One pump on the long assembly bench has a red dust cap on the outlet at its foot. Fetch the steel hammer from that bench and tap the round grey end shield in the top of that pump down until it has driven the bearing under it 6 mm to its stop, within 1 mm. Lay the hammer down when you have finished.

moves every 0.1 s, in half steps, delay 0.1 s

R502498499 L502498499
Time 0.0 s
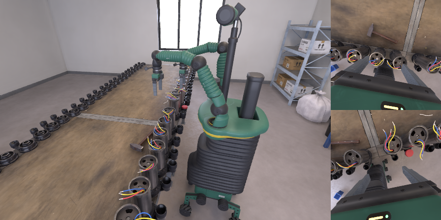C528 R534628616500600500528500596110e605544587 L482618551500600500528500596110e547554508

B500502500
B501508501
R502496495 L502496495 B502515501
B502523501
B503530502
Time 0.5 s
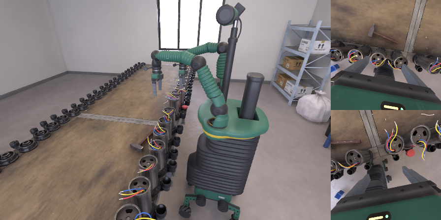C528 R531629609500600499528501596110e603544581 L479618544500600499528501596110e545554502

B504537503
B505544503
B505549503
B505554504
B506558505
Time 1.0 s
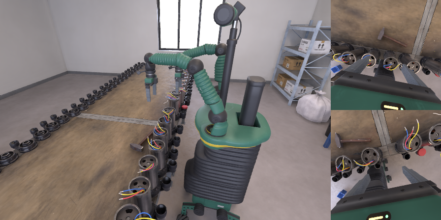C528 R520629582500600500527500596110e593544557 L468618516500600500527500596110e536554478

B507562505
B507565504
B507568504
B507569505
B507569505
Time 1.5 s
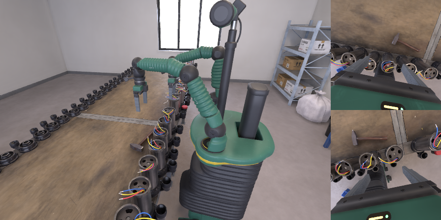C528 R506629550500600500525500597110e578544523 L456618483500600500525500597110e523554442

B506569505
B506568505
B507565505
B507562505
B506559504
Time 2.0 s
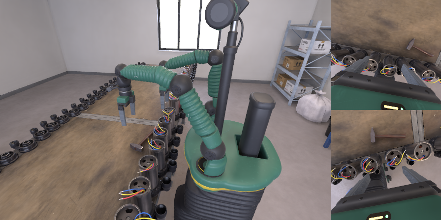C528 R492628512500600500523500597110e564544488 L443618445500600500523500597110e511554406

B505555504
B505549504
B505543503
B504537503
B503530502
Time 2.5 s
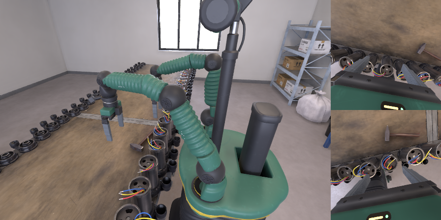C528 R482628486500600500522500598110e555544462 L434618417500600500522500598110e502554381

B502523501
B502516501
R505498507 B501509501
hold
hold
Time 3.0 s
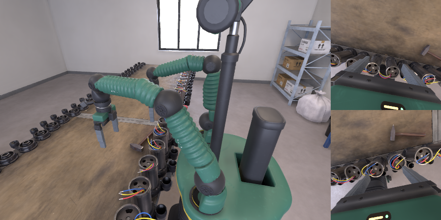C528 R479628478500600500521500598110e552544455 L431618410500600500522500598110e500554373

hold
hold
hold
hold
R483506513500502500460 L511498477
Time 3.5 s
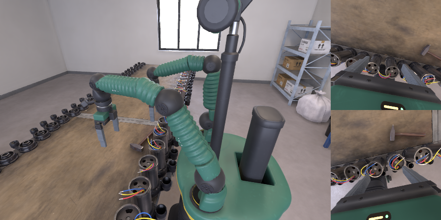C528 R480628479500600500521500598110e552544455 L432618411500600500521500598110e500554373

R465514532498506501460 L519498454
R447522547498508501460 L526498433
R433528556499510503469 L532500420
R428532560501510502500 L536500412
R427534563501510502500 L536500408
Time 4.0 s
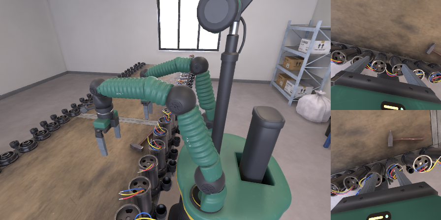C528 R463636494500600498529502596058e533548461 L439618391500600500522500598110e512548365

R427536563501512502500 L538498405
R429540562501512502500 L538498407
R436552558501510502500 L538500407
R443568549501510504500 L539500409
R460584536501510504500 L538500407
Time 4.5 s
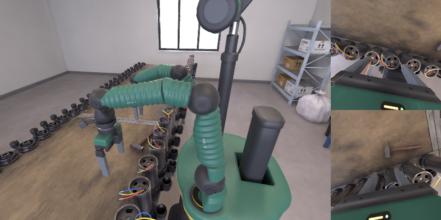C528 R445651509500600498539502592058e512561471 L449619366500600501522500598110e526544358

R476594522501508504500 L538500407
R489598510501506504500 L538498407
R497600503501504502500 L538498407
R501602497501504502500 L536500408
R501602497 L534500413
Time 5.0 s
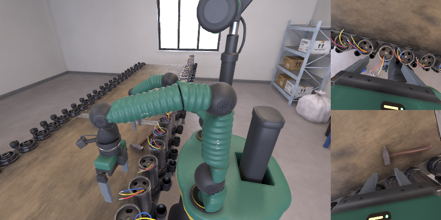C528 R443676511500600497543502590058e502571476 L457620344500600501522499598110e534544355

R501602497501504502500 L529500428
R502596499501504502500 L522500445
R502582499 L514498469
R502562499501502502500
R502532499
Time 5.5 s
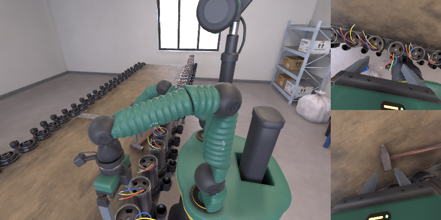C528 R443700511500600497546502589058e495583480 L462620332500600500522500598110e536544355

R502508499
hold
hold
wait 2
R502496499
R504494499 L504496499
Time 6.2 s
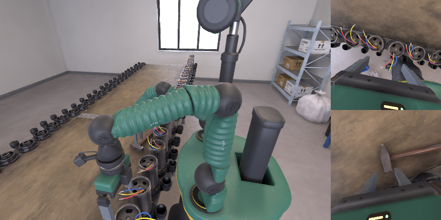C528 R443702511499600498546502589058e495583480 L462620332500600500522500598110e536544355

hold
hold
hold
hold
R501520504
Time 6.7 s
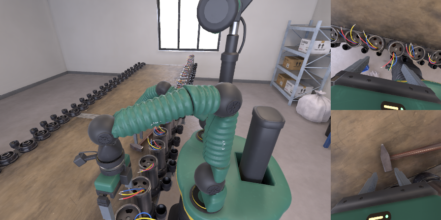C528 R443702511499600498546502589058e495583480 L462620332500600500522500598110e536544355

R503544509
R503566509502498499500
R501574508
R501566504501500502500
R503550501
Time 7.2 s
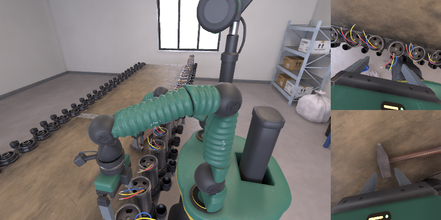C528 R443719513500600498545502589058e490595484 L462620332500600500522500598110e536544355

R502536499
R502530499
R502516499
hold
hold
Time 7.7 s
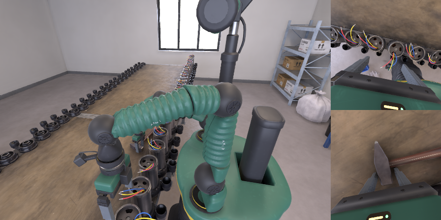C528 R443725513499600498545502589058e489600485 L462620332500600500522500598110e536544355

hold
R502496499500500500460
R502498499500500500460
R502498499500500500460
R503498501500500500463
hold
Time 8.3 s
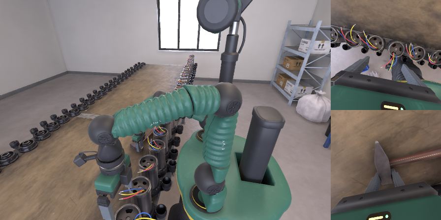C528 R443725513499600498545502589037e489600485 L462620332500600500522500598110e536544355

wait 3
R502480499 L503496501500500500460
R502458499 L503496501500500500460
R499426503 L504496499500500500460
R501394502 L505498496501500502462
R501380497
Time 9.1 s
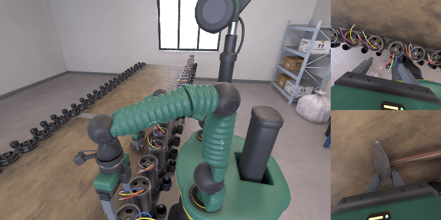C528 R444716513500600497545503589037e492591483 L461620333501600500522500598073e537544355

R501376497504498500500 L506498493
R499380498
R497380499
R499380498
R500380500504500500500
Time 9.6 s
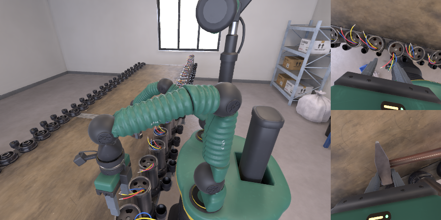C528 R444687513500600497545502589037e500574478 L461620332500600500522500598057e537544355

R500378500
R500378500
R499380498
R500380496503498503500
R502380489505494507500
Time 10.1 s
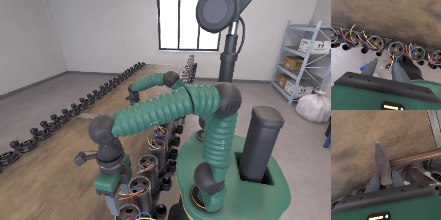C528 R443658513501600498545501589037e508565474 L461620332500600500522500598057e537544355

R504384482507488512500
R507408468509480518500
R508434459510474522500
R511458453509474524500
R509472456507474525500
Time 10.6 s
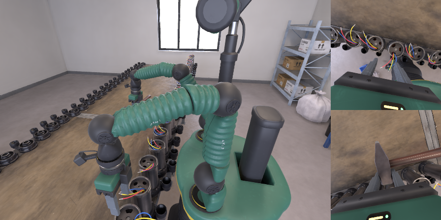C528 R444637506487599502529502596037e523552467 L462620332500600500522500598057e537544355

R509480454507472525500
R508478457505474526500
R509478454505474526500
R509478454503474525500
R508478452501474525500
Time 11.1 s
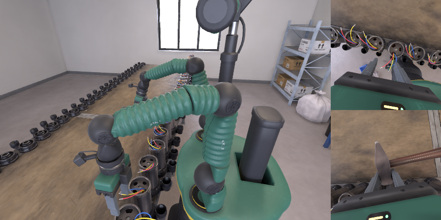C528 R446634493462593498500502600037e539546461 L461620332500600500522500598057e537544355

R507476455499474526500 L503498501502500499500
R507478455499474526500 L497496514508500499500
R505478456497474527500 L492496531518500496500
R504478454495474527500 L485494546528500494500
R505478451494474525500 L481492558534500494500
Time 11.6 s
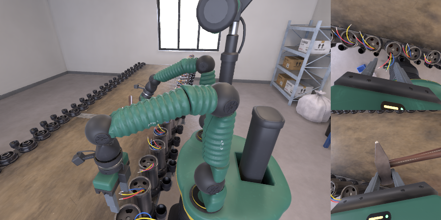C528 R446631482446583485476502597037e548544458 L460619337502600509521491597057e532544354

R505478451492474524500 L480492563536500493500
R505478449490474525500 L479492565538500493500
R505478449490474525500 L479490565538500493500
R505478449487474524500 L479488565538500493500
R504476447485474523500 L479488565540500494500
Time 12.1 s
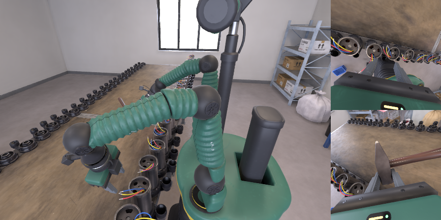C528 R447628468436568464452501588037e549544458 L453618355510591540519459589057e519545353

R504476447485474523500 L479488565540500494500
R506476447485472523500 L479488565538500493500
R506476447482472521500 L479486563538498493500
R506476447482474520500 L479486563540498492500
R507476444482474520500 L479486563540500494500
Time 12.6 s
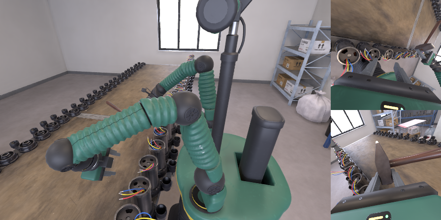C528 R447625454438550439430502572037e542545462 L447615372516571569515429569057e507549351

R509476443479472518500 L479484563538500494500
R509476443478472516500 L480484563538498493500
R508476446478474516500 L480484563538498493500
R509476443478474515500 L480484561538500493500
R511476443477472513500 L478484561540500492500
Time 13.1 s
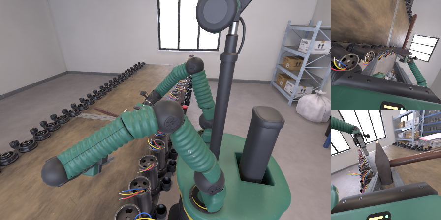C528 R448620439451528417414502551037e531549467 L440612390520542589509409541057e495555350

R511476443477472513500 L477484560540498492500
R512476445477474513500 L478482557538498493500
R513476448476476511500 L480482556536498493500
R512478457480478509500e455526506 L486484548530500495500
R509482467486484507500 L490488536524500495500
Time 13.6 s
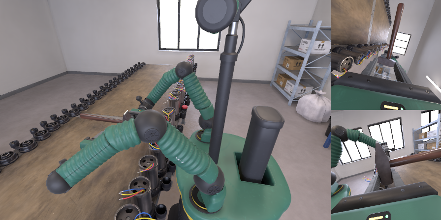C528 R450616425473506404404502528037e519556471 L433608405522508597502400508057e485563350

R508488480491492505500 L497492520514498497500
L503494508
hold
hold
hold
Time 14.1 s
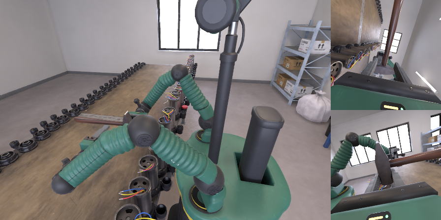C528 R450615421478501402402501522037e517557471 L432607409522500598500400500057e483564350

hold
hold
L506496500
hold
hold
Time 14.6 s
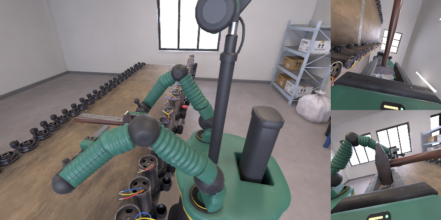C528 R450615421478501402403501522037e517557471 L432607409521500598500400500057e483564350

hold
hold
B500497500
B500492500
B500487500
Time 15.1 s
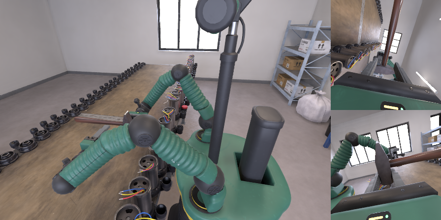C528 R450615422478501402403501522037e517557473 L432608409521500598500400500057e483564352

B500482500
B499476500
B499471500
R507490506 B500466500
B500461500
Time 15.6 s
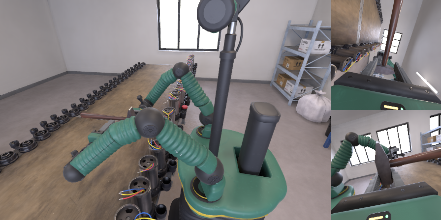C528 R454615436478501403403501522037e521557487 L435607424521500598500400500057e487564366

R503492503500500504500 B499457500
B499453500
B499449500
R507492502497500503500 B499445500
B498442499
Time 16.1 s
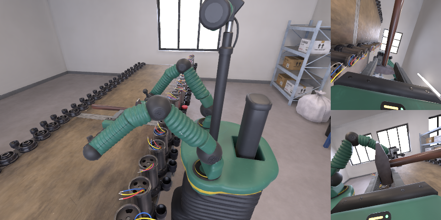C528 R460615462478501403403501522037e527557513 L442607450521500598500400500057e493564392

B498439499
B499436500
B499433500
R503492503 B499432500
B499430500
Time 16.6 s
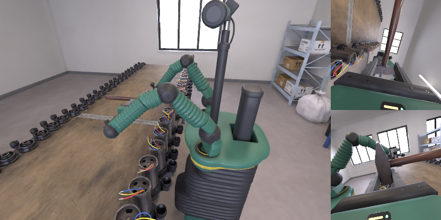C528 R469615498478500403403501522037e535557548 L450607486522500598500400500057e502564427

B499429500
B498428500
B498428500
B499428500
B499428499
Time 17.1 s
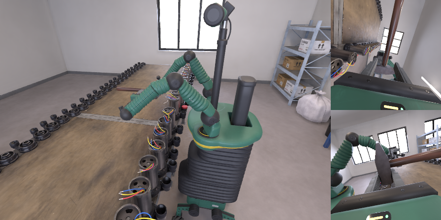C528 R478615537478500403403500522037e545557587 L460607525522500598500400500057e511564466

B498429499
B498431500
B499432500
B499434500
B499437500
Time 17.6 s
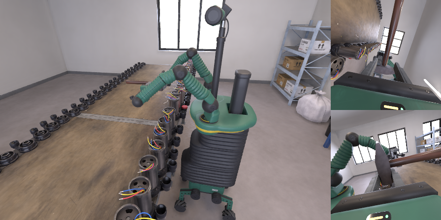C528 R488615575477500403403501523037e554557625 L469607563522500598500400500057e520564504

B499440500
B499442500
B499446500
B499450499
B499454499
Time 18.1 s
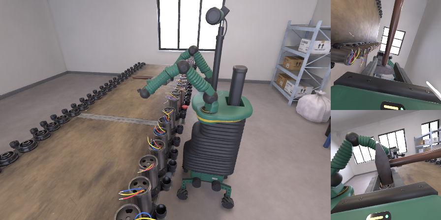C528 R496615609477500403403501523037e562557655 L477607597522500598500400500057e528564535

B499458500
B499463500
B499468500
B500473500
B500478500
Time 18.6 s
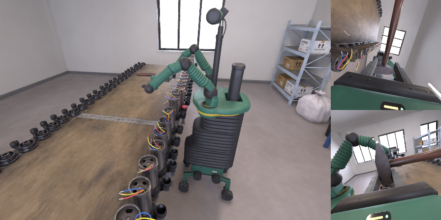C528 R500615626477500403403501523037e567557675 L481607614522500598500400500057e532564554

B500483500
B500488500
B500493500
L504496494 B500497500
B500496500
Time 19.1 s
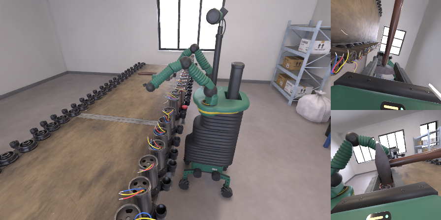C528 R501615631477500403403501523037e568557680 L483607619522500598500400500057e534564560

B499491500
B499485500
B500479500
B500473500
B499469499
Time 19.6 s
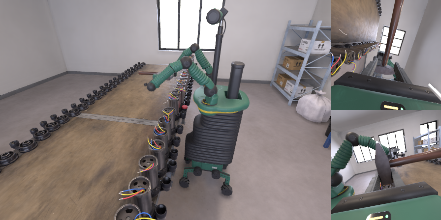C528 R503615639477501403403500523037e570557690 L485607627522500598500400500057e536564569

B499465499
B499460500
B499455500
B499451499
B499447499
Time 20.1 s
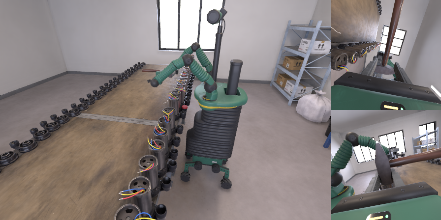C528 R509615662477500403403501523037e576557713 L491607650522500598500400500057e542564592

B499444499
B499441499
B499437500
B499434500
B499433499
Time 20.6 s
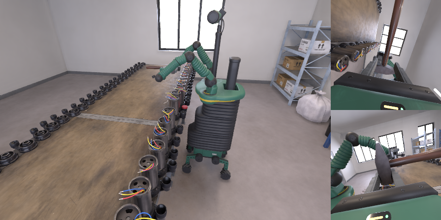C528 R517615696477500403403501523037e584557746 L499607684522500597500400500057e550564625

B498431499
B498429499
B499429499
B499428499
B498428499
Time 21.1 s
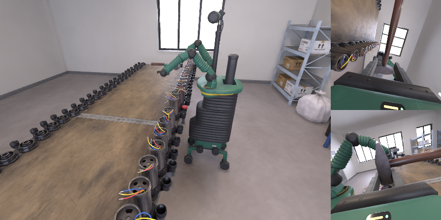C528 R527615735476500403403501524037e595557784 L509607723523500597500400500057e559564664

B498428499
B499429499
B499429499
B498431499
B498433499
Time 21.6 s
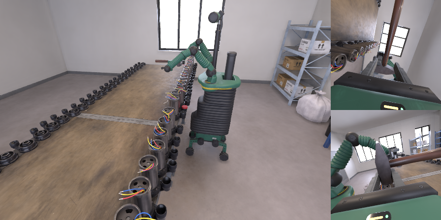C528 R537615774476500403403501524037e605557823 L519607762523500597500400500057e569564702

B499436499
B499438500
B499441500
B499444499
B499448499
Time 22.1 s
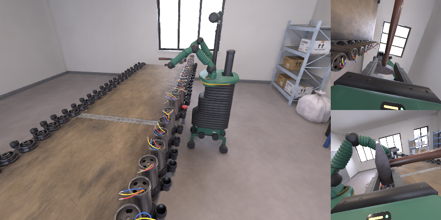C528 R546615808476500403403501524037e614557856 L527607796523500597500400500057e577564736

B499452499
B499456499
B499460500
B499465500
B500470499
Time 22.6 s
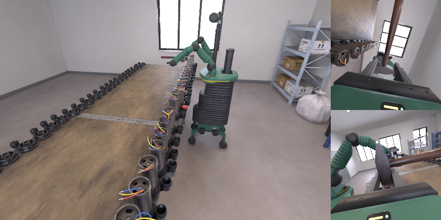C528 R552615831476500403403501524037e620557879 L534607819524500597500400500057e583564759

B500475500
B499480500
B499485500
B500491500
hold
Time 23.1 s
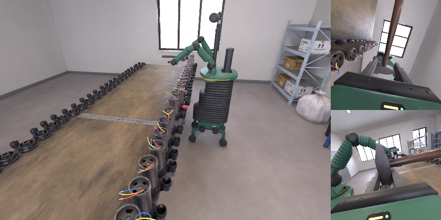C528 R555615841476500403403500524037e622557889 L536607829524500597500400500057e586564768

hold
hold
hold
hold
hold
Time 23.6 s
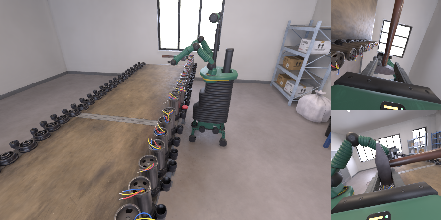C528 R555615840476500403403501524037e622557889 L536607828524500597500400500057e586564769

hold
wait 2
E501500
E515497
E541492
E575486
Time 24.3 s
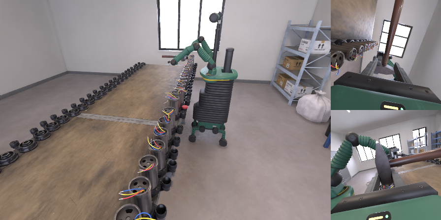C528 R555615840476500403403501524037e622557889 L536607828524500597500400500057e586564769

E605480
E627476
E636474
E631476
E612479
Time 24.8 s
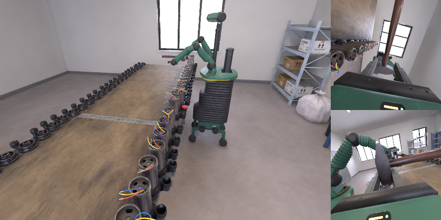C528 R555615840476500403403501524037e622557889 L536607828524500597500400500057e586564769

E581485
E546491
hold
hold
hold
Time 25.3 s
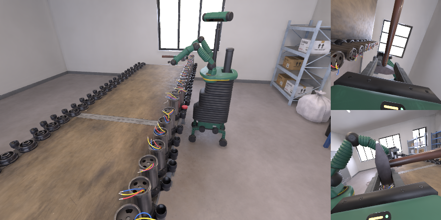C528 R555615840476500403403501524037e622557889 L536607828524500597500400500057e586564769

hold
hold
hold
L509496521
L513494547500498500500
L517492569500496500500
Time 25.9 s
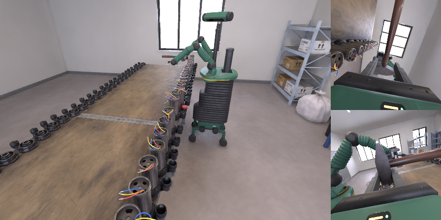C528 R554615840476500403403501524037e622557889 L537607833523500597500400500057e587563770

L521494580
L520496574
L518496560500498500500
L514496545
L512496531
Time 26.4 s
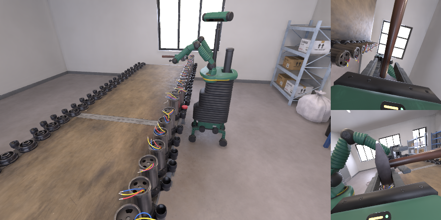C528 R555615841476500403403501524037e622557889 L540607851521500598499400500057e590561776

L510496517
hold
hold
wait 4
L504494498
hold
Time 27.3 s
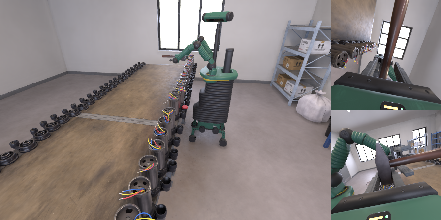C528 R555615840476500403403501524037e622557889 L541607853521500598499400500057e590561777

hold
hold
L506498499499500502460
L506498499499500502460
L506496499500500500460
L504496498500500500463
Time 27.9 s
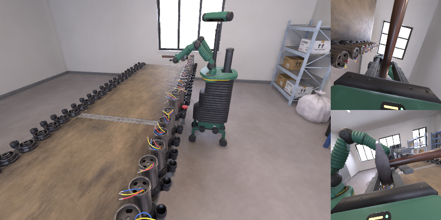C528 R555615840476500403403500524037e622557889 L541607853521500598500400501025e590561777

hold
hold
hold
hold
R504498501500500500521
hold
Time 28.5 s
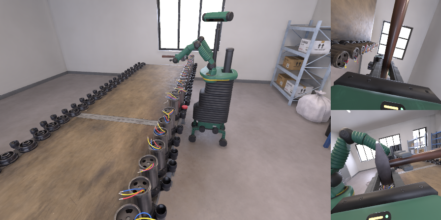C528 R555614840476500403403500524047e622557889 L541608853521501598500400501025e590561777

L504490501
hold
hold
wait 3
R506496499
R508496499
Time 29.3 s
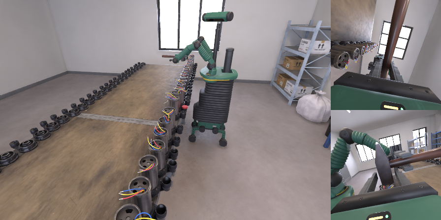C528 R555615841476500403403500524058e622557889 L541607853521501598501400500025e590561777

hold
hold
hold
L506480499
L506470499
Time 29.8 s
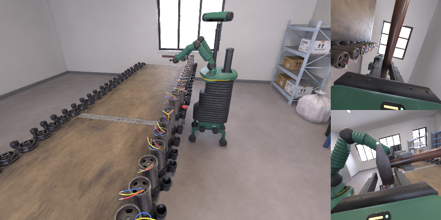C528 R555615840476500403403500524058e623557889 L541606853521501598501400500025e591560777

L505466496
L503466490
L497474470
L491484449501500496500
L485488422501498496500
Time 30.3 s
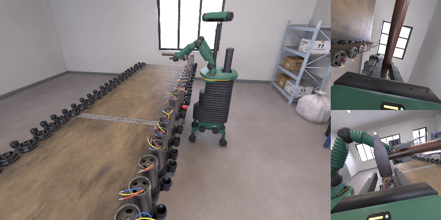C528 R555615841476500403403500524058e623557889 L540601847522501598501400501025e592559774

L482490405502494497500
L484492397501486498500
L487496396500478497500e513492472
L492500402500472497500
L494504406500466497500
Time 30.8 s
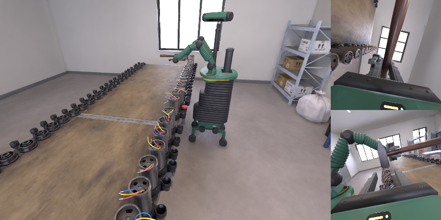C528 R555615840476500403403500524058e623557889 L534601823509500600500400500025e595558766

L494506409500464497500
L494508409500464497500
L493508411500464497500
L493506411501464498500
L494506409501464498500
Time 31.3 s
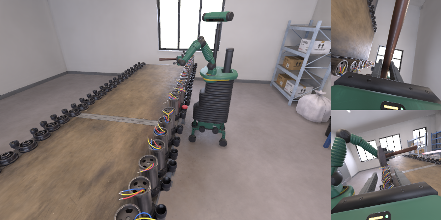C528 R555615840476500403403500524058e622557889 L531605798475500597500400501025e603554760

L496506410500464497500
L496506410501464496500
L497506409502464497500
L496506408501464498500
L496506408501464498500
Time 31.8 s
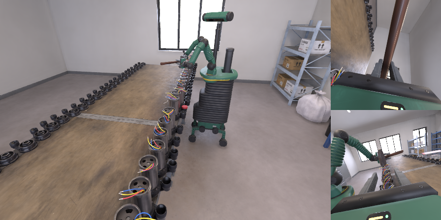C528 R555615840476500403403500524058e622557889 L529609773444500583500400501025e607553755

L496506408501464498500
L497506409501464498500
L498506407502464497500
L498504407504464498500
L497504406503464500500
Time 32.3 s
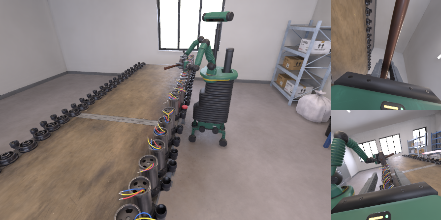C528 R555615840476500403403500524058e622557889 L527613744417501556500400501025e609553751

L498506407501464498500
L500506406501464498500
L501504407503464500500e489510487
L501504404503464500500e487512488
L501506407502464501500e491512486
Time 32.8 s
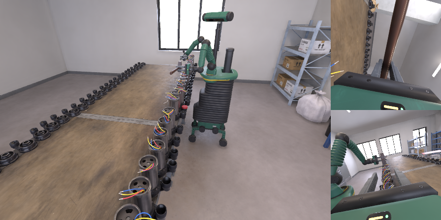C528 R555615840476500403403500524058e622557889 L525616717403501526499400501025e608555747

L502506405502462501500
L502508405503464500500
L504510406503464500500
L504514406503464500500
L504520406503464500500
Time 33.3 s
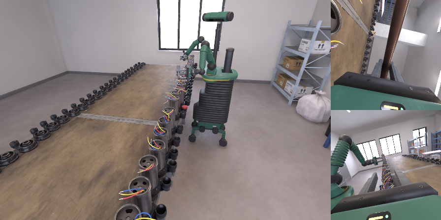C528 R555615840476500403403500524058e622557889 L525621693400501494499400501025e605558743

L504524406503464500500
L506524408503464500500
L506522413504466501500
L506516428504472501500
L506510448504480501500
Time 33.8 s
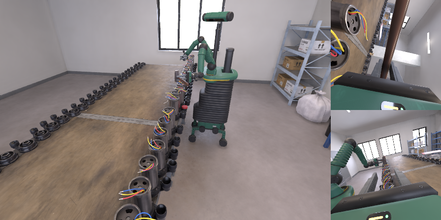C528 R555615840476500403403500524058e622557889 L525630667408503462497400499025e599565738

L504498474502488501500
hold
hold
hold
L504488505504502505500
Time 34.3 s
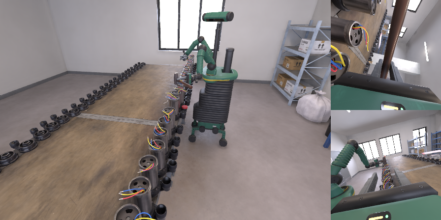C528 R555615840476500403403500524058e622557889 L525632661411504455496400499025e598566738

hold
L503490485
L500486456
L499554457
L498676493e445634420
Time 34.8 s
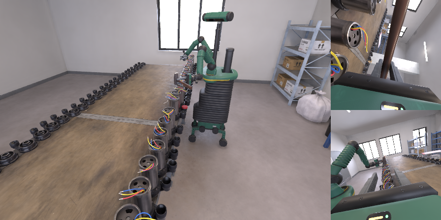C528 R555615840476500403403500524058e622557889 L524632655410502456498400499025e596572732

L496702529e470640409
L497518538e524496480
L497338545e563358570
L501304518e561368579
L517388473500500500500e538452523
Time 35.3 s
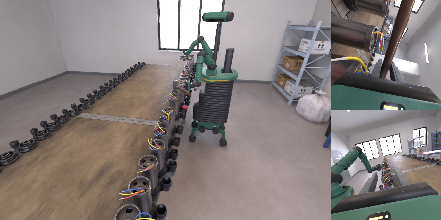C528 R554615839476500403403501524058e622557889 L522638659410502456499400498026e601567732

L518544461e486552455
L503686490e464634400
L495708521e495640392
L495520531e538502471
L499348546e560368566
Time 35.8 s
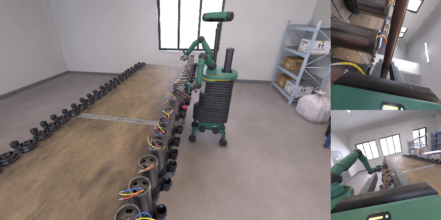C528 R555615839476500403403500524058e622557889 L524658656411500454502400497027e602583717

L498302526
L511376481
L517522463
L507664483
L495720516
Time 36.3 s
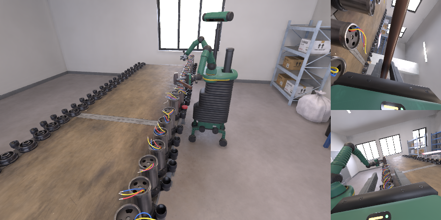C528 R556615842475500403403500525058e622557889 L525639656411503455498400498025e605577720

L491554533e483534485
L494364545e538380570
L495298544495502494500e550352601
L501360536e534420562
L507448518
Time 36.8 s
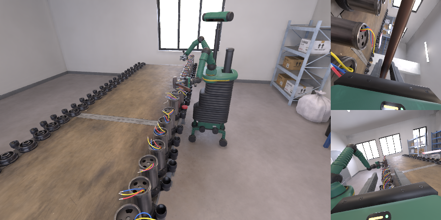C528 R555615840476500403403501524058e622557889 L522633661411503455497400499025e609564730

L503490500502500504500
L500496493
hold
hold
L507484508
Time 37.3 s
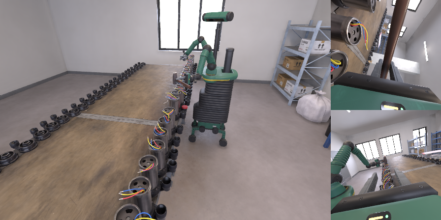C528 R555615839476500403403500524058e622557889 L522632661411503455497400499025e609565729

L506484509503500502500
L505486506505500504500
L511488481
L524490443
L523560448
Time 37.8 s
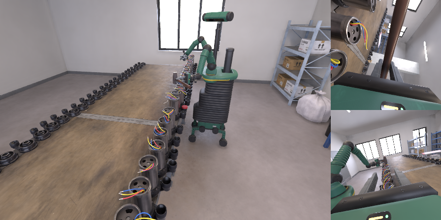C528 R555615840476500403403501524058e622557889 L523631659410503456498400498025e610566727

L511672491
L498704530e445648420
L491530543e488516496
L493344550e537370582
L501300523494500495500e550364594
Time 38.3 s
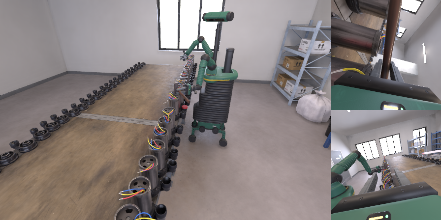C528 R555615839476501403403500524058e622557889 L524652658411503455498400497027e606573722

L518374471
L523522452
L508664479
L494720518
L491554536
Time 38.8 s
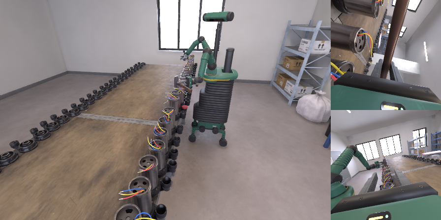C528 R556615841476500403403500524058e623557889 L525653655411503455497400499025e603586715

L493358550e536378573
L500294530e556356593
L517360480
L523502455
L509652477
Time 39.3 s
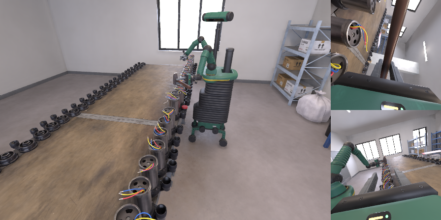C528 R555615842476500403403500524058e622557889 L525631657411502455498400499025e610569725

L495726514
L491578533
L493370544e533390566
L500290534
L515350486
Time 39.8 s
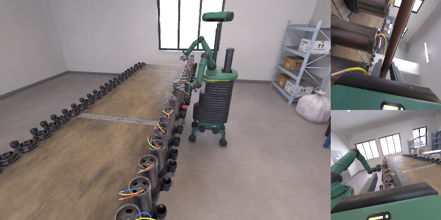C528 R554615838476501403403501524058e622557889 L523642659411502455498400498028e609568725

L523482458
L513636472
L496728509
L489600532e473566466
L491382543
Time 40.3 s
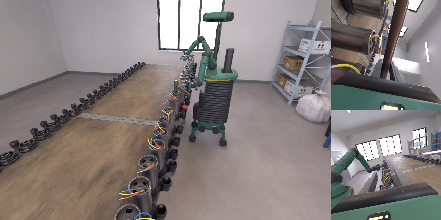C528 R555615839476500403403500524058e622557889 L524658655411500455501400498027e604585714

L500292537
L513338492
L523468458
L514626468
L496728505e444666400
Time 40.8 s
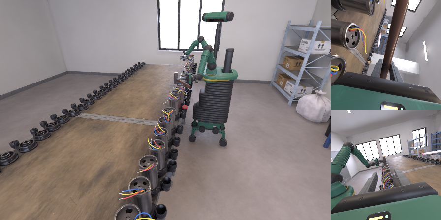C528 R556614842475500403403500525058e622557889 L526641655411502455498400499025e608574721

L489618532
L493396540
L496292549
L501330540
L507426525
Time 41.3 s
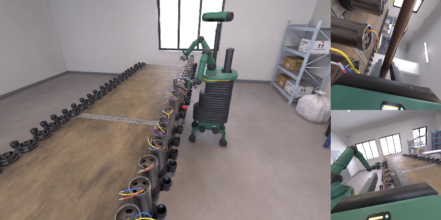C528 R555615840476500403403500524058e622557889 L523632662411503455498400499025e611564729

L505484504
hold
L500496493
hold
hold
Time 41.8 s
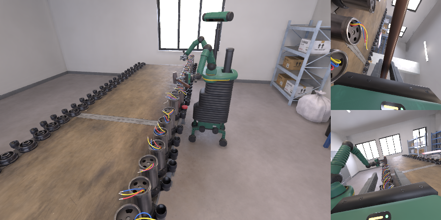C528 R555615839476500403403501524058e622557889 L523632661411503455497400499025e611564729

hold
hold
L512490457
L518514414
L517616443e478600415
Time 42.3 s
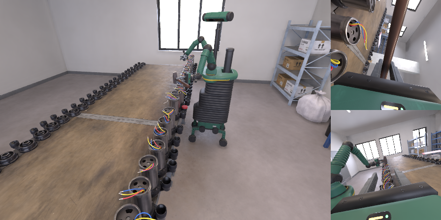C528 R555615841476500403403501524058e622557889 L524631656411503455497400500025e611568725

L506722505e450662402
L498638543
L495420551
L496304546
L506330495
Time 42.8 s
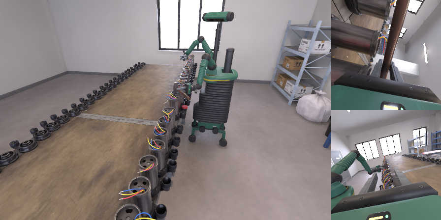C528 R554615839476500403403501524058e622557889 L523640658411502455498400498027e609570723

L521444448
L515600456e481588427
L500724500
L495648534
L494426545
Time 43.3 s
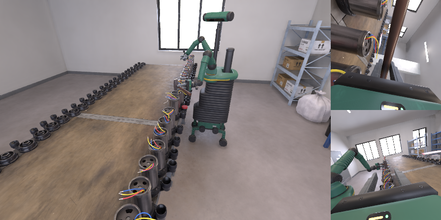C528 R555615840476500403403500524058e622557889 L524658653410500455500400499026e605587713

L499302546
L508322499
L523438452
L516602457e481592424
L498728499e450666399
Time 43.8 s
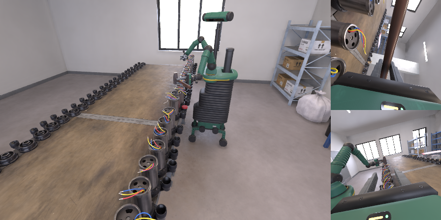C528 R556615842475499403403500525058e622557889 L525633653411502455498400500025e610573720

L492650531
L495426544
L499306549
L507322500
L520440453
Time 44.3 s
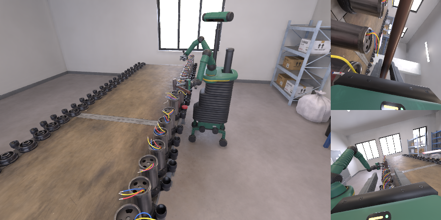C528 R554615839476500403403501524058e622557889 L523635658411504455496400499026e612566726

L516602457e478594422
L501728498e449666396
L492648531e497602429
L494420542e587446499
L501296543e602358564
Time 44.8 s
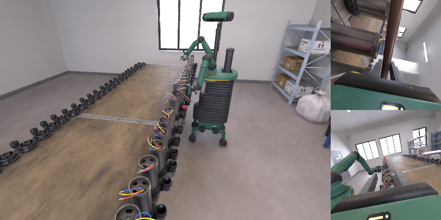C528 R554615838476501403403501524058e622557889 L523657655411502455500400496026e615581712

L512328497e561410552
L521454458e521508488
L512614464e484602424
L498728503e457672399
L494626532e505598439
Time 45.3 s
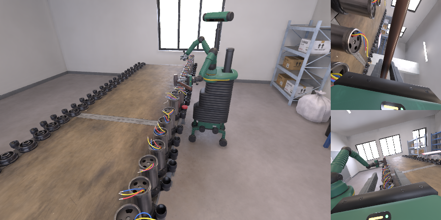C528 R556615842475500403403500525058e622557889 L525648653410503456497400499025e618587707

L495396544e556432526
L501292550e552352585
L501336543
L504436525
hold
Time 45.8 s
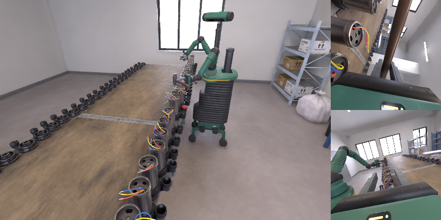C528 R555615841476500403403500524058e622557890 L524631662411504455497400499025e628568718

hold
hold
hold
L507484508504500505500
L507484510
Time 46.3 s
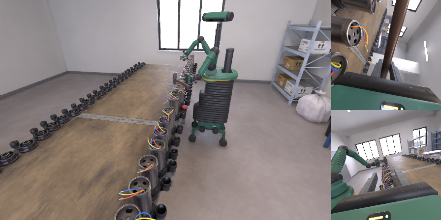C528 R555615839476500403403500524058e622557889 L523632660411503455497400499025e628569717

L515486479505500504500
L526494434
L524576443e502578440
L512692494e472650410
L497684538e478644425
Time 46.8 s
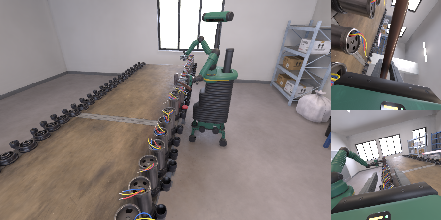C528 R556615840476500403403500524058e622557889 L526643652410502456498400498025e627585706

L489486549e517494500
L493320554e538350580
L506306509e533374576
L519410460e524472518
L519576454e498580444
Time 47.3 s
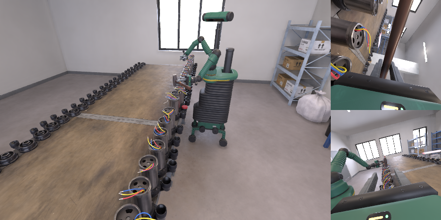C528 R555615841476500403403501524058e622557889 L525632657411503455498400498025e633573713

L503716492e467668406
L491668533
L489446546
L495306548e523334591
L506318505e530392567
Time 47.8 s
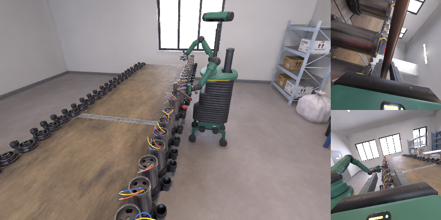C528 R554615837476501403403501524058e622557889 L524647656411503455498400497026e631576711

L523438458e520500500
L517604463e494604431
L500728500e463680404
L488630533e471594454
L490402545e507418542
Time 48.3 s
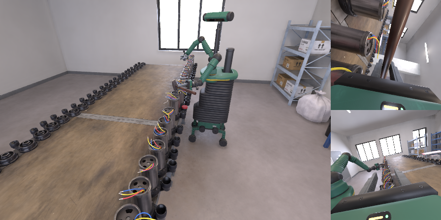C528 R556615840476500403403500524058e622557889 L526659653411502455499400497026e630593702

L498296540
L511332495
L523466458
L515634466
L497730508e457676409
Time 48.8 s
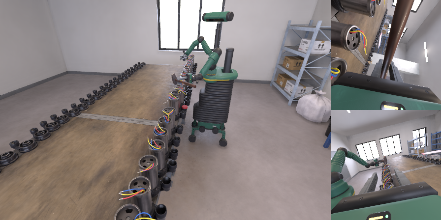C528 R556615843475499403403500525058e622557889 L527636653410502456498400498024e632582708

L487590538e480562470
L489364546e515388558
L501294533e525346588
L515354483e528434543
L523500455e512542469
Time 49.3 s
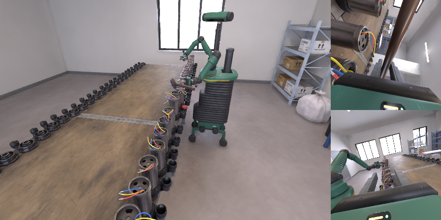C528 R554615840476500403403501524058e622557889 L524633657411504455497400498024e633572714

L510662475e481640414
L495718516e462666416
L488544541e485528487
L490330552e517368569
L499284549e520354589
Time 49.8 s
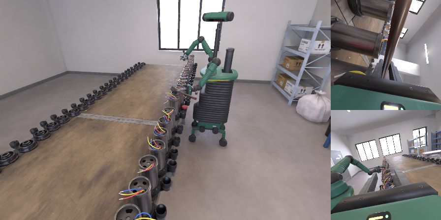C528 R554615837476501403403501524058e622557889 L524653655411504455497400496022e632580708

L507384542496500502500
L507464518
hold
L498494489
hold
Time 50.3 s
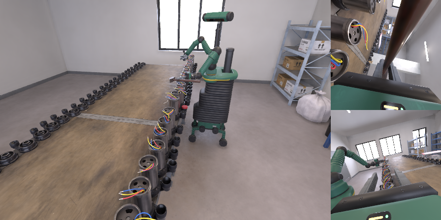C528 R555615841476500403403500524058e622557889 L524631662411504455496400499018e632570716

L505488504502502507500
L507484510501502508500
hold
R504496508500500500504 L506486509501500506500
L503482522501506506500
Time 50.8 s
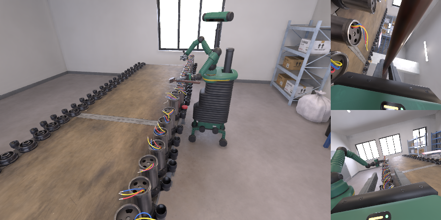C528 R555615840476500403403500524058e622557889 L524632661410503456497400498018e633571715

L503478540501514506500
L506470556501522506500
L508464568501526506500e525486510
L507464575502528504500e523486512
R506498505 L505464575501528506500e521486513
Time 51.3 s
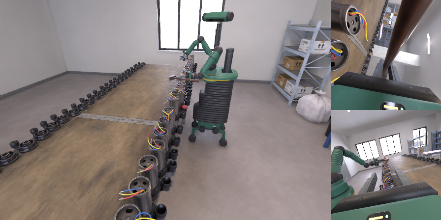C528 R555615840476501403403501524062e622557889 L525628674404503473497400498018e638567719

L505464575501528506500e516488512
L506466574502528504500e513488512
L507466575502528504500e512488511
L508468578501528506500e507490510
L508472578501528506500e505494506
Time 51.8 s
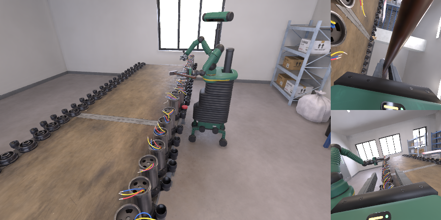C528 R555615840476500403403501524062e622557889 L525621693400503500497400500018e641563723

R505496504498500499500 L506476576502528504500e502496504
R505494506497500490500 L507480575505528504500e499498502
R509492509496500482500 L510482574505530504500e497500498
R512490511496500475500 L510482574502530504500e495500496
R513490512495500466500 L510482574502528504500e494500498
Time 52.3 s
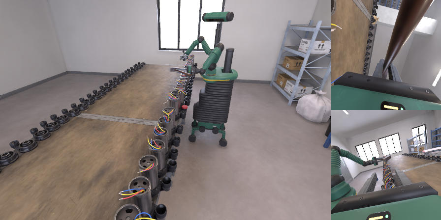C528 R555614841476501403404510524062e623557889 L527618713404503528497400501018e641561725

R512490514494500464500 L511484577505528504500e492502497
R509488514494500464500 L511484577505530504500e490504493
R511488513493500465500 L509482576505530504500e489502495
R512490514493500465500 L510482574503528502500e488504496
R512490514494498464500 L513484574504528501500e488504496
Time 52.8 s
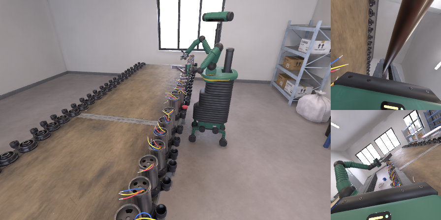C528 R557612843476503403413543523062e626555888 L529616732415503553498400502018e638561725

R512488514494498464500 L515484575504528501500e485504494
R512488514493500465500 L513484574504528501500e481506491
R511490513493500465500 L513484574504530501500e479508492
R511490513493500462500 L513484571504530501500e478508493
R511490513493500462500 L513484571504528501500e478508493
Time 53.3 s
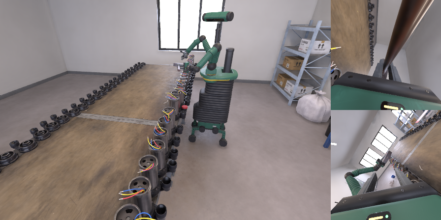C528 R559610846478506403432571519062e627554888 L531614752433503575498400503018e632562724

R513490512493498465500 L514484572504528501500e475508494
R513488512493498465500 L517484572504528501500e472508494
R512488514494500464500 L515484571504528501500e470510493
R511488513494500464500 L515484571504528501500e469512495
R512490511493500465500 L515484571503528500500e465512497
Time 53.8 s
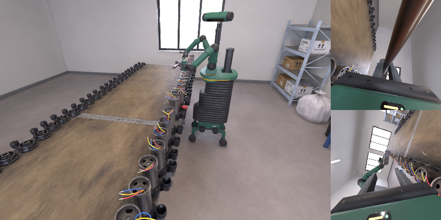C528 R561608849481507402461591514062e628554888 L534612770456503590500400503018e625563724

R513490512493498465500 L515484571504528498500e462512497
R512488514493498465500 L517484569504528498500e460514498
R511490513495500466500 L515486568504528498500e458516499
R510490510496500472500 L517484569504528498500e456516503
R510492507495500479500 L518484567505528496500e455516504
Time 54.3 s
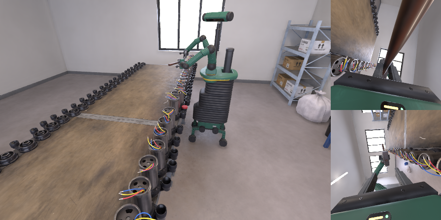C528 R563606852484508402495599508062e629554888 L537610791485503599501400503018e615566725

L516484566506528495500e451518506
R506496502500500497500 L516486566505528496500e449520509
L515484568502528497500e449520512
L516484566502528497500
L516484566502526497500
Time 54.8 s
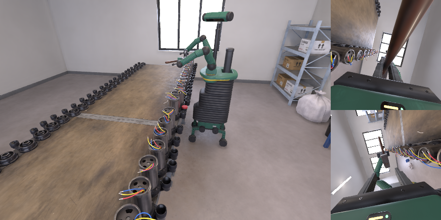C528 R563606852484507402500600508062e629553888 L541609808513503599500400503018e601571728

L516484566504526498500
L517484565504528495500
L516486563504528495500
L516486563502526497500
L515486561502524497500
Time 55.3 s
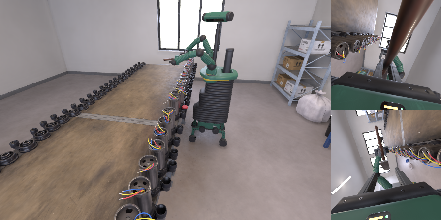C528 R563606852484507402500600508062e629553888 L543607823537502593500400502018e586577737

L512486551502520497500
L512486538502516497500
L507488520
hold
hold
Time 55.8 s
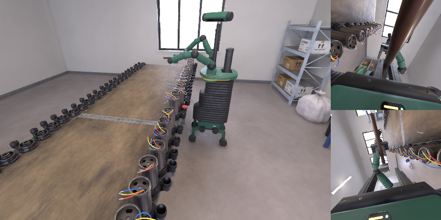C528 R563606853484507402500600507062e629553888 L545606833550502586501400502018e580581743

L507492498501502496500
hold
hold
L503492502501500496500
hold
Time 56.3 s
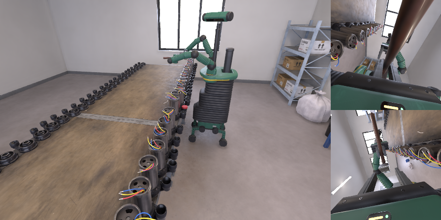C528 R563606853484507402500600507062e629553888 L545606833551502586500400502018e579581744

R506496502
hold
hold
R504496498
R501496478500498503500 L506492499501500496500
R496496455
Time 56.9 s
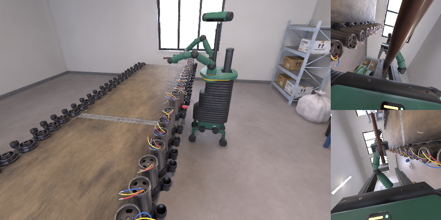C528 R563606852484507402499600508062e629553888 L545606833551502586500400502018e579581744

R491496431502498504500
R490498419502498504500
R492500422
R494500436500500503500
R497498453
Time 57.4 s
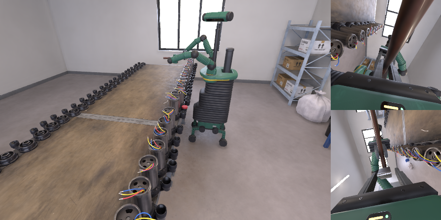C528 R560606834486508401497600508062e629552882 L545606833551502586500400502018e579581743

R499498467
R503498482
hold
hold
hold
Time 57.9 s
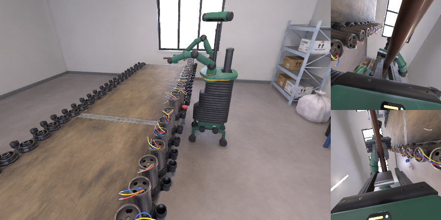C528 R559607827486508401496600509062e629552881 L545606833551502586500400502018e579581743

hold
hold
R505496504
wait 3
R504496501500500500460
R504496501500500500460
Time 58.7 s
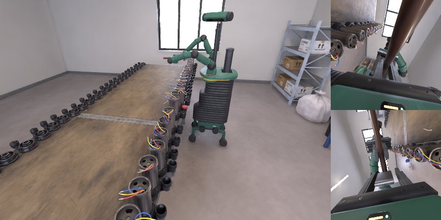C528 R559607828486508401496600509062e629552881 L545606833551502586500400502018e579581743

R504496501500500500460
R504498501500500500460
hold
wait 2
R506496502
hold
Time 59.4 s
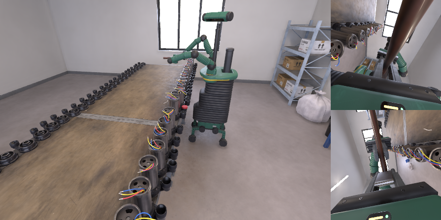C528 R559607827486508401496600509037e629552881 L545606833551502586500400502018e579581743

L506490502
hold
L506494502500500500538
hold
hold
hold
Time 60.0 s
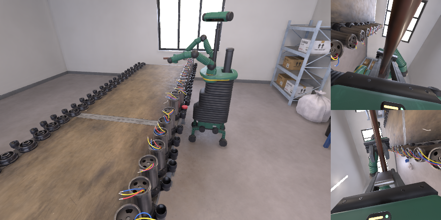C528 R559608828486509401498600510037e629552881 L545605833551502586501400502047e580581744

hold
hold
hold
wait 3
L505496504
hold
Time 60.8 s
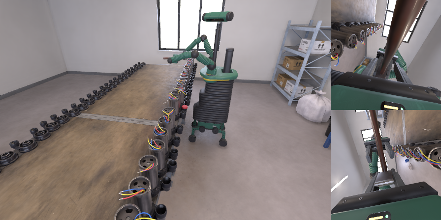C528 R559607827486509401497600509037e629552881 L545606833551502586500400502056e579581744

L505496504
hold
hold
R504494501505500504500 L506498502500496500500
R503496502514500505500 L505498504500494500500
R506496502521500508500 L506494502500490500500
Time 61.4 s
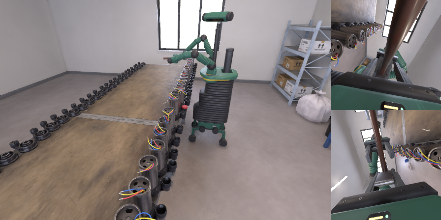C528 R559608828486512402497599513037e630551880 L545606833549502587500400502056e580580743

R506496502526500509500 L506494502499488502500
R506496502529500508500 L506496502499486502500
R503496502529500508500 L505496504502484501500
R502498504529500508500 L504496505502484501500
R504498505529500508500 L504496505500482500500
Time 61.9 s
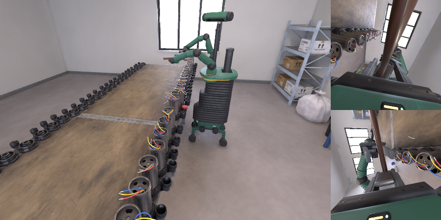C528 R559609828485538409492592539037e639547876 L545606834538502592500400502056e586575739

R502496507529500508500 L503496502500482500500
R502494507530500510500 L505496504500482500500
R504496505530500510500 L505496504500482500500
R505496506527500510500 L505498504500482500500
R505494506527500510500 L503498502502482501500
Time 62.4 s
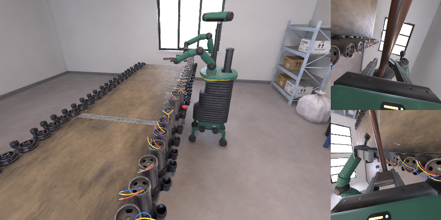C528 R559611828482562424487575564037e647545872 L545606835522501597499400502056e594570736

R502494507530500510500 L503496502500482503500
R502494507530500510500 L505496504499482502500
R504494508529500508500 L505496504500482500500
R504494508529500508500 L505496504500482500500
R502492507529500508500 L503498502500482500500
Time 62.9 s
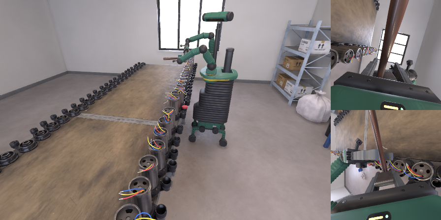C528 R559612830478580445483553583037e652544870 L545606835506501600500400501056e602565735

R501492508530500510500 L503496502502482501500
R504492508530498510500 L503496502502482501500
R502492507529498508500 L505496504500484500500
R504490508529500508500 L506496502500484500500
R504490508529500508500 L504496501500486500500
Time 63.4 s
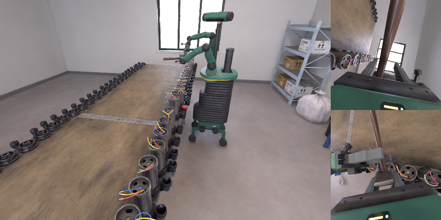C528 R558612831473592471481525595037e653544868 L545606836490500599500400500056e609561734

R504490508529498508500 L504498501500488500500
R504490505522498507500 L505498504500490500500
R503490502517498507500 L503496502500492500500
R504490505509500504500 L504496501499494502500
hold
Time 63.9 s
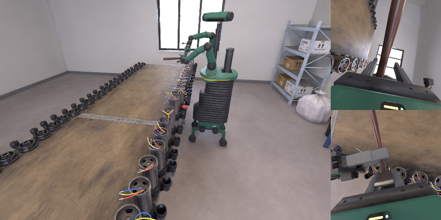C528 R558612832468594491480502598037e653544866 L544606835480500598499400500056e613559735

hold
hold
R504490501 L501506506500502503500
L499514509
L500512507
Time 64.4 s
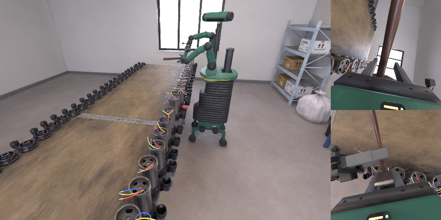C528 R558612833469595492480502598037e653544867 L544607836480500598501400500056e610561733

L502502504499500502500
hold
hold
hold
L506496502
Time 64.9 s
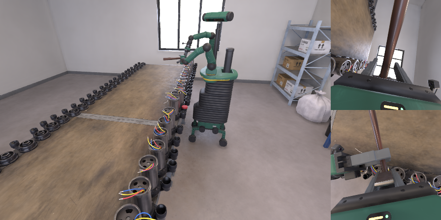C528 R558612833469595492480502598037e653544866 L544609837480500598502400501056e609562733

L504496501500500500460
L504496501500500500460
L506496502500500500460
L506496502500500500461
hold
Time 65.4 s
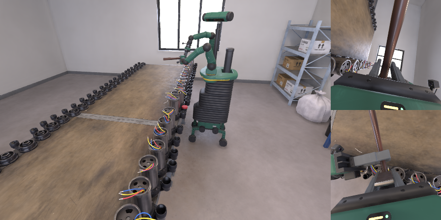C528 R558612833469595492480502598037e653544866 L544609836480500598501400501025e609562733

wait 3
R504496501500500500500
hold
hold
R506494502
R506496502
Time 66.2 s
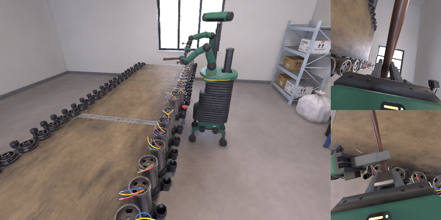C528 R558613832469595492480502598037e653544866 L544609836480500598501400501025e609562733

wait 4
R504496501500500500500
hold
hold
hold
R506496502500500500525
hold
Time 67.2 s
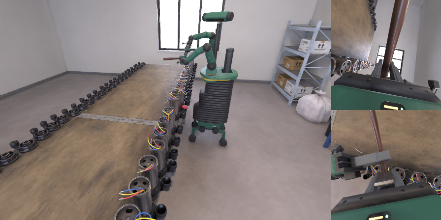C528 R558613832468594491480502598045e653544867 L544609836480501598502400501025e609562733

hold
hold
hold
hold
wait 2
R512470504499500502496
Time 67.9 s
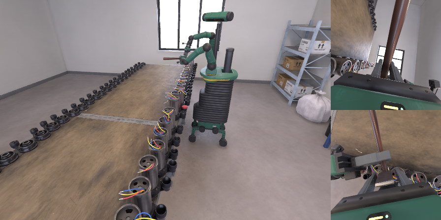C528 R558613832468595492480502598062e653544866 L544609836480501598502400501025e609562733

R521440508
R532418511
R536408512
R536402512498496503500
R532410511495492506500
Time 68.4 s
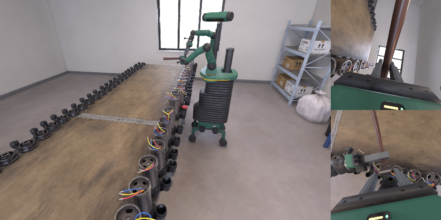C528 R565590835466593489478503597058e660543867 L544609836480500598502400501025e609562733

R519446509489488512500
R502484507483482517500 L504494498
R494506505480478520500 L501494478501492498500
R491512506480478520500 L495496452501484498500
R492514504479480522500 L493498425501476498500
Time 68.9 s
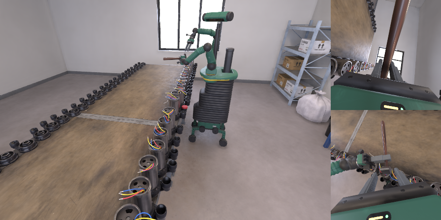C528 R564588836457585471462512592058e670544869 L543609831474500597503400501025e613561732

R493514502479480522500 L490500409501472498500
R495512504481478523500 L489500400502470497500
R494512505481478523500 L488500397502468497500
R494514505479478522500 L485500398501466498500
R494516508480478520500 L485500398501466498500
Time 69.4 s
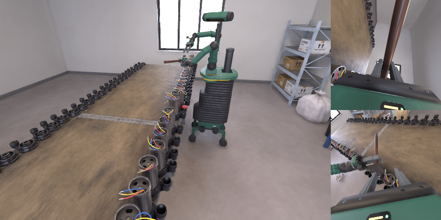C528 R561592836449568446441519579058e674544872 L539611804448500585502400502025e630557731

R494518508480478520500 L487502396502468497500
R494518505479478522500 L486500393504468498500
R495522504479480522500 L487500392503466500500
R496526505479480522500 L487502392501466498500
R497526508481478523500 L489502393501466498500e508486523
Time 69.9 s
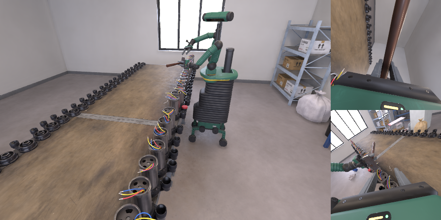C528 R559599837451546426424519562058e665544874 L534613775425500566502400503025e640556731

R496526509481478523500 L489502393504466498500e487478538
R496528509479478522500 L488500395503466500500e481480533
R496528509479478522500 L488500395503466500500e483488520
R497528508479478522500 L490498391503466500500e489496509
R500528507479480522500 L491498390501468498500
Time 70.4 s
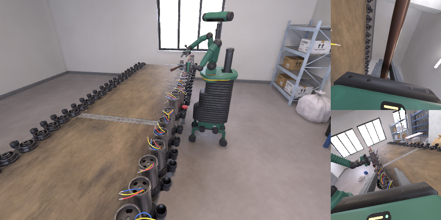C528 R556607839461522411410512542058e640547872 L530616746408500539501400502025e637553737

R500526507479480522500 L493498391501468498500
R501526508480480520500 L494500389502466501500
R501522508483482517500 L496500390503466502500
R502516507485486514500 L495500392504466501500
R505506506 L496500390503466500500e505514476
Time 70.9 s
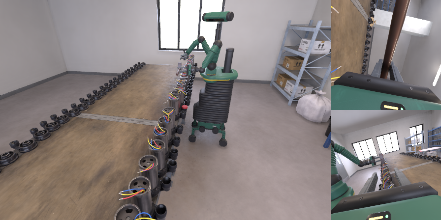C528 R555614840475501403403501525058e617558874 L527618716400500510500400503025e637555732

R506500505498498503500 L497502392503468500500
L499506393504468501500
R506496502 L499512396504468501500
L498520397504468498500
L497524399506470499500e487532463
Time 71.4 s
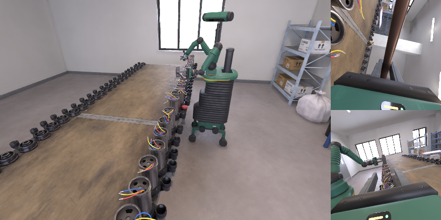C528 R555615840475500403403500525058e616559875 L525624683403502476498400501025e636561724

L499526403504470501500e487536461
L500524408504472501500e482536464
L501518424504476501500e480528473
L501510444504482501500e484522481
L503500472
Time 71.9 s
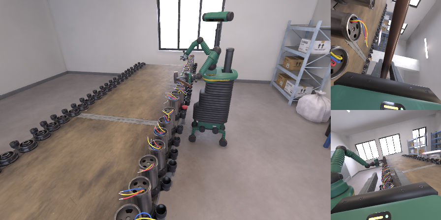C528 R555615840475500403403500525058e616559875 L524632662410503456497400499025e631570716

R505496506 L504490495502498501500
hold
hold
hold
hold
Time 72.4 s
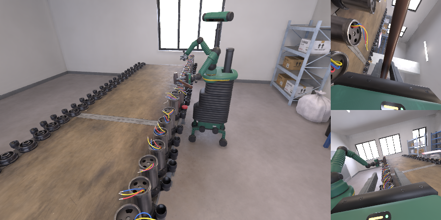C528 R555615841475500403403500525058e616559875 L524632661410503456497400499025e631570716

L507494470
L510516445
L509614464e486602431
L503718510e463672408
L497634538
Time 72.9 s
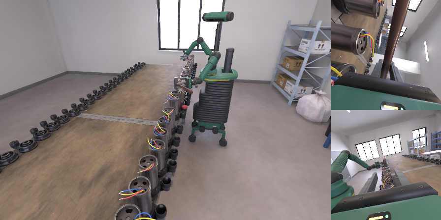C528 R556615841475500403403500525058e616559875 L524656655410502456498400500025e627591703

L495414541504500501500
L497304538e526336590
L505332496e530394564
L517458463e517498500
L514616468e488602435
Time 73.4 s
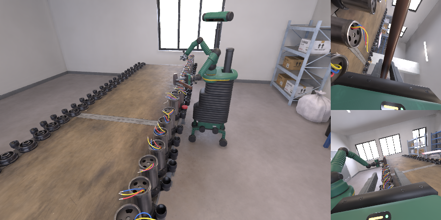C528 R556615842475500403403500525058e616559875 L524636655410502456498400500025e632574713

L500730503e462676410
L493624530
L493396540
L498298536e527338589
L508338496e530406557
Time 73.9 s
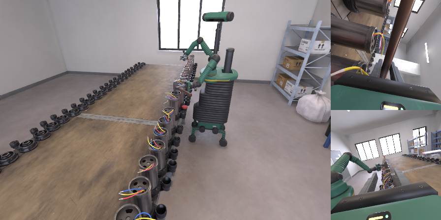C528 R554615840476500403403501524058e616559874 L522635659410503456498400498025e630576711

L519472464e514510491
L513636472e483616428
L500730507e460676412
L492590531e480562470
L492364541e518384557
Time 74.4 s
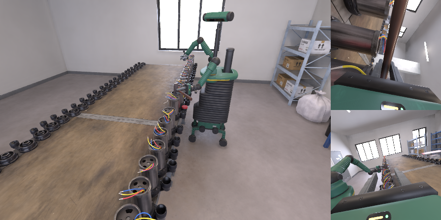C528 R555614839475501403403500525058e616558874 L523659656410501455500400496025e628593702

L500294527e528342587
L513358489e526428546
L519506464e509536474
L510664480e476638418
L495718514e462662420
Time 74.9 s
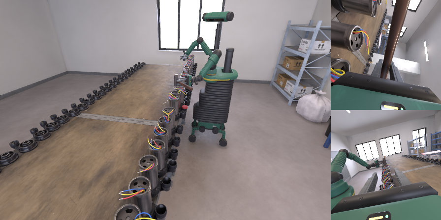C528 R556614842475500403403500525058e616559875 L525647655410503456497400500025e631585706

L491546533e487526488
L494340545e521362570
L497298545e522348588
L503380537
hold
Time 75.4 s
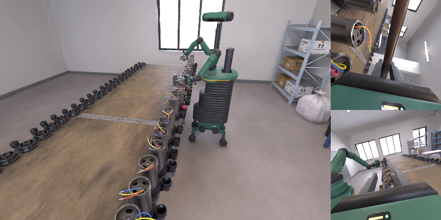C528 R555615841475500403403500525058e616559875 L523633663410504456496400499025e632571715

hold
hold
hold
hold
L506484509
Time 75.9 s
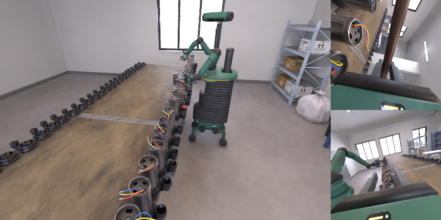C528 R555615839475500403403500525058e616559874 L522633661410503456497400499025e632572714

hold
L511486485
L519488450
L520566453e504568451
L510688493e475648415
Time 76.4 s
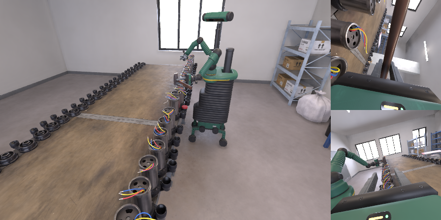C528 R555615841475500403403500525058e616559875 L524637654410503456497400499025e633577710

L499688532e466644431
L494492545e495488506
L496322549e524346579
L502306511e529370576
L516414467
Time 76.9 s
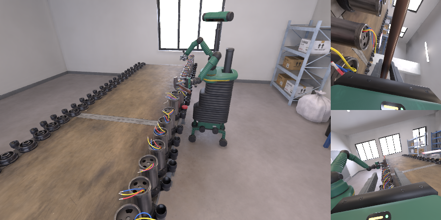C528 R555615840475500403403501525058e616559875 L523634660410504456496400498025e633573713

L517576460
L503716492e466670408
L493668527
L492448539
L495310544e527328589
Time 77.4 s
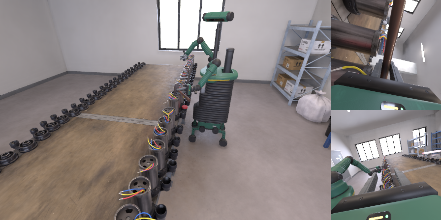C528 R555615838476501403403500524058e616559874 L524654657411503455498400498025e631588704

L504318505
L518438466
L515606466e491604434
L501732498e464680407
L493630530e475590457
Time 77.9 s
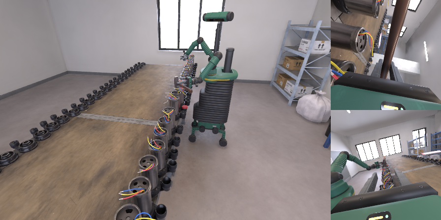C528 R556614842475500403403500525058e616559875 L525655656410501456498400500025e631593702

L493396540e511408545
L499296552e526334590
L503342544e516396566
L506440526
hold
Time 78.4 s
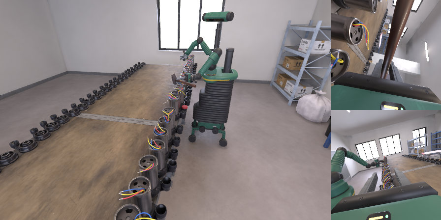C528 R556615842475500403403500525058e616559875 L524631664411504456496400499024e634571714

hold
hold
hold
L507486508
hold
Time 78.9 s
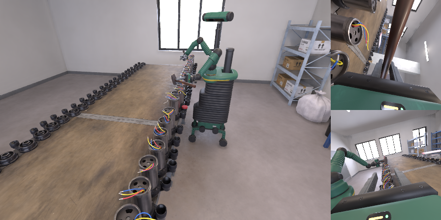C528 R555615840475500403403500525058e616559875 L523633662410503456497400499024e634572714

hold
L505482524502508504500
L502476541502516504500
L504468560502522501500
L503464574502528501500e526486512
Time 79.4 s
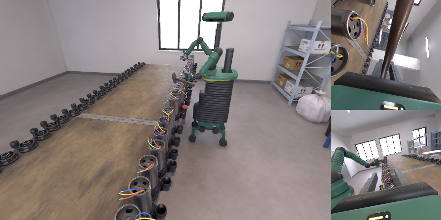C528 R555615840475500403403500525058e616559875 L523630670406503466497400499024e637570716

L503460581500532503500
L503460581502532504500
L503464581503530502500
L503466581502530501500
L504468582502532501500e493482520
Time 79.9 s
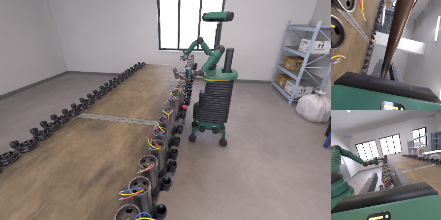C528 R555615840475500403403500525058e616559875 L523622693400504498496400500024e642565720

L504468582503532502500e487484518
L504472582503532502500
L506476584503532502500
L507478582502532501500
L507478582502532501500
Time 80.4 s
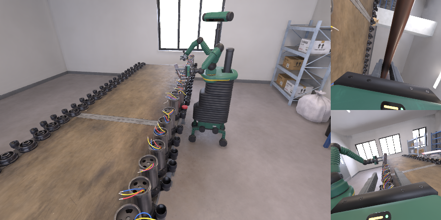C528 R555615840475500403403500525058e616559875 L523617712403503525497400501024e640561724

L507480582504532501500
L507480582504532501500
L507480582503532500500
L508480580503532500500
L510478581504532501500
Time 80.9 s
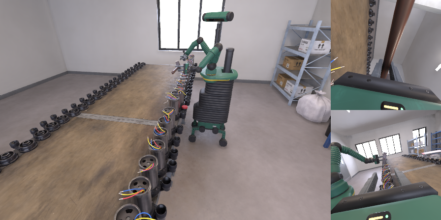C528 R555615840475500403403500525058e616559875 L524614734416504554497400502024e636561725

L511478580504532501500
L511480580503532500500
L509480579503532500500
R504496498496500502500e500500507 L509480579503530500500
R502494494493502502500e499502512 L511480580503530500500e476510492
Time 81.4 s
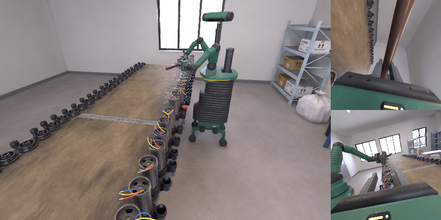C528 R555615840475499403403500525058e616559875 L526611754436503576498400503024e630562724

R501492491490504503500 L514480579503532500500e476516485
R501490488488504503500e495504506 L513480577503532500500e471516489
R500490483486504502500e491508509 L512480575504532498500e464514496
R499490482485504504500e490510507 L512480575502532497500e460512498
R499490482484504505500e487510508 L513480577501530498500
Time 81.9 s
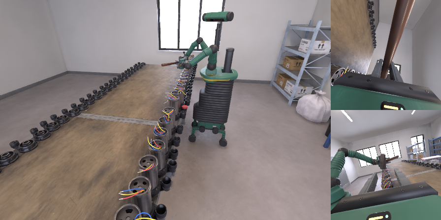C528 R554613836472488405404501528058e615560877 L528608775462503592498400503024e621566722

R499490484484506505500e487512508 L513476577501530498500
R502490487485506504500e490510507 L515476575504532498500
R502490487486504502500e490510507 L515478575504532498500
R501492488489502502500e490510507 L513480574502530497500
R503494492493502502500e491508509 L513480574502530497500
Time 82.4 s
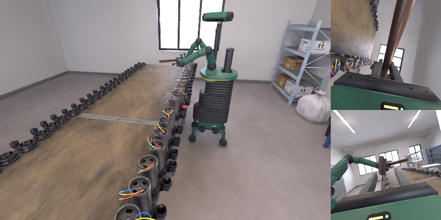C528 R552612831469474408405502532058e612562879 L531604795491503600499400503024e608569725

R504494498496502502500e495504506 L514480572502530497500
L514482572501530498500
L514482572501530498500
L513480571500530497500
L513480571500530497500
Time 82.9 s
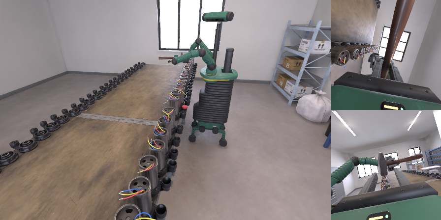C528 R552611831468473409405502532058e612562880 L533601813522503598500400503024e592575731

L513480567502528497500
L513482557502524497500
L511484543501518498500
L510488524
L506490509500502497500
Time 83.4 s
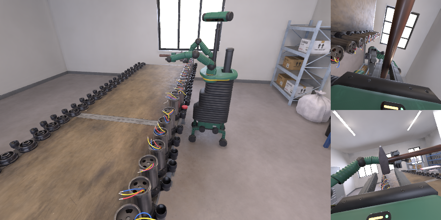C528 R552611831468473409405502532058e612562880 L535599826541502591500400502024e581581741

hold
hold
hold
L506492502
R502496497500496500495 L506492502498500496500
R499492487502490501500
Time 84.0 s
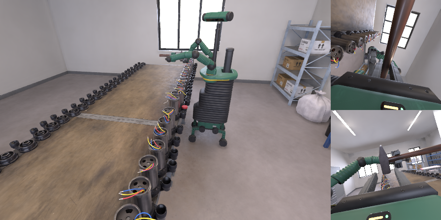C528 R552611831469473409405502532058e612563880 L535599826541502591500400502024e581581741

R492486470503484502500
R486482448503484502500
R488480439502488501500
R491480444500494500500
R496482458500498500500
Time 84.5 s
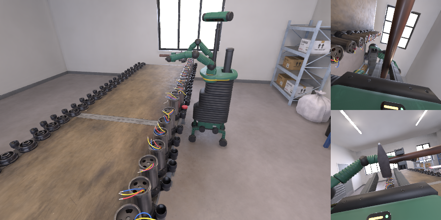C528 R548608819481474405402500520053e610564876 L535599826541502591500400503024e581581741

R499486467 L508492503
R501490481
R503494492
hold
hold
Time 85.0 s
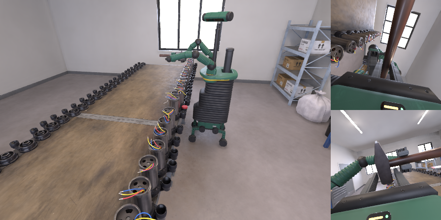C528 R547606812481474405402500520053e610563874 L535599826541502591500400503024e581581741

hold
R506496502500500500460
R506496502500500500460
R506496502500500500460
R506496502499500502463
hold
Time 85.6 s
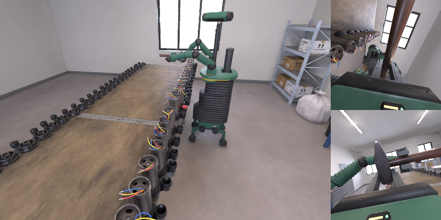C528 R547606812481475405402500520037e611563874 L535599826541502591500400503024e581581741

hold
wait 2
L506496502500500500536
hold
R504494501500500500500
hold
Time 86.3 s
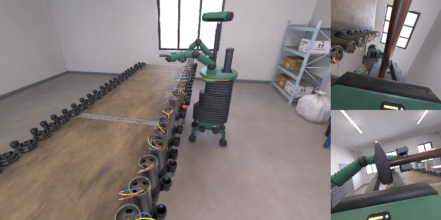C528 R547607812481475405402501520037e610563874 L535599826541503591500400503047e581581741

hold
R506490502
hold
hold
hold
R510492524507500500500
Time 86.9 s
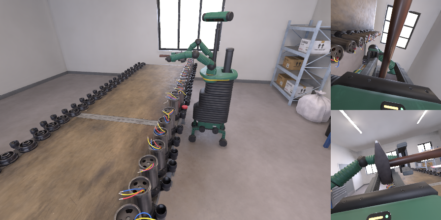C528 R547607812481475405402501520037e610563874 L535599826541503591500400503060e581581741

R514494552517500497500
R516496576526500499500
R515500588531500498500
R511504590534500495500
R505510585534500495500
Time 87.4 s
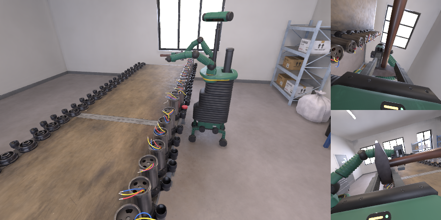C528 R550609831481500402402502519037e619557879 L535599826541503591500400503060e581581741

R496514576535498496500e506496505
R491518570535498496500 L503496500
R487520565534500498500
R486520564534500498500
R486520564534498498500
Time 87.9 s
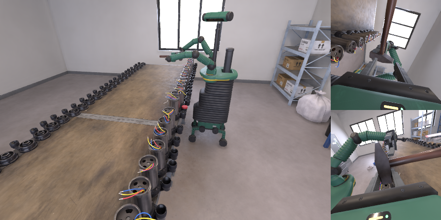C528 R546617852485537409402502518037e620557880 L535599826541503591500400503060e581581741

R484520563534498498500
R483520564534500498500
R484518563534500498500
R485516561534498498500
R484516560536498499500
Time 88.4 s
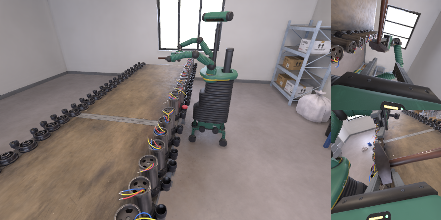C528 R542623867489564424401503516037e616560881 L535599826541503591500400503060e581581741

R482516561536498499500
R482514561533498499500
R482514561533498499500
R484514560533500499500
R484512560534500498500e471526492
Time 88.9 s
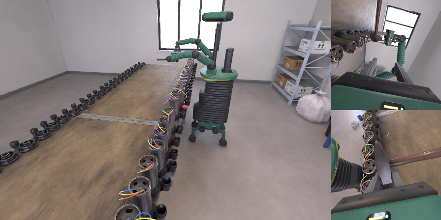C528 R537630883494586450401502515037e610564880 L535599827541503591500400503060e581581741

R484512560536498499500
R483512557536496499500
R482512556534498500500
R482518559533498499500
R483528557533498499500
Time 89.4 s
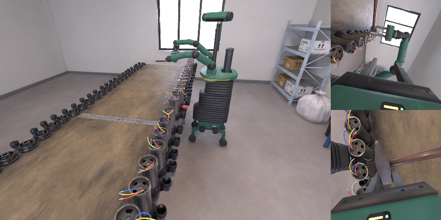C528 R531637901500599484401503514037e603571877 L535599826541503591500400503060e581581741

R485554548530498500500
R489576539524498500500
R495590524514498501500
R500594510e478532489
R503596502
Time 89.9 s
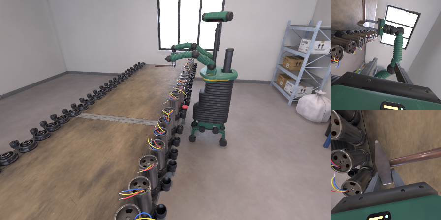C528 R528662908502600500401502513037e597579873 L535599827541503591500400503060e581581741

R504594501499500502500
R506594499
R504596501
R503596500
R504594501499500502500
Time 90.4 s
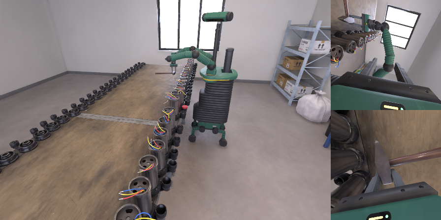C528 R528688908503600501401503513037e591590873 L535599826541503591500400503060e581581741

R506594499e477556508
R504594498e479560509
R501590498e482564511
R503580500e485560514
R504558501e489546515
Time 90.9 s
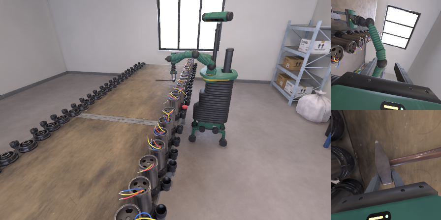C528 R528715908504600501401504513037e586606875 L535599826541503591500400503060e581581741

R503538500498500503500e493536512
R501528498
R503522500
R503508500
R506496499497500500500
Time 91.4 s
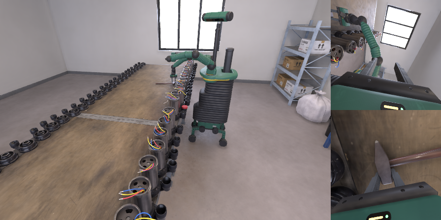C528 R528724908503600501401503513037e585613876 L535599826541503591500400503060e581581741

hold
hold
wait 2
R503496500497500500521
hold
hold
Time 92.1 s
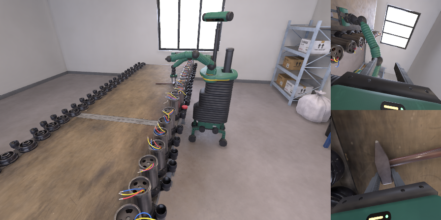C528 R528724907503600501401503513053e585613876 L535599826541503591500400503060e581581741

hold
hold
hold
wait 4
R500496500
hold
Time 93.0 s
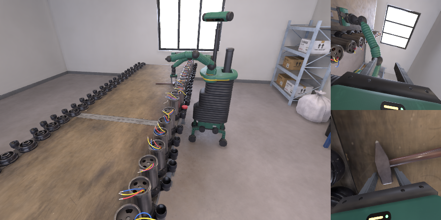C528 R528724907503600500401503513058e585613877 L535599826541503591500400503060e581581741

hold
hold
R504482501
R504464501
R503446500
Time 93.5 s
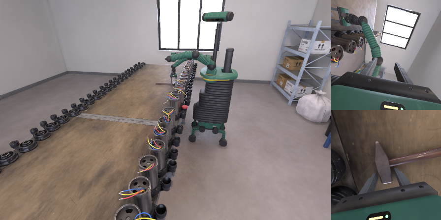C528 R528721907503600500401503513058e585610877 L535599826541503591500400503060e581581741

R503432500
R502414501
R502400501
R504392501e515448489
R504392501
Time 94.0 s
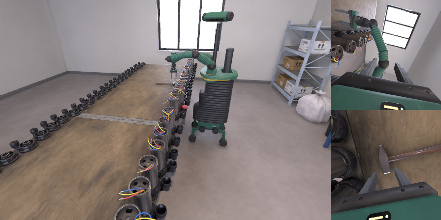C528 R528698907502600500401502513058e589595874 L535599826541503591500400503060e581581741

R503392500
R502392501
R503394502
R503400502
R503414502
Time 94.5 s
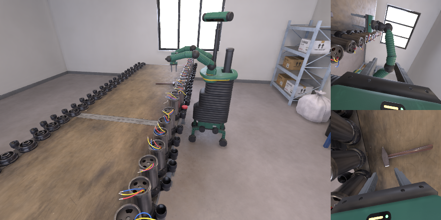C528 R528670907503600500401503513058e595582873 L535599826541503591500400503060e581581741

R503434502
R503464502
hold
R502498501
Re492510497
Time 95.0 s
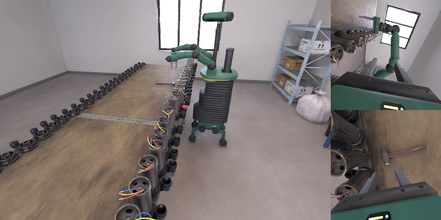C528 R528662907503600500401503513058e596580874 L535599826541503591500400503060e581581741

hold
hold
hold
hold
hold
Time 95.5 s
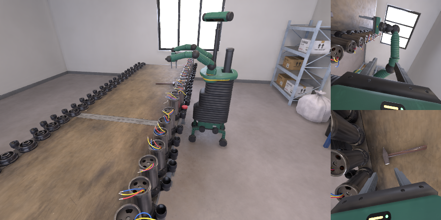C528 R528662907503600500401503513058e596581873 L535599826541503591500400503060e581581741

hold
hold
hold
hold
hold
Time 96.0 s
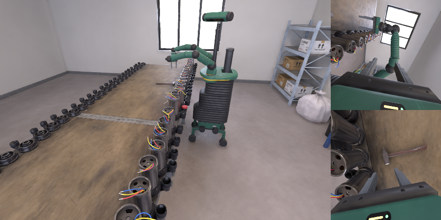C528 R528662907503600500401503513058e596581873 L535599826541503591500400503060e581581741

done
